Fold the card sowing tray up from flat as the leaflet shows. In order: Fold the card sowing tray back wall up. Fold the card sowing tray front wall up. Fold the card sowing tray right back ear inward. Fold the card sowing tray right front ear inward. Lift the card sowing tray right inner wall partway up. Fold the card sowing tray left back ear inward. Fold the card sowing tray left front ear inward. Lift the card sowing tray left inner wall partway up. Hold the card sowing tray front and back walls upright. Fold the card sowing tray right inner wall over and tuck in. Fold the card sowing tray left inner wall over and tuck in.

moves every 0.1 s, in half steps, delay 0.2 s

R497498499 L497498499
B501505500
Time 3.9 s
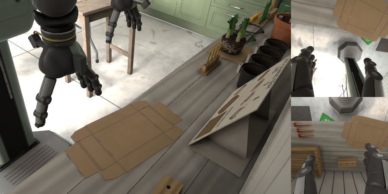C539 R465593358500600499555501583126t500425645i523574647m500574647r477574647e390508351 L488598463500600501446500416126t500576645i523426647m500426647r477426647e476511535

B502518500
R500500504 L500500504 B504533500
B505541500
B505538500
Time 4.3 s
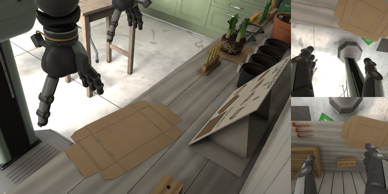C539 R468593361500600500555500583126t500425645i523574647m500574647r477574647e395508356 L491597467500600501446501416126t500576645i523426647m500426647r477426647e480511540

B503525500
hold
hold
R486498487
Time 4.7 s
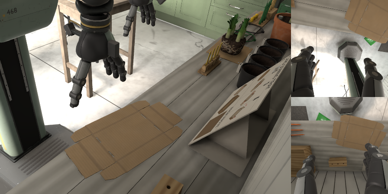C539 R479593374499600498555502584126t500425645i523574647m500574647r477574647e402508365 L501599479499600500446499416126t500576645i523426647m500426647r477426647e488511549

hold
hold
hold
hold
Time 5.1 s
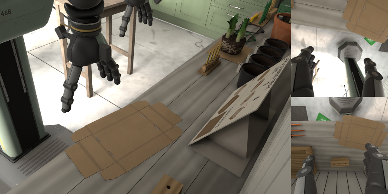C539 R476593371500600499555500583126t500425645i523574647m500574647r477574647e402508365 L499598476500600501446501416126t500576645i523426647m500426647r477426647e487511549

hold
hold
hold
R496508502500492500500t500502500i500498500m500498500r500498500 L505506491500492500500t500497500i500503500m500503500r500503500
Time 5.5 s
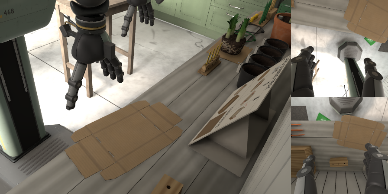C539 R477593372500600499555501583126t500425645i523574647m500574647r477574647e402508365 L499598477499600501446500416126t500576645i523426647m500426647r477426647e488511549

R496518502502484499500t500506500i500494500m500494500r500494500 L516516482502484499500t500494500i500506500m500506500r500506500
R492532497504472500500t500509500i500491500m500491500r500491500 L531528465504472500500t500491500i500509500m500509500r500509500
R489544494504462500500t500511500i500490500m500490500r500490500 L542538450504462500500t500490500i500510500m500510500r500510500
R488550492506458499500t500510500i500490500m500490500r500490500 L545544442504458500500t500490500i500511500m500511500r500511500
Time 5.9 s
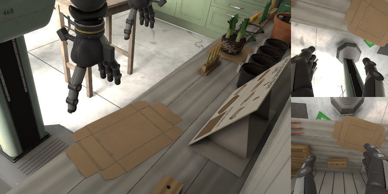C539 R476597372500600500545500589120t500430645i523568647m500568647r477568647e402510363 L503601473499600502456502410120t500570645i523432647m500432647r477432647e490511543

R489548494506458499500t500508500i500489500m500489500r500489500 L545542442504458498500t500492500i500511500m500511500r500511500
R486548497504456500500t500506499i500489499m500489499r500489499e507528480 L545542444504456498500t500494500i500511500m500511500r500511500
R486548497504454500500t500506499i500489499m500489499r500489499e508532479 L546544445504456498500t500494500i500511500m500511500r500511500
R489550494506456499500t500506500i500490500m500490500r500490500e509534481 L546544445504456500500t500493500i500510500m500510500r500510500
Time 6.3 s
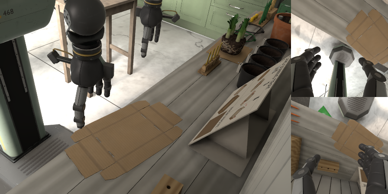C539 R474608370498600504514496599096t500440646i523554647m500554647r477554647e402514359 L514611460498600506487505401097t500560646i523446647m500446647r477446647e497515525

R489552496506456499500t500507499i500495500m500495500r500495500e508540479 L547544443504456500500t500492500i500504500m500504500r500504500
R489550496506456499500t500509499i500496500m500496500r500496500e512538482 L547544443504456498500t500491499i500504500m500504500r500504500
R489548496506456499500t500507500i500499500m500499500r500499500e513536486 L546542445504456498500t500491499
R488550497504456500500t500506501i500494500m500494500r500494500e514538487 L546544445504456498500t500494500i500505500m500505500r500505500
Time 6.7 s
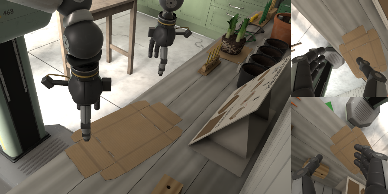C539 R472619369496600508480491598080t500448645i523546646m500546646r477546646e403522355 L525621448495600508520509403081t500552646i523454647m500454647r477454647e502522508

R488550497504456500500t500499500i500499500m500499500r500499500e516536491 L544544446506458498500t500502500i500501500m500501500r500501500
R489548496506456499500t500502500e515540489 L545542448506458498500t500499500
R489544496506460498500t500504500i500499500m500499500r500499500e513538490 L544540451504460500500t500497500i500501500m500501500r500501500
R491536499504468498500t500516499i500492500m500492500r500492500 L534530462502468499500t500483498i500508499m500508499r500508499
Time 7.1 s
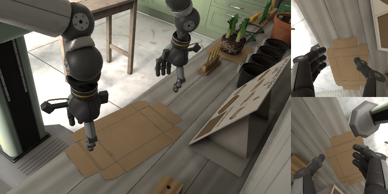C539 R470630368493599510449487585075t500451645i523543646m500543646r477543646e406530352 L535631436492599511551513415075t500549645i523457647m500457647r477457647e502534489

R494522501502480499500t500502500i500501500m500501500r500501500 L519518474501480497500t500499500i500499500m500499500r500499500
R496508502500490500500 L509506490499490498500t500501500
Rt500495500
Ri500502500m500502500r500502500 Li500498500m500498500r500498500
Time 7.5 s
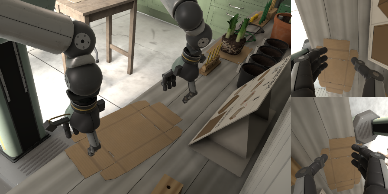C539 R469636367491599511435486575067t500457645i523542646m500542646r477542646e407533351 L541636429491599511565514425067t500543645i523458647m500458647r477458647e500542478

hold
hold
hold
R497498503 L498498505
L496498506
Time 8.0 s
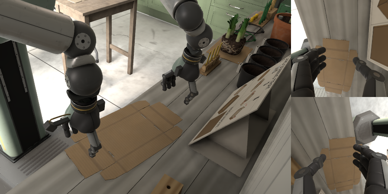C539 R469636367491599511435486575071t500455645i523544646m500544646r477544646e407533351 L541636429491599510565514425071t500545645i523456647m500456647r477456647e500542478

hold
L497498503
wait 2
R498518501 L497520503
R498544501e514542492 L500546504
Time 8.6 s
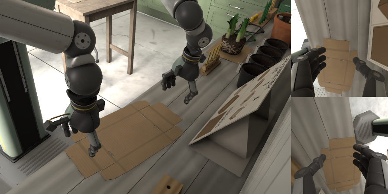C539 R469636368491599511435486575071t500455645i523544646m500544646r477544646e407533351 L541636430491599510565514425071t500545645i523456647m500456647r477456647e500542479

R500576500e519566490 L502576506
R501596497 L504594505
R501590497 L502590506e502578484
R500570500 L500572504e496566485
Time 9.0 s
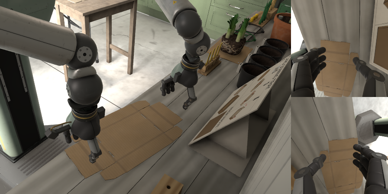C539 R469648367491599511435486575071t500455645i523544646m500544646r477544646e410544349 L541648430490599510565514425071t500545645i523456647m500456647r477456647e502551477

R496548502 L496550506
R494530502 L495530504
R495514504 L492514508
R492512508501498502500 L487508514501498502500e506514508
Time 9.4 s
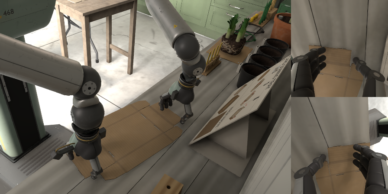C539 R469662367491599510435486575071t500455645i523544646m500544646r477544646e412551349 L542662431491599510565514425071t500545645i523456647m500456647r477456647e502560476

R489510509503496503500 L476508525503494501500e515506530
R482510514503492503500 L464508537503492501500
R475510522503490503500e496516495 L450508550503490503500
R469510529504488505500t500504501e492522491 L438506559504488505500t500495501
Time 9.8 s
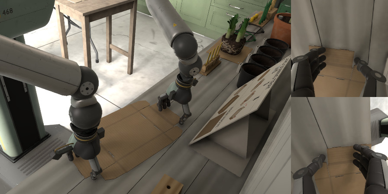C539 R468662367493599509434489574074t500452644i523544646m500544646r477544646e411550349 L539663433492599509567512427076t500549645i523456647m500456647r477456647e506559485

R469508529504484505500t500506501e495518493 L434506563504484505500t500494501
R470508526505482507500t500508501 L436506560502484506500t500493501
R475508522505484507500t500509501 L444506552504486505500t500492501
R479508518504488505500t500510501 L455506543504490505500t500492500
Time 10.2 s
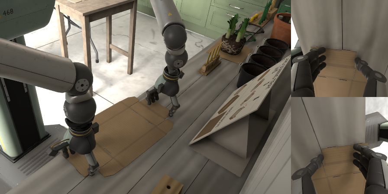C539 R464663372492599507426490567077t500449644i523544646m500544646r477544646e409552347 L527663444491599508574512434075t500549645i523456647m500456647r477456647e511557503

R484510513504492505500t500511501 L467506529504492505500t500492500
R487508510505494507500t500511501 L478506520
R488508507t500511501
Rt500511500 Lt500494500
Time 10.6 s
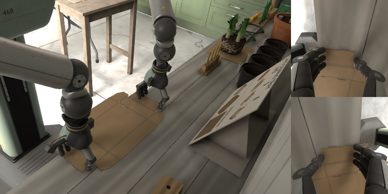C539 R461662374492599506422490561075t500451645i523544646m500544646r477544646e409551347 L519663451491599507579512439072t500546645i523456647m500456647r477456647e512557510

Rt500510500 L494506507
Rt500510500
hold
R492510506504500505500
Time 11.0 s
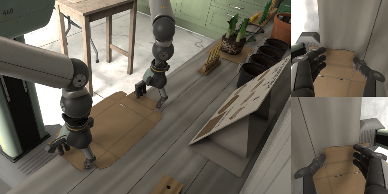C539 R461662374491599507421489561071t500455645i523544646m500544646r477544646e409551347 L519663452490599507579512439071t500545645i523456647m500456647r477456647e512557510

hold
R491508504t500505500i500502500m500502500r500502500 L495500504i500502500m500502500r500502500
R493502503t500504501 L500484500t500493500i500506500m500506500r500506500
R496494502t500503501 L491472493500500500500t500491500i500509500m500509500r500509500
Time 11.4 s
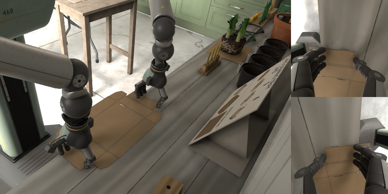C539 R461662374491599507421489561070t500456645i523544646m500544646r477544646e408551347 L518663452490599507579512439071t500545645i523456647m500456647r477456647e512557510

R503482497t500502501 L452472486496500495500t500494500i500511500m500511500r500511500
R515468494t500499500 L413482485493498490500t500495500i500505500m500505500r500505500
R529464501t500495499 L400490484491498489500t500495500i500505500m500505500r500505500
R541470511 L405494476491500489500t500499500i500501500m500501500r500501500
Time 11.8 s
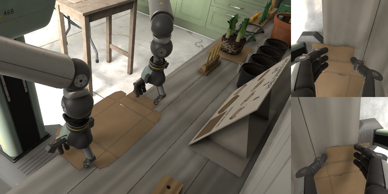C539 R462660374489599508421486560069t500458646i523545646m500545646r477545646e409550347 L512659450492599506579510439053t500537645i523466647m500466647r477466647e512555512

R548480516501498502500t500495499 L425500462t500489498i500507499m500507499r500507499e496500454
R551484517t500497500 L438504451t500498500i500502500m500502500r500502500
R549484518501500502500 L444504441t500493499i500504499m500504499r500504499
R548484521501500502500 L447504438t500502501i500499500m500499500r500499500
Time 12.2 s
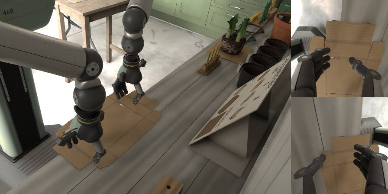C539 R471654376488599509421485560074t500453645i523545646m500545646r477545646e417548354 L494658443499600501580502439043t500531644i523470647m500470647r477470647e511555504

R551484522503500501500 L449504437498500501500
R550488520 L455506445i500499500m500499500r500499500
R546496517501500502500 L469514463
R538510517 L483522481
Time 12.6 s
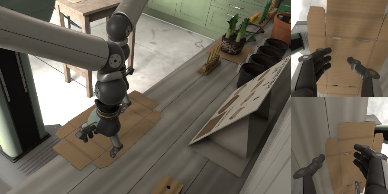C539 R482651380487599510421483560076t500452645i523545646m500545646r477545646e426549362 L483659429498600501580502439043t500531645i523470646m500470646r477470646e508558489

R522524510 L495526493
R506532504 L498522501497500497500
R498526501 L495512504491500489500
R497516499 L493510505487500480500
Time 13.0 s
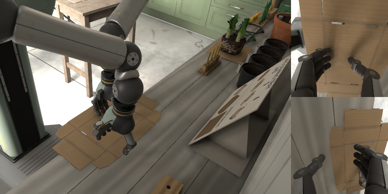C539 R489655383486598511422482560076t500452645i523545646m500545646r477545646e431553368 L480664425499600501580501440043t500530645i523470646m500470646r477470646e507561486

L494512507480500474500e501500502
R496502502t500502500i500499500m500499500r500499500 L494512507477500471500i500499501m500499501r500499501
R489500509t500504500i500498500m500498500r500498500 L495512504480500474500
R480500515t500501500i500499500m500499500r500499500 L497512503484500478500
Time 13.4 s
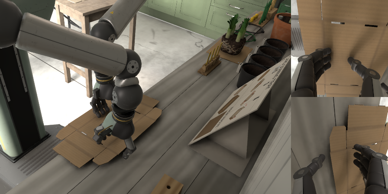C539 R489658383486598511422483560076t500452645i523545646m500545646r477545646e431554368 L480664426515598488578481441043t500531645i523470646m500470646r477470646e507560486

R477496517t500502500i500498500m500498500r500498500 Lt500502501i500499501m500499501
R480492515t500501500i500499500m500499500r500499500e492490492
R487488510e493484494 Li500499501r500499501
R492486506 L502510499502500504500m500499501
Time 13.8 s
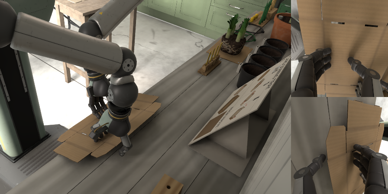C539 R485657386486599510422483560072t500454645i523544646m500544646r477544646e429553365 L479664426527594480575466443043t500531645i523471646m500471646r477470646e506560485

R494486502 L504510498509500511500t500502501
Rt500499500 L507510495515500520500i500498501m500498501
R496498502 L507510497520500526500t500503501i500498501r500498501
R495502504t500501500 L507512497523500529500t500503501
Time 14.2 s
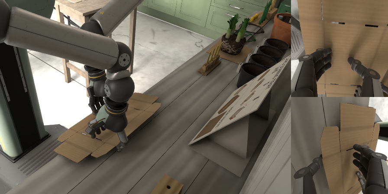C539 R484655387486599510421483560072t500454645i523544646m500544646r477544646e428551365 L479664426522596484577473442042t500531645i523471647m500471647r477471647e506560486

R493504505 L506512498524500531500
R490502507 L504512498521500528500t500504501
R485492511t500504500 L501512502512500517500
R478484516 L497512503t500505502
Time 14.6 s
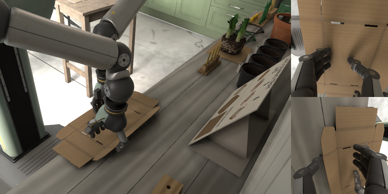C539 R483656388486598511422482560074t500452645i523544646m500544646r477544646e428551364 L480664425502600499580497440043t500530644i523470647m500470647r477470647e506560486

R472482521
R469484524t500505499 Lt500506502r500500499
R469490524 Li500499500
R469496524
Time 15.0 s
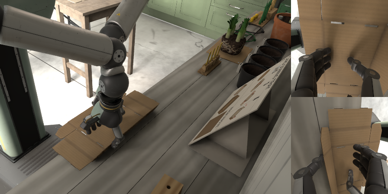C539 R478653391486599510422483560074t500452645i523544646m500544646r477544646e425549361 L480664425498600501580502440043t500530645i523470647m500470647r477470647e506561486

R472502521t500505500
R476500519t500505500 Lt500506501m500500499
R482482514t500506500 Li500499500
R481466517497500497500 L499506503t500509501i500497499m500498499r500499500
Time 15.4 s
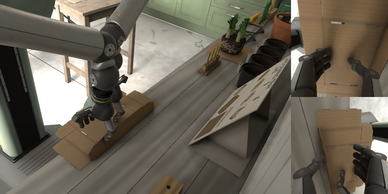C539 R472653396487599510421483559073t500453645i523544646m500544646r477544646e422549358 L480664425498600501580502440043t500530645i523470647m500470647r477470646e506561486

R467474540487500484500 L503488503i500496500m500498500
R451490564477500471500t500502500 L520472500t500510501i500498500
R444504578470500461500t500498500e518484523 L557474495t500502500r500499500e503476512
R441518582467500460500t500497500e552494556 L582490493499500498500t500497499
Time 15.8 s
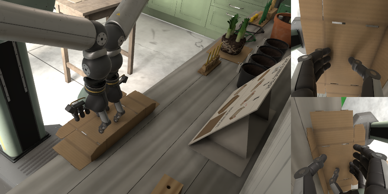C539 R467649402495600504420494560068t500458645i523544646m500544646r477544646e420545357 L481662425498600502580503440050t500537645i523467646m500468646r477469646e507559487

R446534573470502461500t500497500e576512587 L575506496t500495499
R461550556474502465500e586524613 L549518498
R480568530483500475500e571528609 L521524498
R496570506489500485500e543538571 L502524499
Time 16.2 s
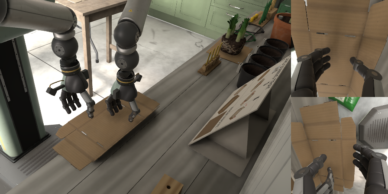C539 R456654418524595481424531558070t500456645i523544646m500544646r477544646e434546375 L496661424498600502580502440050t500536645i523467647m500468646r477468646e507558488

R514544487495500493500e513528514 L496514500
R522512480 Lt500500501i500501500
R513486486
R504470494
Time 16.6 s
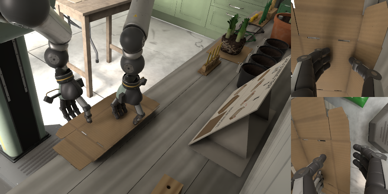C539 R458665418534591474428543554071t500455645i523544646m500544646r477544646e439551383 L498664424499600501580502440048t500534644i523468646m500468646r477468646e507559488

R505458496503500501500
R511456491504500505500
R520458485506500508500 Lt500500501
R528464479509500511500 Lm500499501
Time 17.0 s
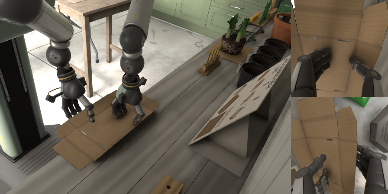C539 R459659416533591475427541555071t500455645i523544646m500544646r477544646e436545378 L498664424499600501580501440048t500534645i523467646m500468646r477468646e507559488

R535472474513500516500e457494440 Li500501501r500499501
R538484471514500518500i500499500m500499500r500499500
R541494469517500519500
R540502472516500517500
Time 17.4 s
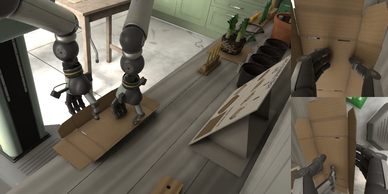C539 R465653412524595482424530557072t500455645i523545647m500545647r477545647e428542367 L498664424499600501580502440048t500534645i523468647m500468647r477468646e507559488

R535508476513500514500i500498500m500498500
R527510482509500511500r500498500 Li500502500
R515506489m500497500r500497500
R505498496t500503500i500499500m500499500r500499500
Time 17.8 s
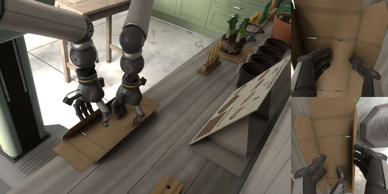C539 R473654406512599492421514559072t500455645i523545647m500545647r477545647e425545363 L498664423499600501580501440048t500534645i523468647m500468647r477468647e507559488

R500482500t500506500i500499500m500499500r500499500 Lm500498500
R501468491t500510500i500499500m500500501r500501500
R504464463502500504500t500511500i500499500m500500501r500501500 Lr500498500
R509474435505500507500t500512500i500500501m500499500r500501500
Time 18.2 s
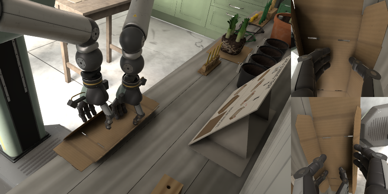C539 R474651406510599493421512560069t500458645i523545647m500545647r477545647e424543362 L498664423499600501580501440048t500534645i523468647m500468647r477468647e507559488

R512490416506500508500t500504499i500496500m500496499r500495500
R514502407506500508500t500500501i500499500m500501499r500499500
R514506407505500507500t500501501i500497500m500499500r500497500e481504480 L497512503501502502500
R514506416505500507500t500504501i500495500m500496500r500495500
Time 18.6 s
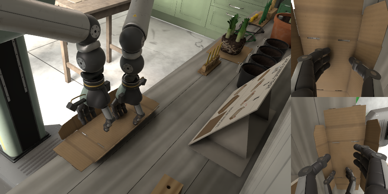C539 R476647391505600496420506560057t500468644i523543647m500543647r477544647e418542356 L498664423499600501580501440049t500534645i523468647m500467647r477468647e507559488

R512504436504500505500t500504500i500491500m500491500r500491500
R507504460502500504500i500489500m500489500r500489500
R501500482i500488500m500488500r500488500 Lm500501500
Rt500506499i500498500m500498500r500498500
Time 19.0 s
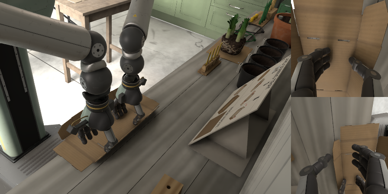C539 R479649375501600500420500560051t500470645i523537647m500538647r477538647e416543354 L498664423499600501580501440049t500534645i523468647m500467647r477467647e507559488

Rt500519494i500492498m500492498r500492498
R500500500t500500499i500497500m500498500r500498500 Lr500500499
R502504499t500495501m500496500r500497500 Lr500501500
R502522499m500498501r500499501
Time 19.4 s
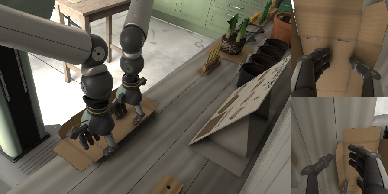C539 R479649373500600500420500560033t500479643i523528646m500530646r477529646e415543354 L498664423499600501580501440049t500534645i523468647m500467647r477467647e507559488

R500540500
R493552505500498500500 Li500502500
R486548513t500499500
R471524523
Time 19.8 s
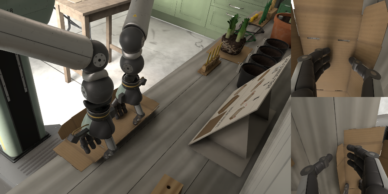C539 R479655373500600500420500560038t500472645i523527647m500527647r477528647e417547354 L498664423499600501580501440049t500534645i523468647m500467647r477468647e507559488

R460498534 Lt500499500
R465480541e489482496 Lm500502500
R474476546
R487480551
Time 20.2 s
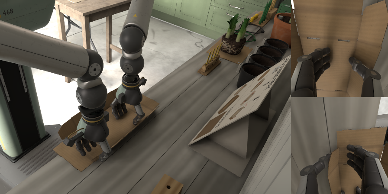C539 R473659379500600500420500560038t500471645i523527647m500527647r477527647e415547352 L498664423499600501580501440049t500534645i523468647m500467647r477468647e507559488

R502486556 Lt500499500
R518494553t500501500
R530502546
R541510535 Lr500499500
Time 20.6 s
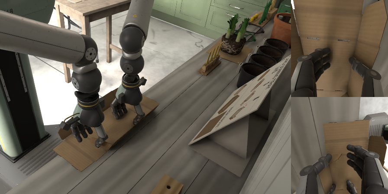C539 R471655390500600500420501559039t500471645i523527647m500527647r477527647e419546356 L498664423499600501580501440049t500534645i523468647m500468647r477468647e507559488

R545514524 Lm500502500
R540516513
R533516506
hold
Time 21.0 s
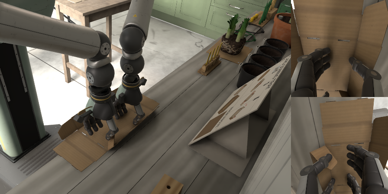C539 R480657396500600500420500560038t500472645i523527647m500527647r477527647e426549363 L498664423499600501580501440049t500534645i523468647m500468647r477468647e507559488

R504496500
R499474498
R491456499
R469442498e472456481
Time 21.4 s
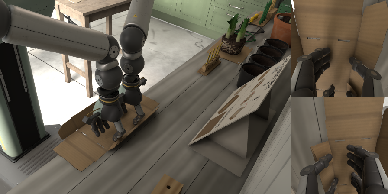C539 R483658397500600500420500560038t500472645i523527647m500527647r477527647e427549364 L498664423499600501580501440049t500534645i523468647m500468647r477468647e507559488

R442446497 Lm500503500
R415470495
R399494493
R393504494 Lt500498501i500502500
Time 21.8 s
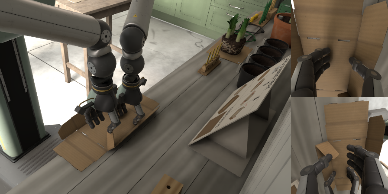C539 R475647396501600500420501560038t500472645i523527647m500527647r477527647e419541357 L498664423499600501580501440049t500534645i523468647m500468647r477468647e507559488

R394506495
R396512497e444502461
R409524495e454508468
R447552494e483530481 Lm500502500
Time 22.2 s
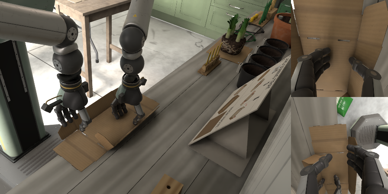C539 R452648395501600500420501559038t500472645i523527647m500527647r477527647e405541347 L498664423499600501580501440048t500534645i523468647m500468647r477468647e507559488

R487564490 Li500501500
R524540479
R543506473 Lm500501500r500501500
R551486478 Lt500499500
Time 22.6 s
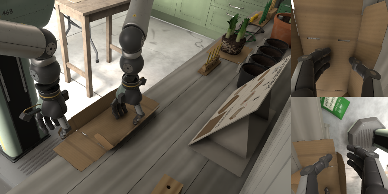C539 R443659392500600500420500559038t500472645i523527647m500527647r477527647e404548345 L498664423499600501580501440047t500533645i523469647m500469647r477468647e507559488

R553482486
R555484501
R553490517
R546496532r500499500 Li500500499
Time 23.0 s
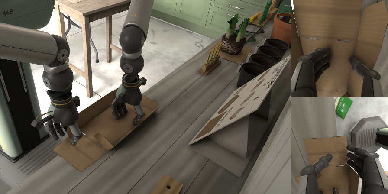C539 R454656388500600500420500559038t500472645i523527647m500527647r477528647e408546347 L498664423499600501580501440047t500533645i523469646m500469647r477468647e507559488

R535502546r500498500e545502533 Li500500499m500501500
R521506554e543504534 Li500499500m500499500
R508510555 Lm500499500
R494514548r500499499
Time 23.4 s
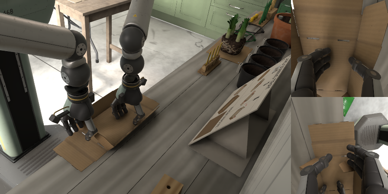C539 R463656396500600500420500559038t500472645i523527647m500527647r477527647e417547354 L498664423499600501580501440047t500533645i523469646m500469646r477468647e507559488

R489514535r500500499
R491508519
Lt500500501
R500500500r500502501 Lt500500501
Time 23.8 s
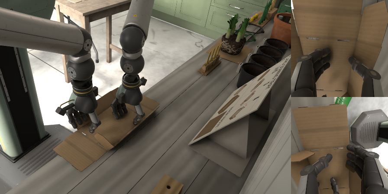C539 R463659405500600500420500559038t500472645i523527647m500527647r477525646e421549357 L498664423499600500580501440047t500533645i523468646m500468646r477468646e507559488

Lt500501500
R499498494
R498492475
R493482453t500497500i500502500m500502500r500502500 Li500500501m500499501
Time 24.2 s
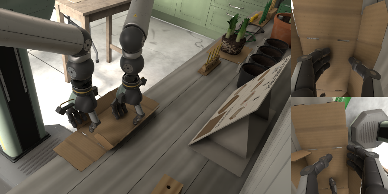C539 R463659405500600500420500559038t500472645i523527647m500527647r477527647e421549357 L498664423499600500580501440047t500533645i523468646m500469646r477468646e507559488

R483474429498500496500t500494500i500505500m500506500r500506500
R466472416495500493500t500494500i500505500
R443478422490500487500e418474450 Lt500500501m500498501
R420492441485500480500 Li500499501
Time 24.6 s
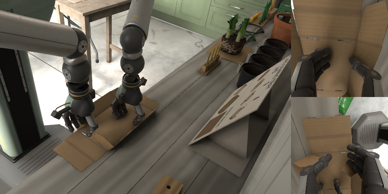C539 R460655393502600499420502560044t500469645i523530647m500530647r477530647e410545349 L498664423499600501580501440047t500534645i523468646m500469646r477468646e507559488

R406518464481500476500
R414544482477500471500e445560463
R447564494474500465500e493576483
R486564493474502465500e527568502 Lm500497500
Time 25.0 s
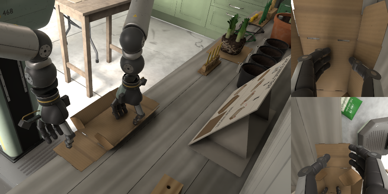C539 R443656381518598487421522558049t500466645i523532647m500533647r477533647e393549339 L498664423499600501580501440047t500534645i523469647m500469647r477468646e507559488

R522538480481502476500e518540506
R537504473487500486500 L495512504
R529462481 Li500499500
R518434497500500500500
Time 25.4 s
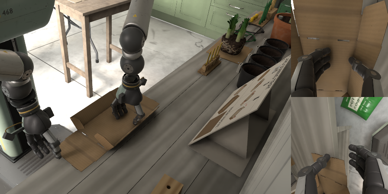C539 R442666378537589473429546553049t500466645i523532647m500533647r477533647e396558339 L498664423499600501580501440048t500533645i523468647m500467647r477468646e507559488

R519424509505500507500
R526424519511500515500
R537432530517500523500e516436522 Lr500499500
R548444540521500528500e530448529 Li500498501m500499501
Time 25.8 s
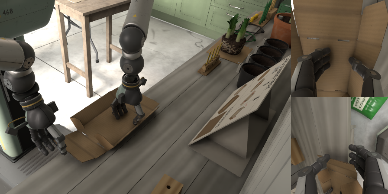C539 R447653377536590474428544553049t500466645i523532647m500533647r477534647e395546341 L498664423499600501580501440048t500533645i523468646m500467646r477469646e507559488

R556460550522500530500r500498500e546470532
R557474552521500528500e557486537 Lt500501501
R548484547518500521500
R532486534513500514500
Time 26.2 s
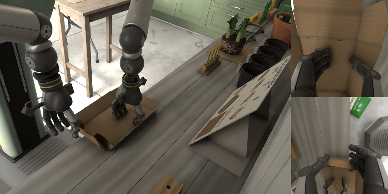C539 R457642386517598487421521558049t500466645i523532647m500533647r477534647e404538347 L498664423499600501580501440048t500533645i523468647m500467647r477468646e507559488

R510474513r500499499 Lt500501500i500498500m500500501
R502460499503500503500t500502500i500498500m500497500r500497500
R511452506504500505500t500504500m500498500r500498500 Lm500501500
R530460524505500507500t500512498i500493499m500494499r500494499 Lt500501500
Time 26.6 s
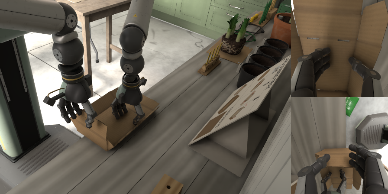C539 R462638392507600495420509559049t500466645i523532647m500533647r477532646e407536350 L498664423499600501580501440048t500533645i523468647m500467647r477468646e507559488

R553490547507500510500t500520495i500489498m500490498r500490498
R562526558507500512500t500499500i500500499m500499500r500501500e576518555
R548564545i500504501m500503501r500503501 Lm500499500
R525586524501500502500r500505501 L497508503t500502501i500497500m500497500r500498500
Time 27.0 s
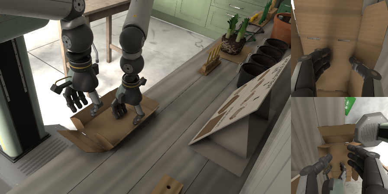C539 R470633399501600500420501559029t500478643i523525646m500525646r477525645e418535359 L498664423499600501580501440049t500534645i523467646m500468646r477468646e507559488

R508598509502500499500 L494500502t500503501
R499598503i500501500 L494488502
R496578502 L496472502i500499500
R496556502 L501452502t500498500i500502500m500502500r500502500
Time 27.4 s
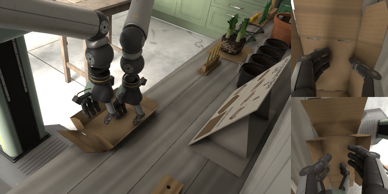C539 R475652404498600501420498559042t500470645i523530647m500530647r477530646e425548362 L498664424499600501580502440052t500535645i523465646m500466646r477467646e507558488

R496540502 L507428506t500495499i500505500m500505500r500505500
R498528501 L523422512t500494499e499442518
L555452522499500498500t500495500i500505500m500505500r500505500e499450524
R496512502t500498501 L581488531499498498500t500496500i500505500m500504500e504478531
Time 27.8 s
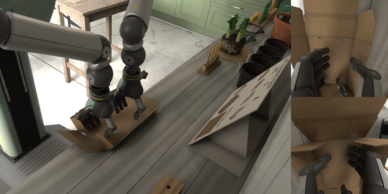C539 R475663404499600501420499560042t500470644i523530647m500530647r477530646e427554362 L499652424499600501580502440048t500534645i523467646m500468647r477469646e507549492

L594506536t500494499i500503500r500503500
L588508532t500499500i500500501m500501500r500500501
L566506526499500498500t500498500i500501500m500501500r500501500
Rt500497501 L542502517t500500501e506514513
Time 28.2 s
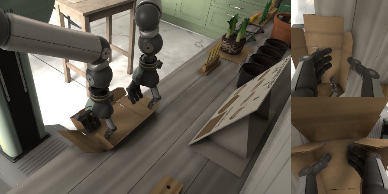C539 R475663404499600500420499560042t500470644i523530646m500530646r477530646e427554363 L516649431499600501580501440038t500528644i523472646m500472647r477473646e509547498

Rt500497502 L521500508
hold
Rt500496502
L497500499
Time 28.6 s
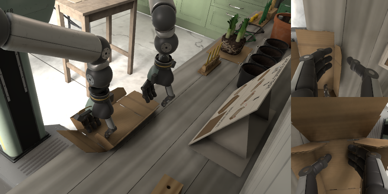C539 R475663404499600500420499560042t500470644i523530646m500530646r477530646e427554363 L524649434500600500580500440038t500528645i523472647m500473646r477473646e509548500

hold
Rt500495502
Ri500499500 L499500498
Ri500499501
Rt500494502 L499500498
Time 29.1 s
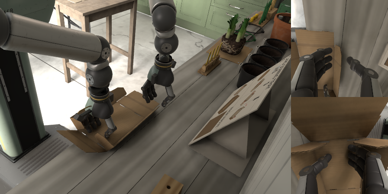C539 R475663404500600500420500560042t500470645i523530646m500530647r477530646e427554363 L524650434500600500580500440038t500528645i523473647m500473646r477473646e509549500

hold
hold
Rt500494502 L500518500
L498538501
L492550508500498500500
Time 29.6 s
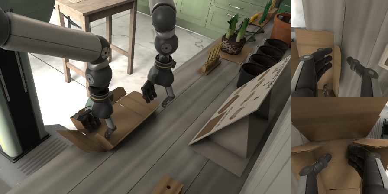C539 R475663404500600500420500560043t500469645i523529647m500530647r477530646e427554363 L524651434500600500580500440038t500528645i523473647m500473646r477473646e509550500

Rt500493502 L483552516
L471530523
Rt500493501 L460502528
L453482522
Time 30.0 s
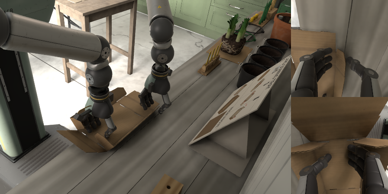C539 R475663404500600500420500560043t500469645i523530647m500530647r477530646e427554363 L521661437500600500581500441038t500528645i523473647m500473646r477473646e511555502

Ri500501500 L449476513
Rt500493501 L449478498t500500499
Ri500501500 L448484485e496490480
L452492470e493494464
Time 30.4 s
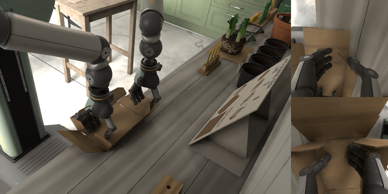C539 R475663404500600500420500560044t500469645i523529647m500530647r477530646e427554363 L510657440500600500581500441038t500529645i523473647m500473646r477473646e511553506

L461500460e491502454
Rt500492502 L475508452e490506452
Ri500502500 L487512449
L496516456
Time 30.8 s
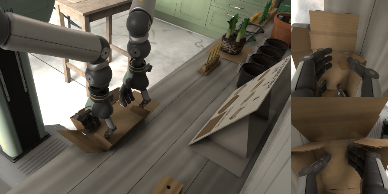C539 R475663404500600500420500560044t500469645i523529646m500530647r477530646e427554363 L502656432500600500581500441038t500528645i523473647m500473646r477473646e509552497

L502518464t500501500
L505512481
L501500493
L500478500t500501501
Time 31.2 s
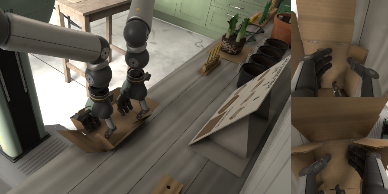C539 R475663404500600500420500560044t500469645i523530646m500530647r477530646e427554362 L502660424500600500581500441038t500528644i523473647m500473646r477473646e507555489

L498456505
L495444528
L486446554t500499500
L477468579t500499500
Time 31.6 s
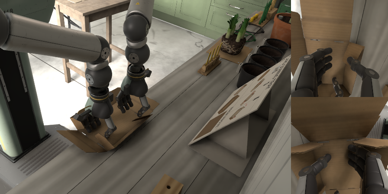C539 R475663404500600500420500560044t500469645i523530646m500530647r477530646e427554362 L501652426500600500581500441039t500529645i523473647m500473646r477473646e508550493

Rt500491502m500499500 L472492597
L472504603
L472506603e506502585
Rt500492502i500500501 L472512601e501502584
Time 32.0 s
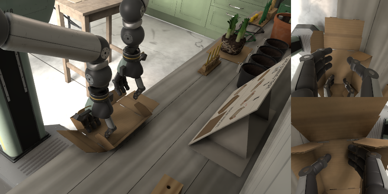C539 R475663404500600500420500560044t500469645i523530646m500530647r477530646e427554362 L496648446500600500581499441038t500529645i523473647m500473646r477473646e511548512

L474520592
L485546561
L499568524
Rm500501500 L522552491
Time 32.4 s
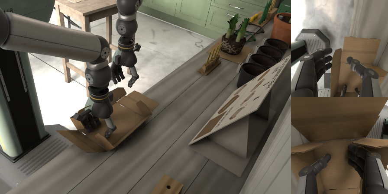C539 R475663404500600500420500560044t500468645i523530647m500529647r477530646e427554362 L491654465500600500581500441038t500529645i523473647m500473646r477473646e511551528

Rt500493502 L539518470
L539488459
L531474456
L517472449e500478459
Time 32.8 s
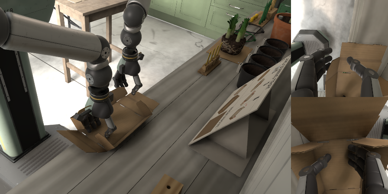C539 R475663404500600500420500560044t500469645i523530647m500530647r477530646e427554363 L497660460500600500581500441038t500529645i523473647m500473646r477473646e512555524

L504478444
Ri500499500 L486486443
Rt500493502 L471496447
L460508458
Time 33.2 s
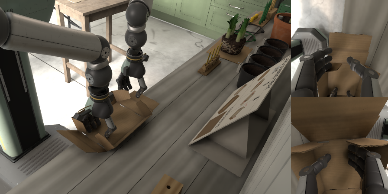C539 R475663404500600500420500560044t500469645i523530647m500530647r477530646e427554363 L499655449500600500581500441038t500529645i523473647m500473646r477473647e511552513

L452518470
L454520483
Rt500493501 L462520492
Ri500499499 L480512498r500499500
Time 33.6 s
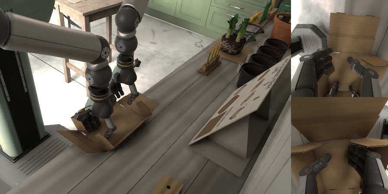C539 R475663404500600500420500560044t500469645i523530647m500530647r477530646e427554363 L490658442500600500581500441038t500529645i523473647m500473646r477473646e511554504

L494504502
L515492509
L536482519t500502500i500499500m500498500r500498501
Ri500500501 L559472536497500497500t500505500i500495500m500495500r500495500
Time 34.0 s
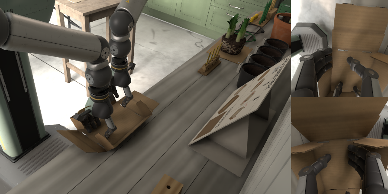C539 R475663404500600500420500560044t500469644i523529646m500530646r477530646e427554362 L488659442500600500581500441038t500529645i523473647m500473646r477473646e511555504

Rm500499500 L575468553495500493500t500506500i500494500m500494500r500494500e503470584
Rt500494502e503504503 L566478574490500487500
Ri500501500 L549494588487500480500i500498500
L519522596482500473500
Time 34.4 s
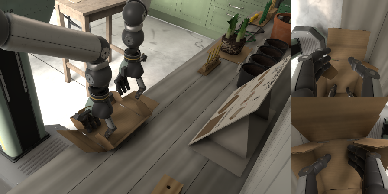C539 R475663404500600500420500560044t500469644i523529646m500530646r477530646e427554363 L502653453505600496581493441048t500533645i523468647m500468647r477468647e511550521

L497544588478500470500
L491560554475500467500
Ri500501501 L501566517474500465500e479574568
L526542489484500472500e488560533
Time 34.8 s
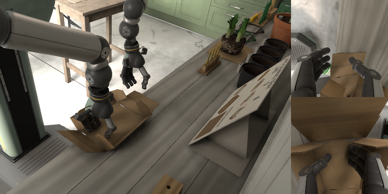C539 R475663404500600500420500560043t500469645i523530646m500530646r477530646e427554363 L504662470526594480576467444050t500534645i523467647m500467646r477467647e507559547

Rm500501501 L541510474491500484500
Rm500501500 L534470472495500493500
L514440481
L498422479502500506500
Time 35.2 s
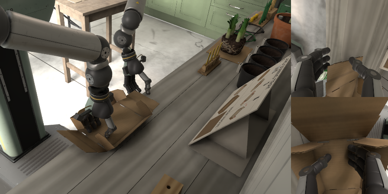C539 R475663404500600500420500560043t500469645i523530647m500530647r477530646e427553363 L511665466538588472571452448050t500534645i523467647m500467646r477467647e506566551

L487422471510500513500r500501500
L483432455516500522500e522434419
L477440442521500528500r500502500e520428400
L472454434523498529500e516444384
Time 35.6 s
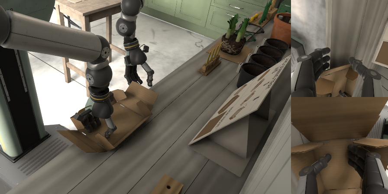C539 R476663404500600500420500560044t500468645i523530647m500530646r477530646e427554363 L509649461530592476574462445050t500534645i523467647m500467646r477466647e508555542

L466470432523498527500e510464385
L467484438519500524500r500502500e504478403
L473488453512500519500r500502500e496480425
L486480478507500510500e494474466
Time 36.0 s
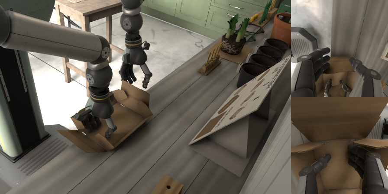C539 R476663404500600500420500560044t500468645i523530647m500530646r477530646e427553363 L503642447511599492580486441050t500534645i523467647m500467646r477467647e511546520

L497466499t500502500i500498500m500499500r500499500e492466497
L494454496499500498500t500505500i500495500m500495500r500495500e491464499
Ri500502500 L481458480497500497500r500493500e486456482
L461484454497500497500e484464448
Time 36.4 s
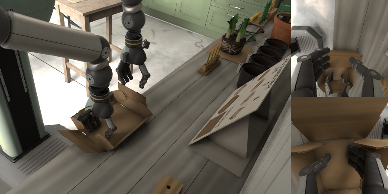C539 R476663404500600500420500560044t500468645i523530647m500530646r477530646e427553363 L501636445508600495580491441052t500536645i523466647m500466646r477467647e509539515

Rt500495501 L447512438498500494500r500497500
L451522442
L466516460497500499500
Rt500495501m500499500 L483506481497500499500
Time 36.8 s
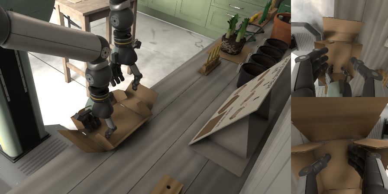C539 R476663404500600500420500560045t500468645i523530646m500531646r477530646e427554363 L492636434511599493580487441059t500539645i523463646m500462646r477462647e506535502

hold
hold
hold
Rt500496501
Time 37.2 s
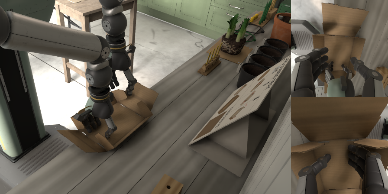C539 R476663404500600500420500560045t500468645i523530646m500530646r477530646e427554363 L490637431511599492580486441059t500539645i523463646m500462646r477462647e506536499

Ri500501501
Rt500496502
L500498500
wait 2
Rt500496501 L500500500
Lt500504500i500496500m500496500r500497500
Lt500521501i500479501m500480501r500480501
Rt500497501 Lt500543494i500456495m500457495r500457495
Lt500554483i500451488m500450487r500451488
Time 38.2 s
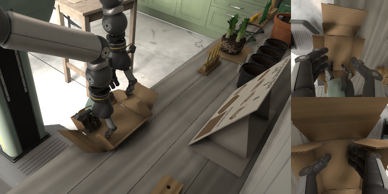C539 R476663404500600500420500560044t500468645i523530647m500530646r477530646e427553363 L490637431511599492580486441063t500541645i523460647m500460647r477460647e506536499

Lt500545481i500457482m500456482r500457482
Lt500528483i500474485m500475486r500473484
Lt500515489i500486490m500486491
Lt500505496
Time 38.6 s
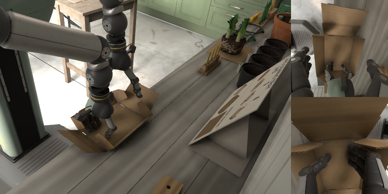C539 R476663404500600500420500560044t500468645i523530647m500530646r477530646e427553363 L490637431511599492580486441126t500592633i523407635m500406635r477407635e506536499

Lt500507494
Lt500504496
L494508502495500493500
L490522507489500485500
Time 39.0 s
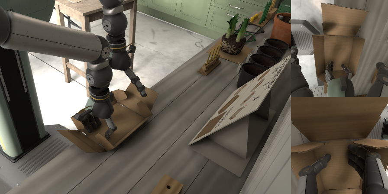C539 R476663404500600500420500560044t500468645i523530647m500530646r477530646e427553363 L490637431511599492580486441126t500601627i523400630m500397628r477398629e506536499

L487544510485502480500
L487566510483502477500
L494568502487502484500e505542476
L509554490
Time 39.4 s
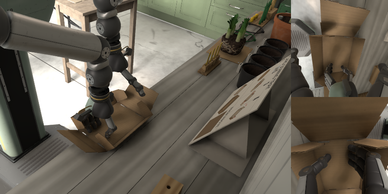C539 R476663404500600500420500560044t500468645i523530647m500530646r477530646e427554363 L488644432522596484577472443126t500602625i523400630m500397629r477398629e507541497

L526536480505500507500
L538520473514500518500
L538518471520500526500
L531526476524500531500i500498499
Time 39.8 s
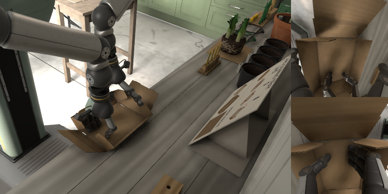C539 R476663404500600500420500560044t500468645i523530647m500530646r477530646e427553363 L491654430523596483576471442126t500602625i523399630m500397628r477398629e508547495

L518528486522500530500i500497498m500501500
L508524494517500523500i500499499
L500514500510500513500t500496504i500501501
L496502502t500493507
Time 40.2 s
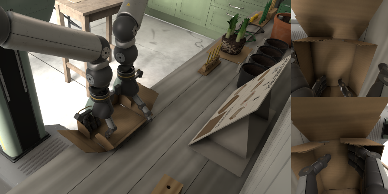C539 R476663404500600500420500560043t500469645i523530647m500530646r477530646e427553363 L497659426501600499580499440126t500602625i523396628m500397628r477398629e507552489

L495494504t500489509
L495492504t500488510m500499499
L495492504499500498500t500498501i500501501m500501501r500501501
L493492505499500498500t500491506i500506505m500508506r500506505
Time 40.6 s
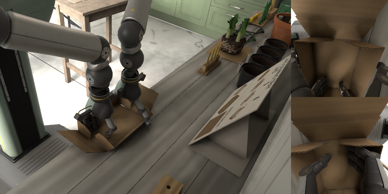C539 R476663404500600500420500560044t500469645i523530647m500530646r477530646e427553363 L496660426497600502580503440126t500596631i523398629m500399630r477398629e507552489

L492494506499500498500t500480510i500512509m500515510r500512509
Rm500501500r500501500 L493492505t500472512i500515510m500517511r500515510
R496498500t500495501i500503500m500502500r500502500 L493494505499500498500
R496476500 L493496505t500477508i500515507m500517507r500515507
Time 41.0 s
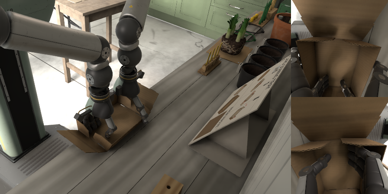C539 R476663404500600500420500560044t500469645i523530647m500530646r477530646e427553363 L495658427499600501580502440126t500585638i523405635m500407635r477405634e507550490

R497438499t500495501i500502500 L493496505497500499500t500476508i500521508m500522508r500521508
R497404499t500499500m500501500r500501500 L492496506t500477507i500519507r500520507
R494412485505516502500t500498499i500503500m500504500r500504500 L491496504t500473507i500518507m500518507r500519507
R491446465511540506500t500495499i500506500m500508500r500508500 Lt500474507r500516507
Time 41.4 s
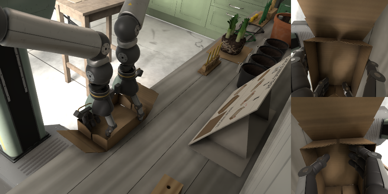C539 R475654403499600501420499559050t500464646i523533647m500531646r477531646e424546361 L494657428500600500580500440126t500574644i523418641m500418641r477418641e507550492

R492472447516558506500i500506500m500507500r500507500e456502458 L508498492t500478506i500514506m500513506r500514506
R491482439517566508500 L521500482t500482506i500512505m500510505r500512505
R488486437517568508500 L529500477t500488504i500509504m500504502r500510504
R487488440518566506500 L533498475t500494502i500506503m500500501r500507503
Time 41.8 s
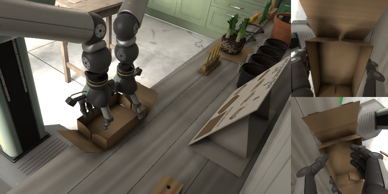C539 R474643395498599510443490582060t500460645i523538647m500538646r477538646e414545352 L495657428500600500580500440126t500576644i523420642m500420642r477420642e507550491

R487488438518566506500 L535498474t500497501i500504502m500497499r500504502e492500475
R487488438518566507500 L529500477t500498502i500503502m500499500r500503502e492500475
R478494440520566507500 L520498485499500498500i500503501m500501500
R470502439522564501500 L507500497t500495503m500504502
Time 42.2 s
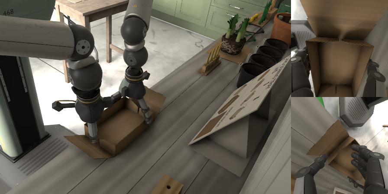C539 R472641382502597524490476597062t500459645i523539647m500539646r477539646e401550342 L502657422499600500580501440126t500578643i523419642m500417641r477420642e506550487

R451514436526562495500 Lt500495502i500502501r500503501
R434526437532558488500 Li500503502m500505503r500504502
R433540446530550485500 Lt500494503m500505503
R448552459529538486500 Lt500492503i500505502m500507503r500505502
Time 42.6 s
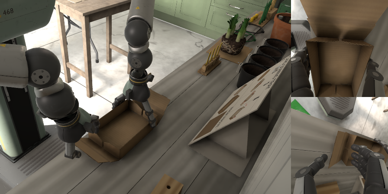C539 R464643368517591538534458584062t500459645i523539647m500539646r477539646e374560333 L504657420500600500580500440126t500579643i523419642m500419642r477419642e506550486

R471552478521524489500 Lt500493503i500504502r500504502
R489552494512510493500 Lt500495502i500502501r500503501
R502534504506502493500 Lt500494503
R502512504
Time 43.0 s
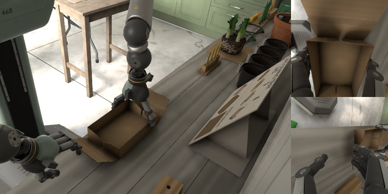C539 R455653361536580548548440564062t500459645i523539647m500539646r477539646e358569332 L504657420500600500580500440126t500579643i523420642m500420643r477420642e506550486

Li500503502m500507503r500503502
Lt500495503m500506503
Lt500495502i500502501m500505502r500502501
Lt500496502i500501500m500504502r500501500
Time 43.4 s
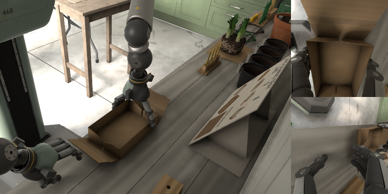C539 R455656361538578549547438563062t500459645i523539647m500539646r477539646e357570332 L504657420500600500580500440126t500579643i523419643m500420643r477420642e506550486

Lt500497501i500500499m500502501r500499500
R502498504
hold
Lt500496502i500501501m500505502r500502501
Lt500495503m500506503r500503501
hold
R502498506t500503500i500498500m500498500r500498500e512494497 Lt500496502m500505502
R510494518t500505500i500495500m500495500r500495500 Lt500496501m500503501r500501500
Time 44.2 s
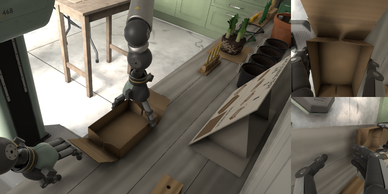C539 R455656361538579549547438563062t500459645i523539647m500539646r477539646e358570332 L504657420500600500580500440126t500580643i523419642m500420643r477419642e506550486

R520486531502500499500t500505500 Lt500497501i500501500m500502501r500499500
R527484543504500498500t500505500i500495500m500495500r500495500 Li500500499
R531482548505500496500i500498500m500498500r500498500 Lt500496502i500501500m500505502r500501500
R530478550508500494500t500512498i500494499m500494499r500494499 Lt500494503i500502501m500507503r500504501
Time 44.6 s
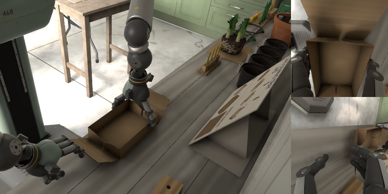C539 R458655365538578550547437562054t500463645i523535647m500535646r477535646e361569332 L504657420500600500580500440126t500580642i523419642m500419642r477418642e506550486

R530474550509500492500t500520495i500490498m500490498r500490498 Lt500493503r500505502
R529478548508500492500t500499500i500500501m500499500r500499500 Lt500492504m500508504r500505503
R531482552507500495500t500494501i500504501
R532488554 Lr500505502
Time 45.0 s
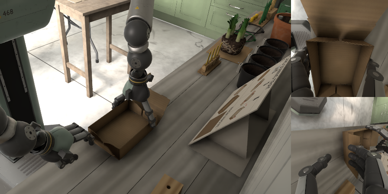C539 R465650376541573554544432558034t500476643i523527646m500528645r477528645e364571332 L504657420500600500580500440126t500579643i523419642m500420643r477420642e506550486

R531496552t500495501e543502503 Lt500494503i500500501m500506503
R528508551494500502500 Lt500495502i500499500m500504502r500504502
R526516545490500507500i500502500 Lt500497501m500503501r500502501
R519518533485500511500 Lt500498501m500502501r500501501
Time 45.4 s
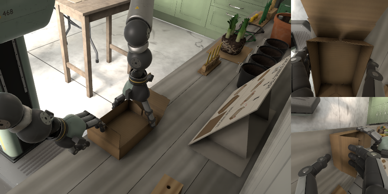C539 R472649386542572556543430557046t500467645i523531647m500531646r477531646e372572333 L504657420500600500580500440126t500580643i523419642m500420643r477420643e506550486

R513518520482500514500t500502500i500499500m500498500r500499500 Lm500501500r500501500
R509518516478500516500t500504499i500497499 Lt500498501i500499499r500500499
R506518515476500519500t500510498i500494499m500496500r500496500 Lt500498501m500501500
R504516509474500520500t500517496i500490499m500492499r500491499
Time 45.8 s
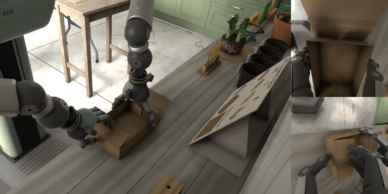C539 R476653392535581547549441565046t500467645i523532647m500531646r477531646e384571335 L504657420500600500580500440126t500580642i523418642m500419642r477419642e505550486

R502516506472500521500t500513497i500493499m500493499r500493499 Lt500496502i500501501m500503502r500503502
R500516504474500520500t500507499i500494499r500494499 Lt500493503i500504502m500505503r500505503
R500516504474500520500t500500501i500497500m500498500r500498500 Lt500490504i500506503m500507503r500507504
R499516503476500519500t500498502i500498500e570482537 Lt500492503i500505502
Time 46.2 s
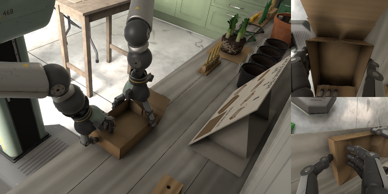C539 R476657393523593530556463574029t500478642i523524646m500525646r477525646e399567340 L504657420500600500580500440126t500580643i523418642m500419642r477419642e506550486

R497514499477500518500t500499502i500498501m500499501r500499501e564482538 Lt500494502i500502501m500505502r500505502
R494512496480500515500t500501500e551486533
R494508496481500512500t500502499m500498500r500498500 Lt500494503i500502501r500505502
R494506496485500511500t500503500i500498500m500498500r500498500 Lt500493504i500504502m500506503r500506503
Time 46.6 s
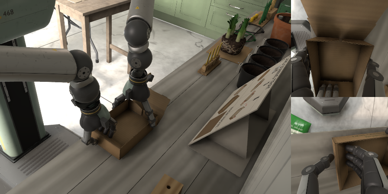C539 R476660393510599513560484579029t500477644i523523646m500523646r477523646e411563348 L504657420500600500580500440126t500579643i523420642m500420643r477420643e506550486

R495506498487500510500m500498500r500498500 Lt500492504i500505502m500507503r500507503
R499506503491500508500t500503500i500497500m500498500r500498500 Lt500493503m500506503r500506503
R503504507492500506500t500504499i500496499m500497499r500497499 Lt500495502i500503501m500503501r500503501
R502502504t500505498i500496499m500496499r500496499 Lt500496502i500501501m500501501r500501501
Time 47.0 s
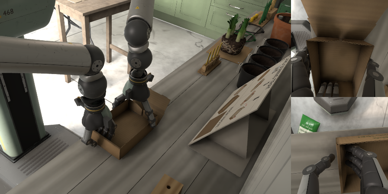C539 R475662392502600503560497580024t500480644i523522646m500522646r477522646e418562353 L504657420500600500580500440126t500580643i523420643m500420643r477421643e506550486

R498500501t500505498i500496499m500496499r500496499 Lt500497501
R496500495t500505499i500496500m500496500r500496500 Lt500496502r500501501
Rt500505499i500496499 Lt500497501i500501500m500502500r500501500
R495498498t500505499i500495499m500495499r500495499 Lt500498501m500501500
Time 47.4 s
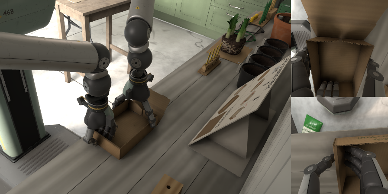C539 R476662392500600500560500580018t500484642i523519646m500519645r477519645e420562354 L504657420500600500580500440126t500580642i523419643m500419643r477419642e505550486

R495498498t500506498i500493498m500494498r500494498 Li500500499r500500499
R497500497t500507497m500493498r500493498 Lt500497502i500501501m500501501r500501501
R497500497t500508497i500493498 Lt500494503i500503502m500503502r500503502
Rr500493498 Lt500491504i500506503m500506503r500506503
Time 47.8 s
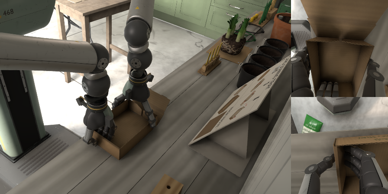C539 R475662392500600500560500580015t500485643i523518646m500518646r477518646e419562354 L504657420500600500580500440126t500580642i523419642m500419642r477419642e505550486

R495498498t500509497i500493498m500493498 Lt500493503r500505502
Rt500510496i500492498r500492498 Lt500495502i500505502m500505502
Rt500510496m500492498 Lt500496502i500503501m500503501r500502501
Rt500511496i500491498m500491498r500491498 Lt500497502i500502501
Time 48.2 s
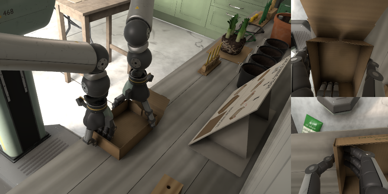C539 R475662391500600500560500580013t500486642i523517646m500517646r477517646e419562354 L504657420500600500580500440126t500579643i523420643m500419643r477420643e505550486

Rt500512495i500491497 Lt500496502
Rt500513494i500491497m500491497r500491497 Lt500496502m500502501r500502501
Rt500514494i500491497m500491497r500491497 Lt500497502i500501501m500501501r500501501
Rt500514494i500491497r500491497 Lt500497501r500501500
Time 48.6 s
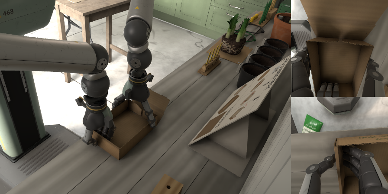C539 R475662391500600500561500580008t500488642i523514645m500514645r477514645e419562354 L504657420500600500580500440126t500580642i523419642m500420643r477419642e505550486

Rt500513494i500492498m500492498 Lt500497501i500501500r500501500
Rt500513494i500492498m500493498r500492498 Li500501500m500501500
Rm500492498 Lt500499501i500501500r500500501
Rt500514493i500491497m500492497 Li500500501m500501500r500500501
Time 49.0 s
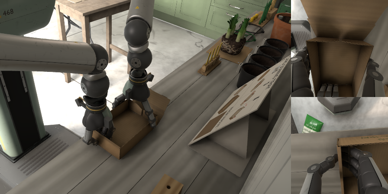C539 R475662391500600500560500580002t500491641i523511645m500511645r477511645e419562354 L504657420500600500580500440126t500580642i523419642m500418642r477419642e506550486

Rt500515493m500492497r500492497 Lt500501500i500499500m500499500r500501500
Lr500500499
Lt500501499i500499499m500499499r500499499
Lm500499499r500498499
Lt500503498i500497498m500497498r500496498
Lt500503498i500497498r500497498
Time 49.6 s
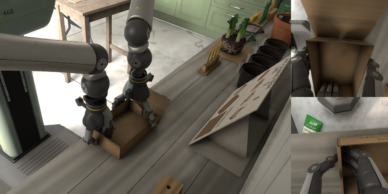C539 R475662391500600500560500580001t500491642i523510645m500510645r477510645e419562354 L504657420500600500580500440126t500582641i523417641m500417641r477417641e506550486

hold
Lr500500499
Ri500490497m500491497r500491497 Lt500502499i500501501r500501501
L498496501t500504497i500499499m500498498r500498499
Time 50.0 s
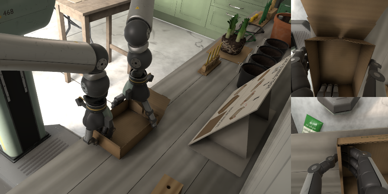C539 R475662391500600500560500580001t500491642i523510645m500510645r477510645e419562354 L504657420500600500580500440126t500585640i523414640m500415640r477415639e506550486

L498490501r500498499
L498474501m500499499
L500460500t500497502i500502501m500502501r500502501
Rt500516492i500490496m500491496r500490496 L501460493498500501500t500492505i500506504m500506504r500506504
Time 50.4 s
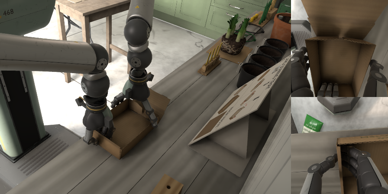C539 R475662391500600500560500580001t500491642i523510646m500510645r477510646e419562354 L504655420500600500580500440126t500588637i523414639m500413638r477413639e505549487

L503468486497500503500t500489507i500509506m500509506r500509506
L505482481495500504500t500488506i500511507m500510507r500511507
L507490475493500505500t500489504i500511505m500511505r500511505
L505494472492500506500t500491502i500512503m500511503r500512503
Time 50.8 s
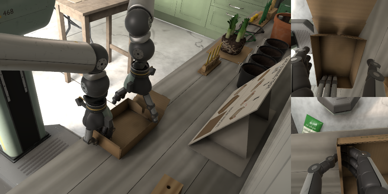C539 R475662391500600500560500580001t500491642i523510646m500510645r477510646e419562354 L505648417498600498580500440126t500579643i523421644m500421644r477421644e505546487

L504494470492500506500i500511501m500512501r500511501
L504496470492500506500t500498500i500511500m500511500r500510500
L507496471492500506500t500498500i500510500m500510500r500510500
L507496471492500506500t500496500i500510500m500510500r500510500
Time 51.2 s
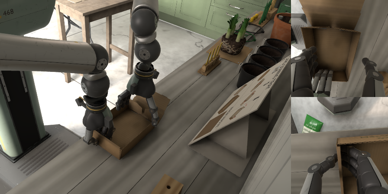C539 R475662391500600500560500580001t500491642i523510646m500510645r477510646e419562354 L506647410494599492580500440117t500570645i523436647m500436647r477436647e505547486

L507494471492500506500t500492500i500510500m500510500r500511500
L505494472492500506500t500490500i500510500m500511500r500511500
L505496472492500506500t500489500i500510500m500511500r500511500
L505496472492500506500t500490500i500511500m500512500r500511500
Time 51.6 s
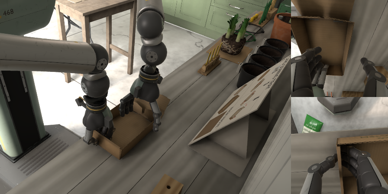C539 R475662391500600500560500580001t500491642i523510646m500510645r477510646e419562354 L508646404489598486580500440098t500564645i523448647m500448647r477448647e504549484

L506494469492500506500t500490500i500511500m500512500r500511500
L504494470492500506500t500490500i500511500m500512500r500511500
L503496472492500506500t500489500i500510500m500505500r500510500
L500498474493500505500t500489500i500505500m500505500r500505500
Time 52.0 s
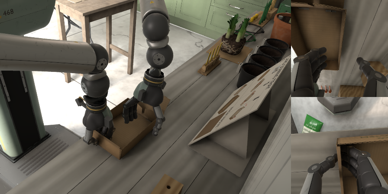C539 R475662391500600500560500580001t500491642i523510646m500510645r477510646e419562354 L509646397484597480580500440073t500553646i523461647m500462647r477461647e504551481

L494500472493500505500t500489500i500504500m500504500r500504500
L482506458494500502500t500490500
L470510445t500490500
L465512448t500498499i500503499m500503499r500503499
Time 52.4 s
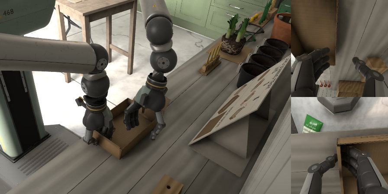C539 R475662391500600500560500580001t500491642i523510646m500510645r477510646e419562354 L508646389481595476580500440057t500541646i523467647m500467647r477467647e502554477

L470510461t500491498i500506499m500506499r500506499
L482504479t500497500i500500499m500500499r500499500
L494500496t500494499i500501500m500501500r500501500
Lt500500501i500497500m500497500r500497500
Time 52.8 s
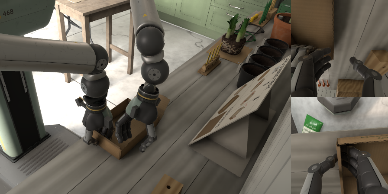C539 R475662391500600500560500580001t500491642i523510646m500510645r477510646e419562354 L503649380481595476580500440045t500534645i523471646m500471646r477471646e497557468

Lm500498501
Lt500501500
hold
R498500501 L497498503
R497500499
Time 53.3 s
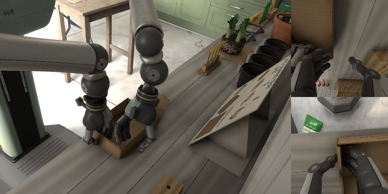C539 R475662391500600500560500580001t500491642i523510646m500510645r477510646e419562354 L503649380481595476580500440048t500533645i523468646m500468647r477468646e497557468

L497496503
hold
hold
hold
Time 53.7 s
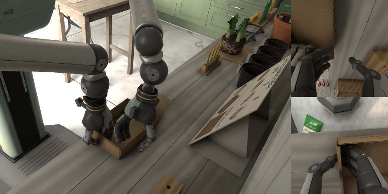C539 R475662391500600500560500580001t500491642i523510646m500510645r477510646e419562354 L502648380481595475580500440048t500533645i523468646m500468647r477468646e497557468

R498500501 L497510503
R498502501 L496520502
R499504503 L496522502
R499506503 L498520501
L501518502
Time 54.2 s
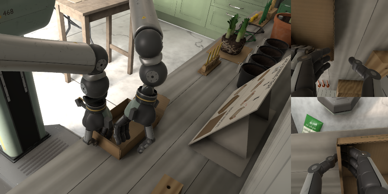C539 R475663391500600500560500580001t500491642i523510646m500510645r477510645e419562354 L502651380481595476580500440048t500533645i523468646m500468647r477468646e497559468

R498506501 L502522504
L502526504
Ri500489495 L499528503r500501502
R499506503 Lr500501503
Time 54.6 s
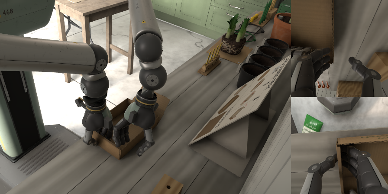C539 R475663391501600500560500580001t500491642i523510646m500510645r477510646e419562354 L502653380480595475580501439048t500533645i523468646m500468647r477467644e497560467

L502524504502498495500r500501504
Lr500500505
hold
L501524502r500500505
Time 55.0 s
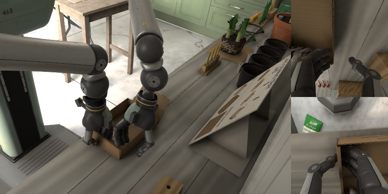C539 R475663391501600500561500580001t500492642i523510646m500510645r477510646e419562354 L502654380479594475580502440048t500533645i523468646m500468647r477468644e497561467

hold
L499522503
L499506503r500501504
L503486507t500502500i500498500m500498500r500498504e504480505
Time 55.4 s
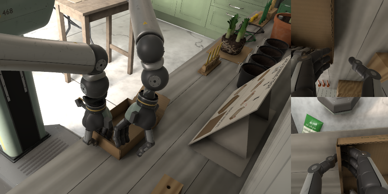C539 R475663391501600500561500580001t500492642i523510646m500510645r477510646e419562354 L502653380478594474580502440048t500533645i523468646m500468647r477468646e497561467

Rt500515493 L518466527t500506500i500495500m500495500r500494502e515466526
Rt500511495i500491496m500493497r500492496 L535450550t500507500i500493500m500493500r500492499e527460547
Rt500504499i500497499m500497499r500497499 L545452574501496497500r500495497
Rt500499500i500501500m500501500r500501500 L546468587503488503500
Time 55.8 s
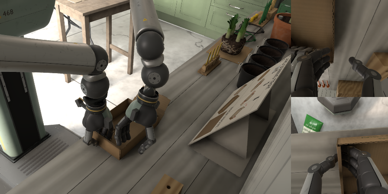C539 R475663391500600500561500580001t500492642i523510646m500510645r477510646e419562354 L505649384481595475580501440053t500536645i523465646m500465647r477465650e500555473

R498504501 L536482589510468509500
R498502501t500499500m500501500r500501500 L526488591517450514500
R498498501i500501500m500501500r500501500 L519488594520440517500
R497494503t500497500i500503500m500503500r500503500 L513490597521440519500
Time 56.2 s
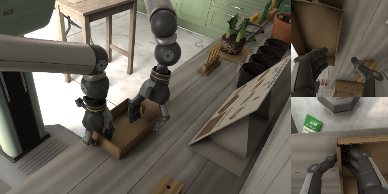C539 R475663391500600500560500580004t500490642i523512646m500512646r477512646e419562354 L514643402481596477589507455061t500540645i523461646m500461647r477461647e507552490

R499494503t500491501i500508500m500507500r500507500 L513492597521438519500
R501494502t500486501i500511500m500510500r500511500 L513492597520438517500e511502567
R504494500498500501500t500484502i500513501m500513501r500513501 L512492595520440517500
R507494501497500503500t500485502i500513501m500513501r500513501 L515492596519440518500e505498567
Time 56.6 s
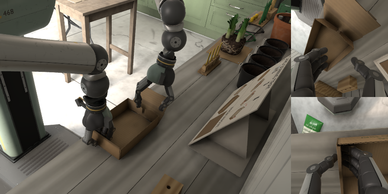C539 R475662391500600500560500580013t500485643i523516646m500516646r477516646e419562354 L517641423478596482597523501062t500540645i523461646m500461647r477461647e511552507

R512494502497498503500t500486501i500512500m500513500r500513500e522486521 L520502593511442521500e503502577
R512496502496498502500t500486501i500512500m500513500r500512500e522484521 L528514590499444524500e498520597
R512496502494500502500t500490500m500509500e524484525 L532526591488444529500
R512496502r500505500e521486524 L535532587481446528500
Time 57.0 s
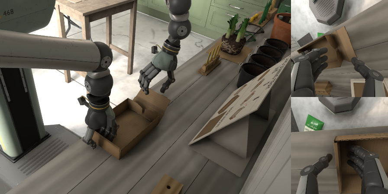C539 R477661391498600498560503580045t500469645i523531647m500531646r477531647e422559357 L521641443472594480582534545062t500540645i523461646m500461647r477461647e511554526

R514494503496500502500 L530544570480456524500
R511496500495500504500 L520552546482470519500
R512496497495500504500 L509550522486484513500
R512498497 L500544504490496507500
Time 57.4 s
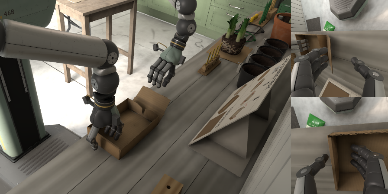C539 R480660392496600495560507580059t500461645i523538647m500538647r477537647e427557362 L528649459465583457553555564062t500540645i523461646m500461647r477461647e507565548

R508502499496500502500 L495524498
R505510502 L497506497
R501516502 L497498499500500500500
R498518501
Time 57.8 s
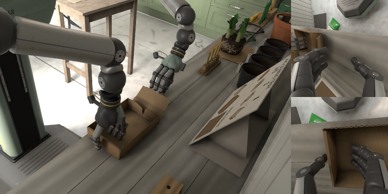C539 R483661391494599492560510580060t500460645i523538647m500538647r477538647e429557365 L529656460463579451548562563062t500540645i523461646m500461647r477461647e506569548

R497514499
R497514497
Rr500502501
Ri500503501r500503501
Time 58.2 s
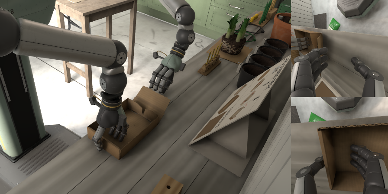C539 R483662392495600492560509580058t500460645i523536646m500536646r477536646e429558365 L528656461463579451547562563062t500540645i523461646m500461647r477461647e507569548

Rm500503501
Ri500504501r500504501
Rm500504501 L498498496
Rr500505501
Ri500505501 L498498496
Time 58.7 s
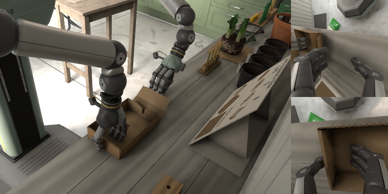C539 R483662392495600493560508580058t500460645i523536646m500536646r477536646e429559365 L529656461463579451547562563062t500540645i523461646m500461647r477461647e507569548

Rm500504501
Rr500505501
Ri500505501m500505501r500506501
L493496490t500496500i500503500m500504500r500504500
Ri500506501m500505502r500506502 L483492475498500501500t500495500i500505500m500505500r500505500
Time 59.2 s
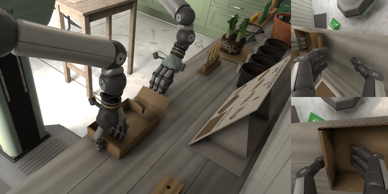C539 R483662392495600493560508580059t500460645i523537646m500537646r477537646e429559365 L528656460463579451547562563062t500540645i523461646m500461647r477461647e507569547

L474488459497502503500t500495500m500505500r500505500
Rr500506502 L467484449495502504500t500495500i500505500m500505500r500504500
Ri500505501m500505501 L461478445492500506500t500494499i500502500r500503499
Rr500507501 L458474448488500507500t500486497i500507499m500507498r500508498
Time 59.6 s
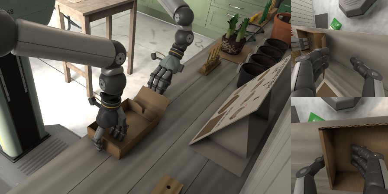C539 R483662391495600493560508580059t500460645i523538647m500537647r477537647e429558365 L525654454461577450547563561053t500536645i523466646m500465647r477465647e508570545

L457476451490500507500t500479494i500511498m500511497r500512497
L452482449493500505500t500503501i500500501m500499500r500499501
Rm500506501 L450496450i500496501
Ri500504501 L454508448504500498500t500512503i500493502
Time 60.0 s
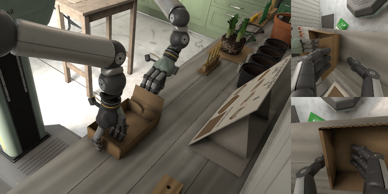C539 R483662391496600493559508580059t500460645i523539647m500537647r477537647e429558365 L516650443458572445544570557030t500522642i523474645m500474645r477474645e508572544

L461516456510500493500
Rr500507500 L471518467516500487500
Ri500503500m500506500r500508500 L481520480521500482500t500499500i500501500m500501500r500501500
L487520486524500481500t500493499i500504499m500503500r500504499
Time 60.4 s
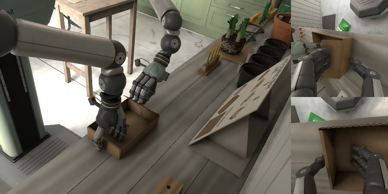C539 R483662391495600493560508580059t500460645i523539647m500538647r477537647e429558365 L507652433460575448546566560047t500533645i523469647m500468646r477469647e510573537

L492520491524500481500t500487497i500508498m500506499r500508498e512478442
L495518493526500480500t500483495i500509498m500508498r500509498e509476440
Rr500506501 L496516495526500480500t500492498i500505499m500504499r500504499
Ri500502501 L496516495526500480500t500498500i500503500m500502500r500503500
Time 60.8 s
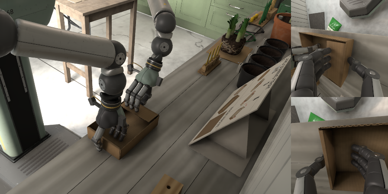C539 R483662391495600493560508580060t500460645i523539646m500538646r477539646e429558365 L505656431471588463554547570037t500526643i523472646m500472646r477473646e512569526

Rm500506501 L497516497524500481500t500502502i500501501m500499501r500501501
Rr500506501 L497516499523500482500t500501502i500502501m500500501r500502501
Ri500502501 L501514502522500484500t500499501m500501501
L502510504520500485500t500497500m500502500
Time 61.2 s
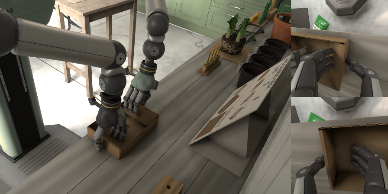C539 R483662391495600493560508580060t500460645i523539646m500538646r477539646e429558365 L505660431485597480559525577032t500524643i523476646m500474646r477476646e512566513

Ri500501501r500505501 L502508506518500486500t500497500i500502500m500503500r500502500
L502508506515500489500t500497500i500502500r500502500
L501506502511500491500i500503500m500502500r500502500
L497506497509500492500t500498500m500502500r500503500e494486461
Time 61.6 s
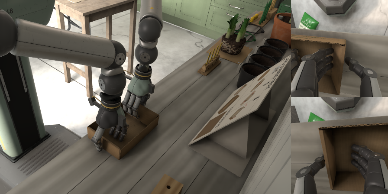C539 R483662391495600493560508580060t500460645i523539646m500538646r477539646e429558365 L506662432496600494561507579028t500522644i523477646m500476646r477477646e511565504

Ri500500501 L496504495t500497500i500503500m500502500
Rr500504501 L499502498m500502500r500503500
Rr500504502 Lt500497500i500503500m500503500e496488491
L502500504t500496499i500504500m500503500r500503500
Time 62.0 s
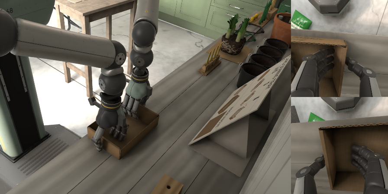C539 R483662391495600493560508580060t500460645i523539647m500538646r477539646e429558365 L505663431500600500561500579023t500519644i523480646m500479646r477480646e510563499

Rm500505501 L502500504t500495498i500504499m500503499r500504499
Rr500505501 L502500504502500499500t500495498i500505499m500504499r500505499
Lt500494499i500505499m500504499r500505499
Rm500504501 L502500504t500494499i500506499r500505499
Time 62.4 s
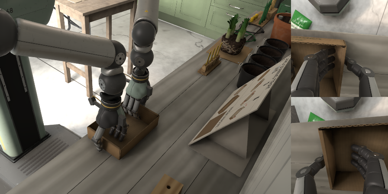C539 R483662392496600493560508580061t500460645i523538647m500539647r477538647e429558365 L506663432500600499561500579018t500516643i523481646m500481646r477481646e510562499

Lt500493498i500506498m500505499r500506498
L503500503t500492497i500507498m500506499r500507498
Rm500503501 Lt500492497i500508498r500508498
Lt500491497m500507499
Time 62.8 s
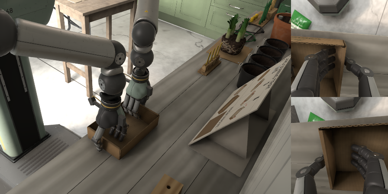C539 R483662391496600493560508580061t500460645i523538647m500539647r477538647e429558365 L506663432500600500561500579015t500515643i523482646m500482646r477482646e510562499

L502500504t500490496i500509498m500507498r500508498
hold
Rm500502500 Lt500489495i500509497m500507497r500509497
Ri500499500 Lt500487495i500510497m500508498r500510497
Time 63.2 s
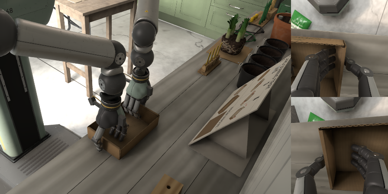C539 R483662391496600493560508580061t500460645i523538647m500539647r477538647e429558365 L506663432500600500561500579013t500514643i523483647m500483646r477483646e510562499

Ri500499500r500505500 Lm500508498
Ri500499500 Lt500487494i500510497m500508498r500509497
Ri500501500 Lt500486494i500510497m500508498r500509497
Rm500502501 Lt500486494i500509497m500507498r500509498
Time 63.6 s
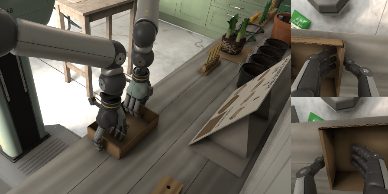C539 R483662392496600493560508580060t500460645i523538647m500539646r477538647e429558365 L507663433500600500561500579007t500511643i523487646m500487645r477487646e511562500

Lt500486493i500508497m500506498r500508498
Ri500501501 Lt500485493i500508497m500507498
R495512498t500498500i500503501m500504501r500508501 Lt500484492i500509497r500508497
R495502498 Lt500483492r500509497
R496492500i500503501m500504501r500508501 Lm500508497
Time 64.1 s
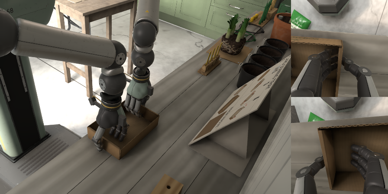C539 R484662392495600493560508580060t500460645i523538646m500539646r477538646e429558365 L507663433500600500561500579001t500509642i523490645m500490645r477490645e511562500

R498474501i500503500e508476514 Li500509496
R498452501t500502500i500498500m500499500r500499500e503452512 Li500510496r500510496e499494492
R503430503498496501500t500505500i500495499m500494499r500492499
R512422503501488497500m500490499r500490499
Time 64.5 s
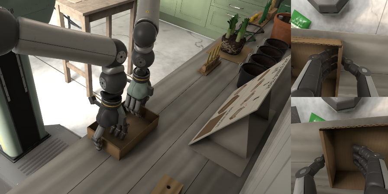C539 R483659391494600492560510580065t500459645i523541647m500542647r477545647e429552366 L507663432500600500561500579001t500509643i523490646m500490645r477490646e511561500

R522446506503466492500t500505500i500495500m500495500r500490500
R533476506506444489500t500504500i500495500m500495500r500495500
R540492507507436486500t500501500i500499500m500499500r500499500
R544496507507436486500t500507499i500497500m500495500r500497500e499490503
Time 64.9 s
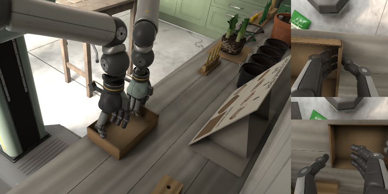C539 R487646392499600493544507589053t500464645i523535647m500535647r477535647e428545366 L507663433500600500561500579001t500509643i523490646m500490645r477490646e510561499

R544498507507436486500t500502500i500498500m500498500r500498500
R545496509506434484500t500506499i500496499m500497499r500497499
R545496509506436484500t500499500i500499500m500501500r500499500
R545496509506436484500m500501500
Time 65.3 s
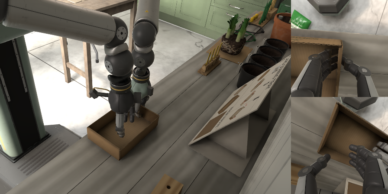C539 R498645394511599501497499600046t500468645i523532647m500532647r477533647e427543366 L507663433500600500561500579001t500509643i523490646m500490645r477490646e510561499

R545498509506436484500
R545498509506434484500
R543498510507434486500e518508521
R545500518507440486500e523510529
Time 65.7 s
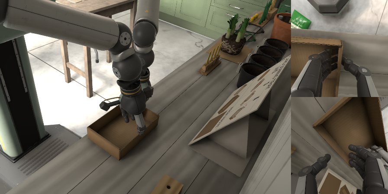C539 R508645396518598513451498587047t500467645i523532647m500532646r477532647e429544368 L507663433500600500561500579001t500509643i523490646m500490645r477490646e510561499

R553506536504458489500
R554514551502478495500
R545514550501490497500
R529510538
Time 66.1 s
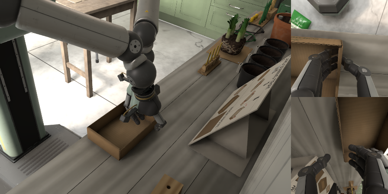C539 R519646402519595524422500563047t500467645i523532647m500532646r477532647e436548377 L507663433500600500561500579001t500509643i523490646m500490645r477490646e510561499

R510504519
hold
hold
hold
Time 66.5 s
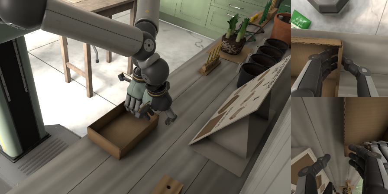C539 R525648409518595525420500561047t500467645i523532647m500532646r477532647e439550383 L507663433500600500561500579001t500509643i523490646m500490645r477490646e510561499

hold
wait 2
L496498502
hold
hold
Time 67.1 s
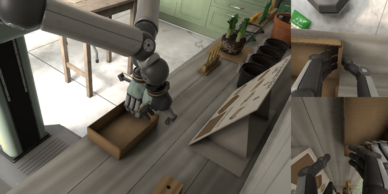C539 R525648409519595525421500561047t500467645i523532647m500532646r477532647e439550382 L507663433500600500561500579001t500509643i523490646m500490645r477490646e510561500

R497500499
R495508498 L498500501
R493518499 L498502501
R495522498 L498504501
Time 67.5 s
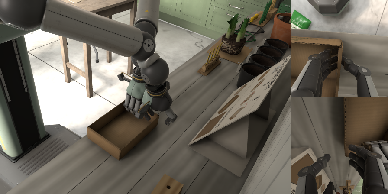C539 R525649409519595524421500561047t500467645i523532647m500532646r477532647e439551382 L506663433500600500561500579001t500509643i523490646m500490645r477490646e511561500

R497520499 L498506501
R498518501
R497522499 L498508501
R497524499
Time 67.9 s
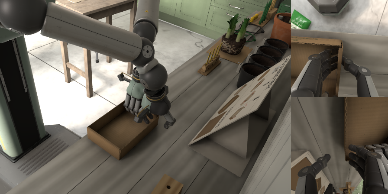C539 R525652409519595525421500561047t500467645i523532647m500532646r477532646e439554382 L506663433500600500561500579001t500509643i523490646m500490645r477490646e511561500

R497526499
R497526499
Rr500500503
Rr500500504
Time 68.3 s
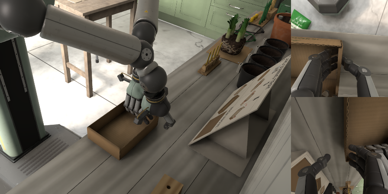C539 R525653409519594527420499560047t500467645i523532647m500532646r477532644e439555382 L507663433501600500561500579001t500508642i523490646m500490646r477490646e510562499

hold
hold
R498502501r500500504 L497502499
R494482496t500497500i500502500m500502500r500502504 L497500499t500488494i500509496m500507497r500508496
R480458478t500494500i500506500m500506500r500507503 Lt500496498i500503499m500502499r500503499
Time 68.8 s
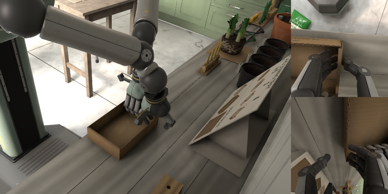C539 R525653408518594527420498560047t500467645i523532647m500532646r477532646e439555382 L507663433500600500561500579001t500508642i523490646m500490646r477490646e510562499

R461436456t500491500i500509500m500509500r500510500 Lt500501500i500499500m500499500r500499500
R443438437t500490500i500509500m500509500r500509498
R431454430t500499500i500499500m500499500r500499498e447452438 Lt500501500r500499500
R424462435495500504500t500499500i500501500m500501500r500499498e448450450 L498498501t500501500i500499500m500499500
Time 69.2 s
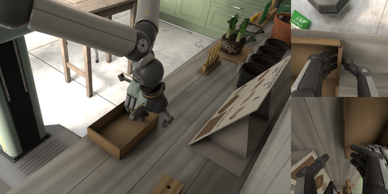C539 R518642400519595524421500561062t500460645i523539647m500540647r477541648e432545372 L507663433500600500561500579004t500510643i523488646m500488646r477488646e510561499

R417464444489500509500t500497500i500503500m500503500r500502499 L498492501t500501500r500499500
R411464455485500511500t500492500i500508500m500508500r500508500e454458470 L498474501t500505500i500495500m500495500r500495500
R409466461486500513500t500489500i500511500m500510500r500511500e454468470 L498452501t500511501i500491500m500491500r500491500e498462501
R407466460486500513500t500488500i500512500m500511500r500512500e455466476 L496424502t500514501i500488500m500488500r500488500e494434502
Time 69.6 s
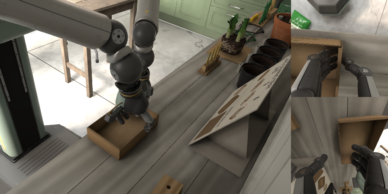C539 R500635387515597518421501561068t500457645i523542647m500542647r477542647e420533362 L507661433500600500561500579007t500512643i523487646m500487646r477487646e511560500

R406466458484500513500t500488500i500512500m500512500r500512500 L499402503t500504501i500499500m500498500r500498500e490412507
R407466460484500513500t500488500i500511500m500512500r500511500 L511400521t500504501i500499500m500498500r500498500e491420524
R413466463486500513500t500487500i500511500m500512500r500511500e458480479 L524406540t500505501i500497500m500497500r500497500e493436544
R431474471488500512500t500488501i500511500m500511500r500511500e467494479 L534416555t500509501i500492500m500492501r500492500e489436555
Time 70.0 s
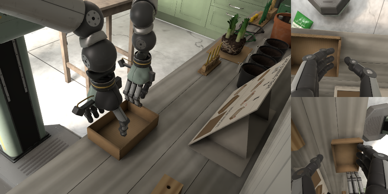C539 R480628378506600507421501561095t500443645i523556647m500556647r477556647e408524357 L508642434501600500561500579024t500521644i523480646m500479646r477480646e509544503

R452484479491500508500t500488500i500511500m500511500r500511500 L537428556t500511500i500489500m500489500r500490500e487444556
R474492489 L531442548t500512500i500488500m500488500r500489500e489462546
L522458536t500513500i500488500m500488500r500488500
R500498500 L510478518t500513500i500488500m500488500r500488500
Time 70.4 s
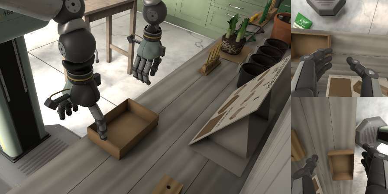C539 R469624373501600500421500561122t500430645i523570647m500570647r477570647e402522353 L515627446500600500561500579044t500531645i523470647m500469646r477470646e507532516

Lt500513500i500488500m500488500r500488500
L498498501500500500500t500513500i500488500m500488500r500488500
Lt500513500i500488500m500488500r500488500
Lt500513500i500488500m500488500r500488500
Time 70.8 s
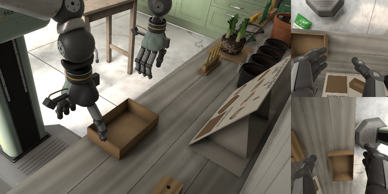C539 R469624372500600500421500561125t500428645i523571647m500571647r477571647e402522354 L516624448500600500561500579073t500545645i523455647m500455646r477456646e506531518

Lt500512500i500488500m500488500r500488500
Lt500513500i500489500m500489500r500488500
Lt500512500i500489500m500489500r500488500
Lt500512500i500489500m500489500r500489500
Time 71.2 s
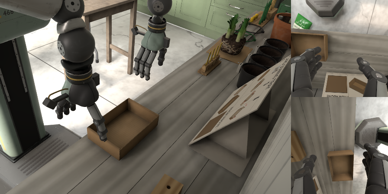C539 R469624373500600500421500561126t500428645i523571647m500571647r477571647e402522354 L516624448500600500561500579101t500559645i523441647m500441647r477441647e506531518

Lt500509500i500492500r500492500
hold
hold
hold
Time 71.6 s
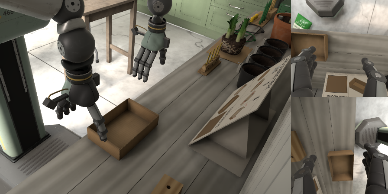C539 R469624373500600500421500561126t500428645i523571647m500571647r477571647e402522354 L516624448500600500561500579124t500571645i523430647m500430647r477430647e506531518

hold
hold
hold
hold
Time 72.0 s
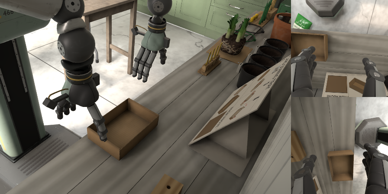C539 R469624373500600500421500561126t500428645i523571647m500571647r477571647e402522354 L516624448500600500561500579125t500572645i523430647m500429647r477429647e506531518

hold
hold
hold
hold
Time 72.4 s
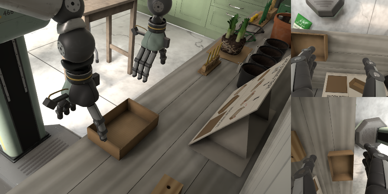C539 R469624373500600500421500561126t500428645i523571647m500571647r477571647e402522354 L516624448500600500561500579125t500572645i523430647m500429647r477429647e506531518

done
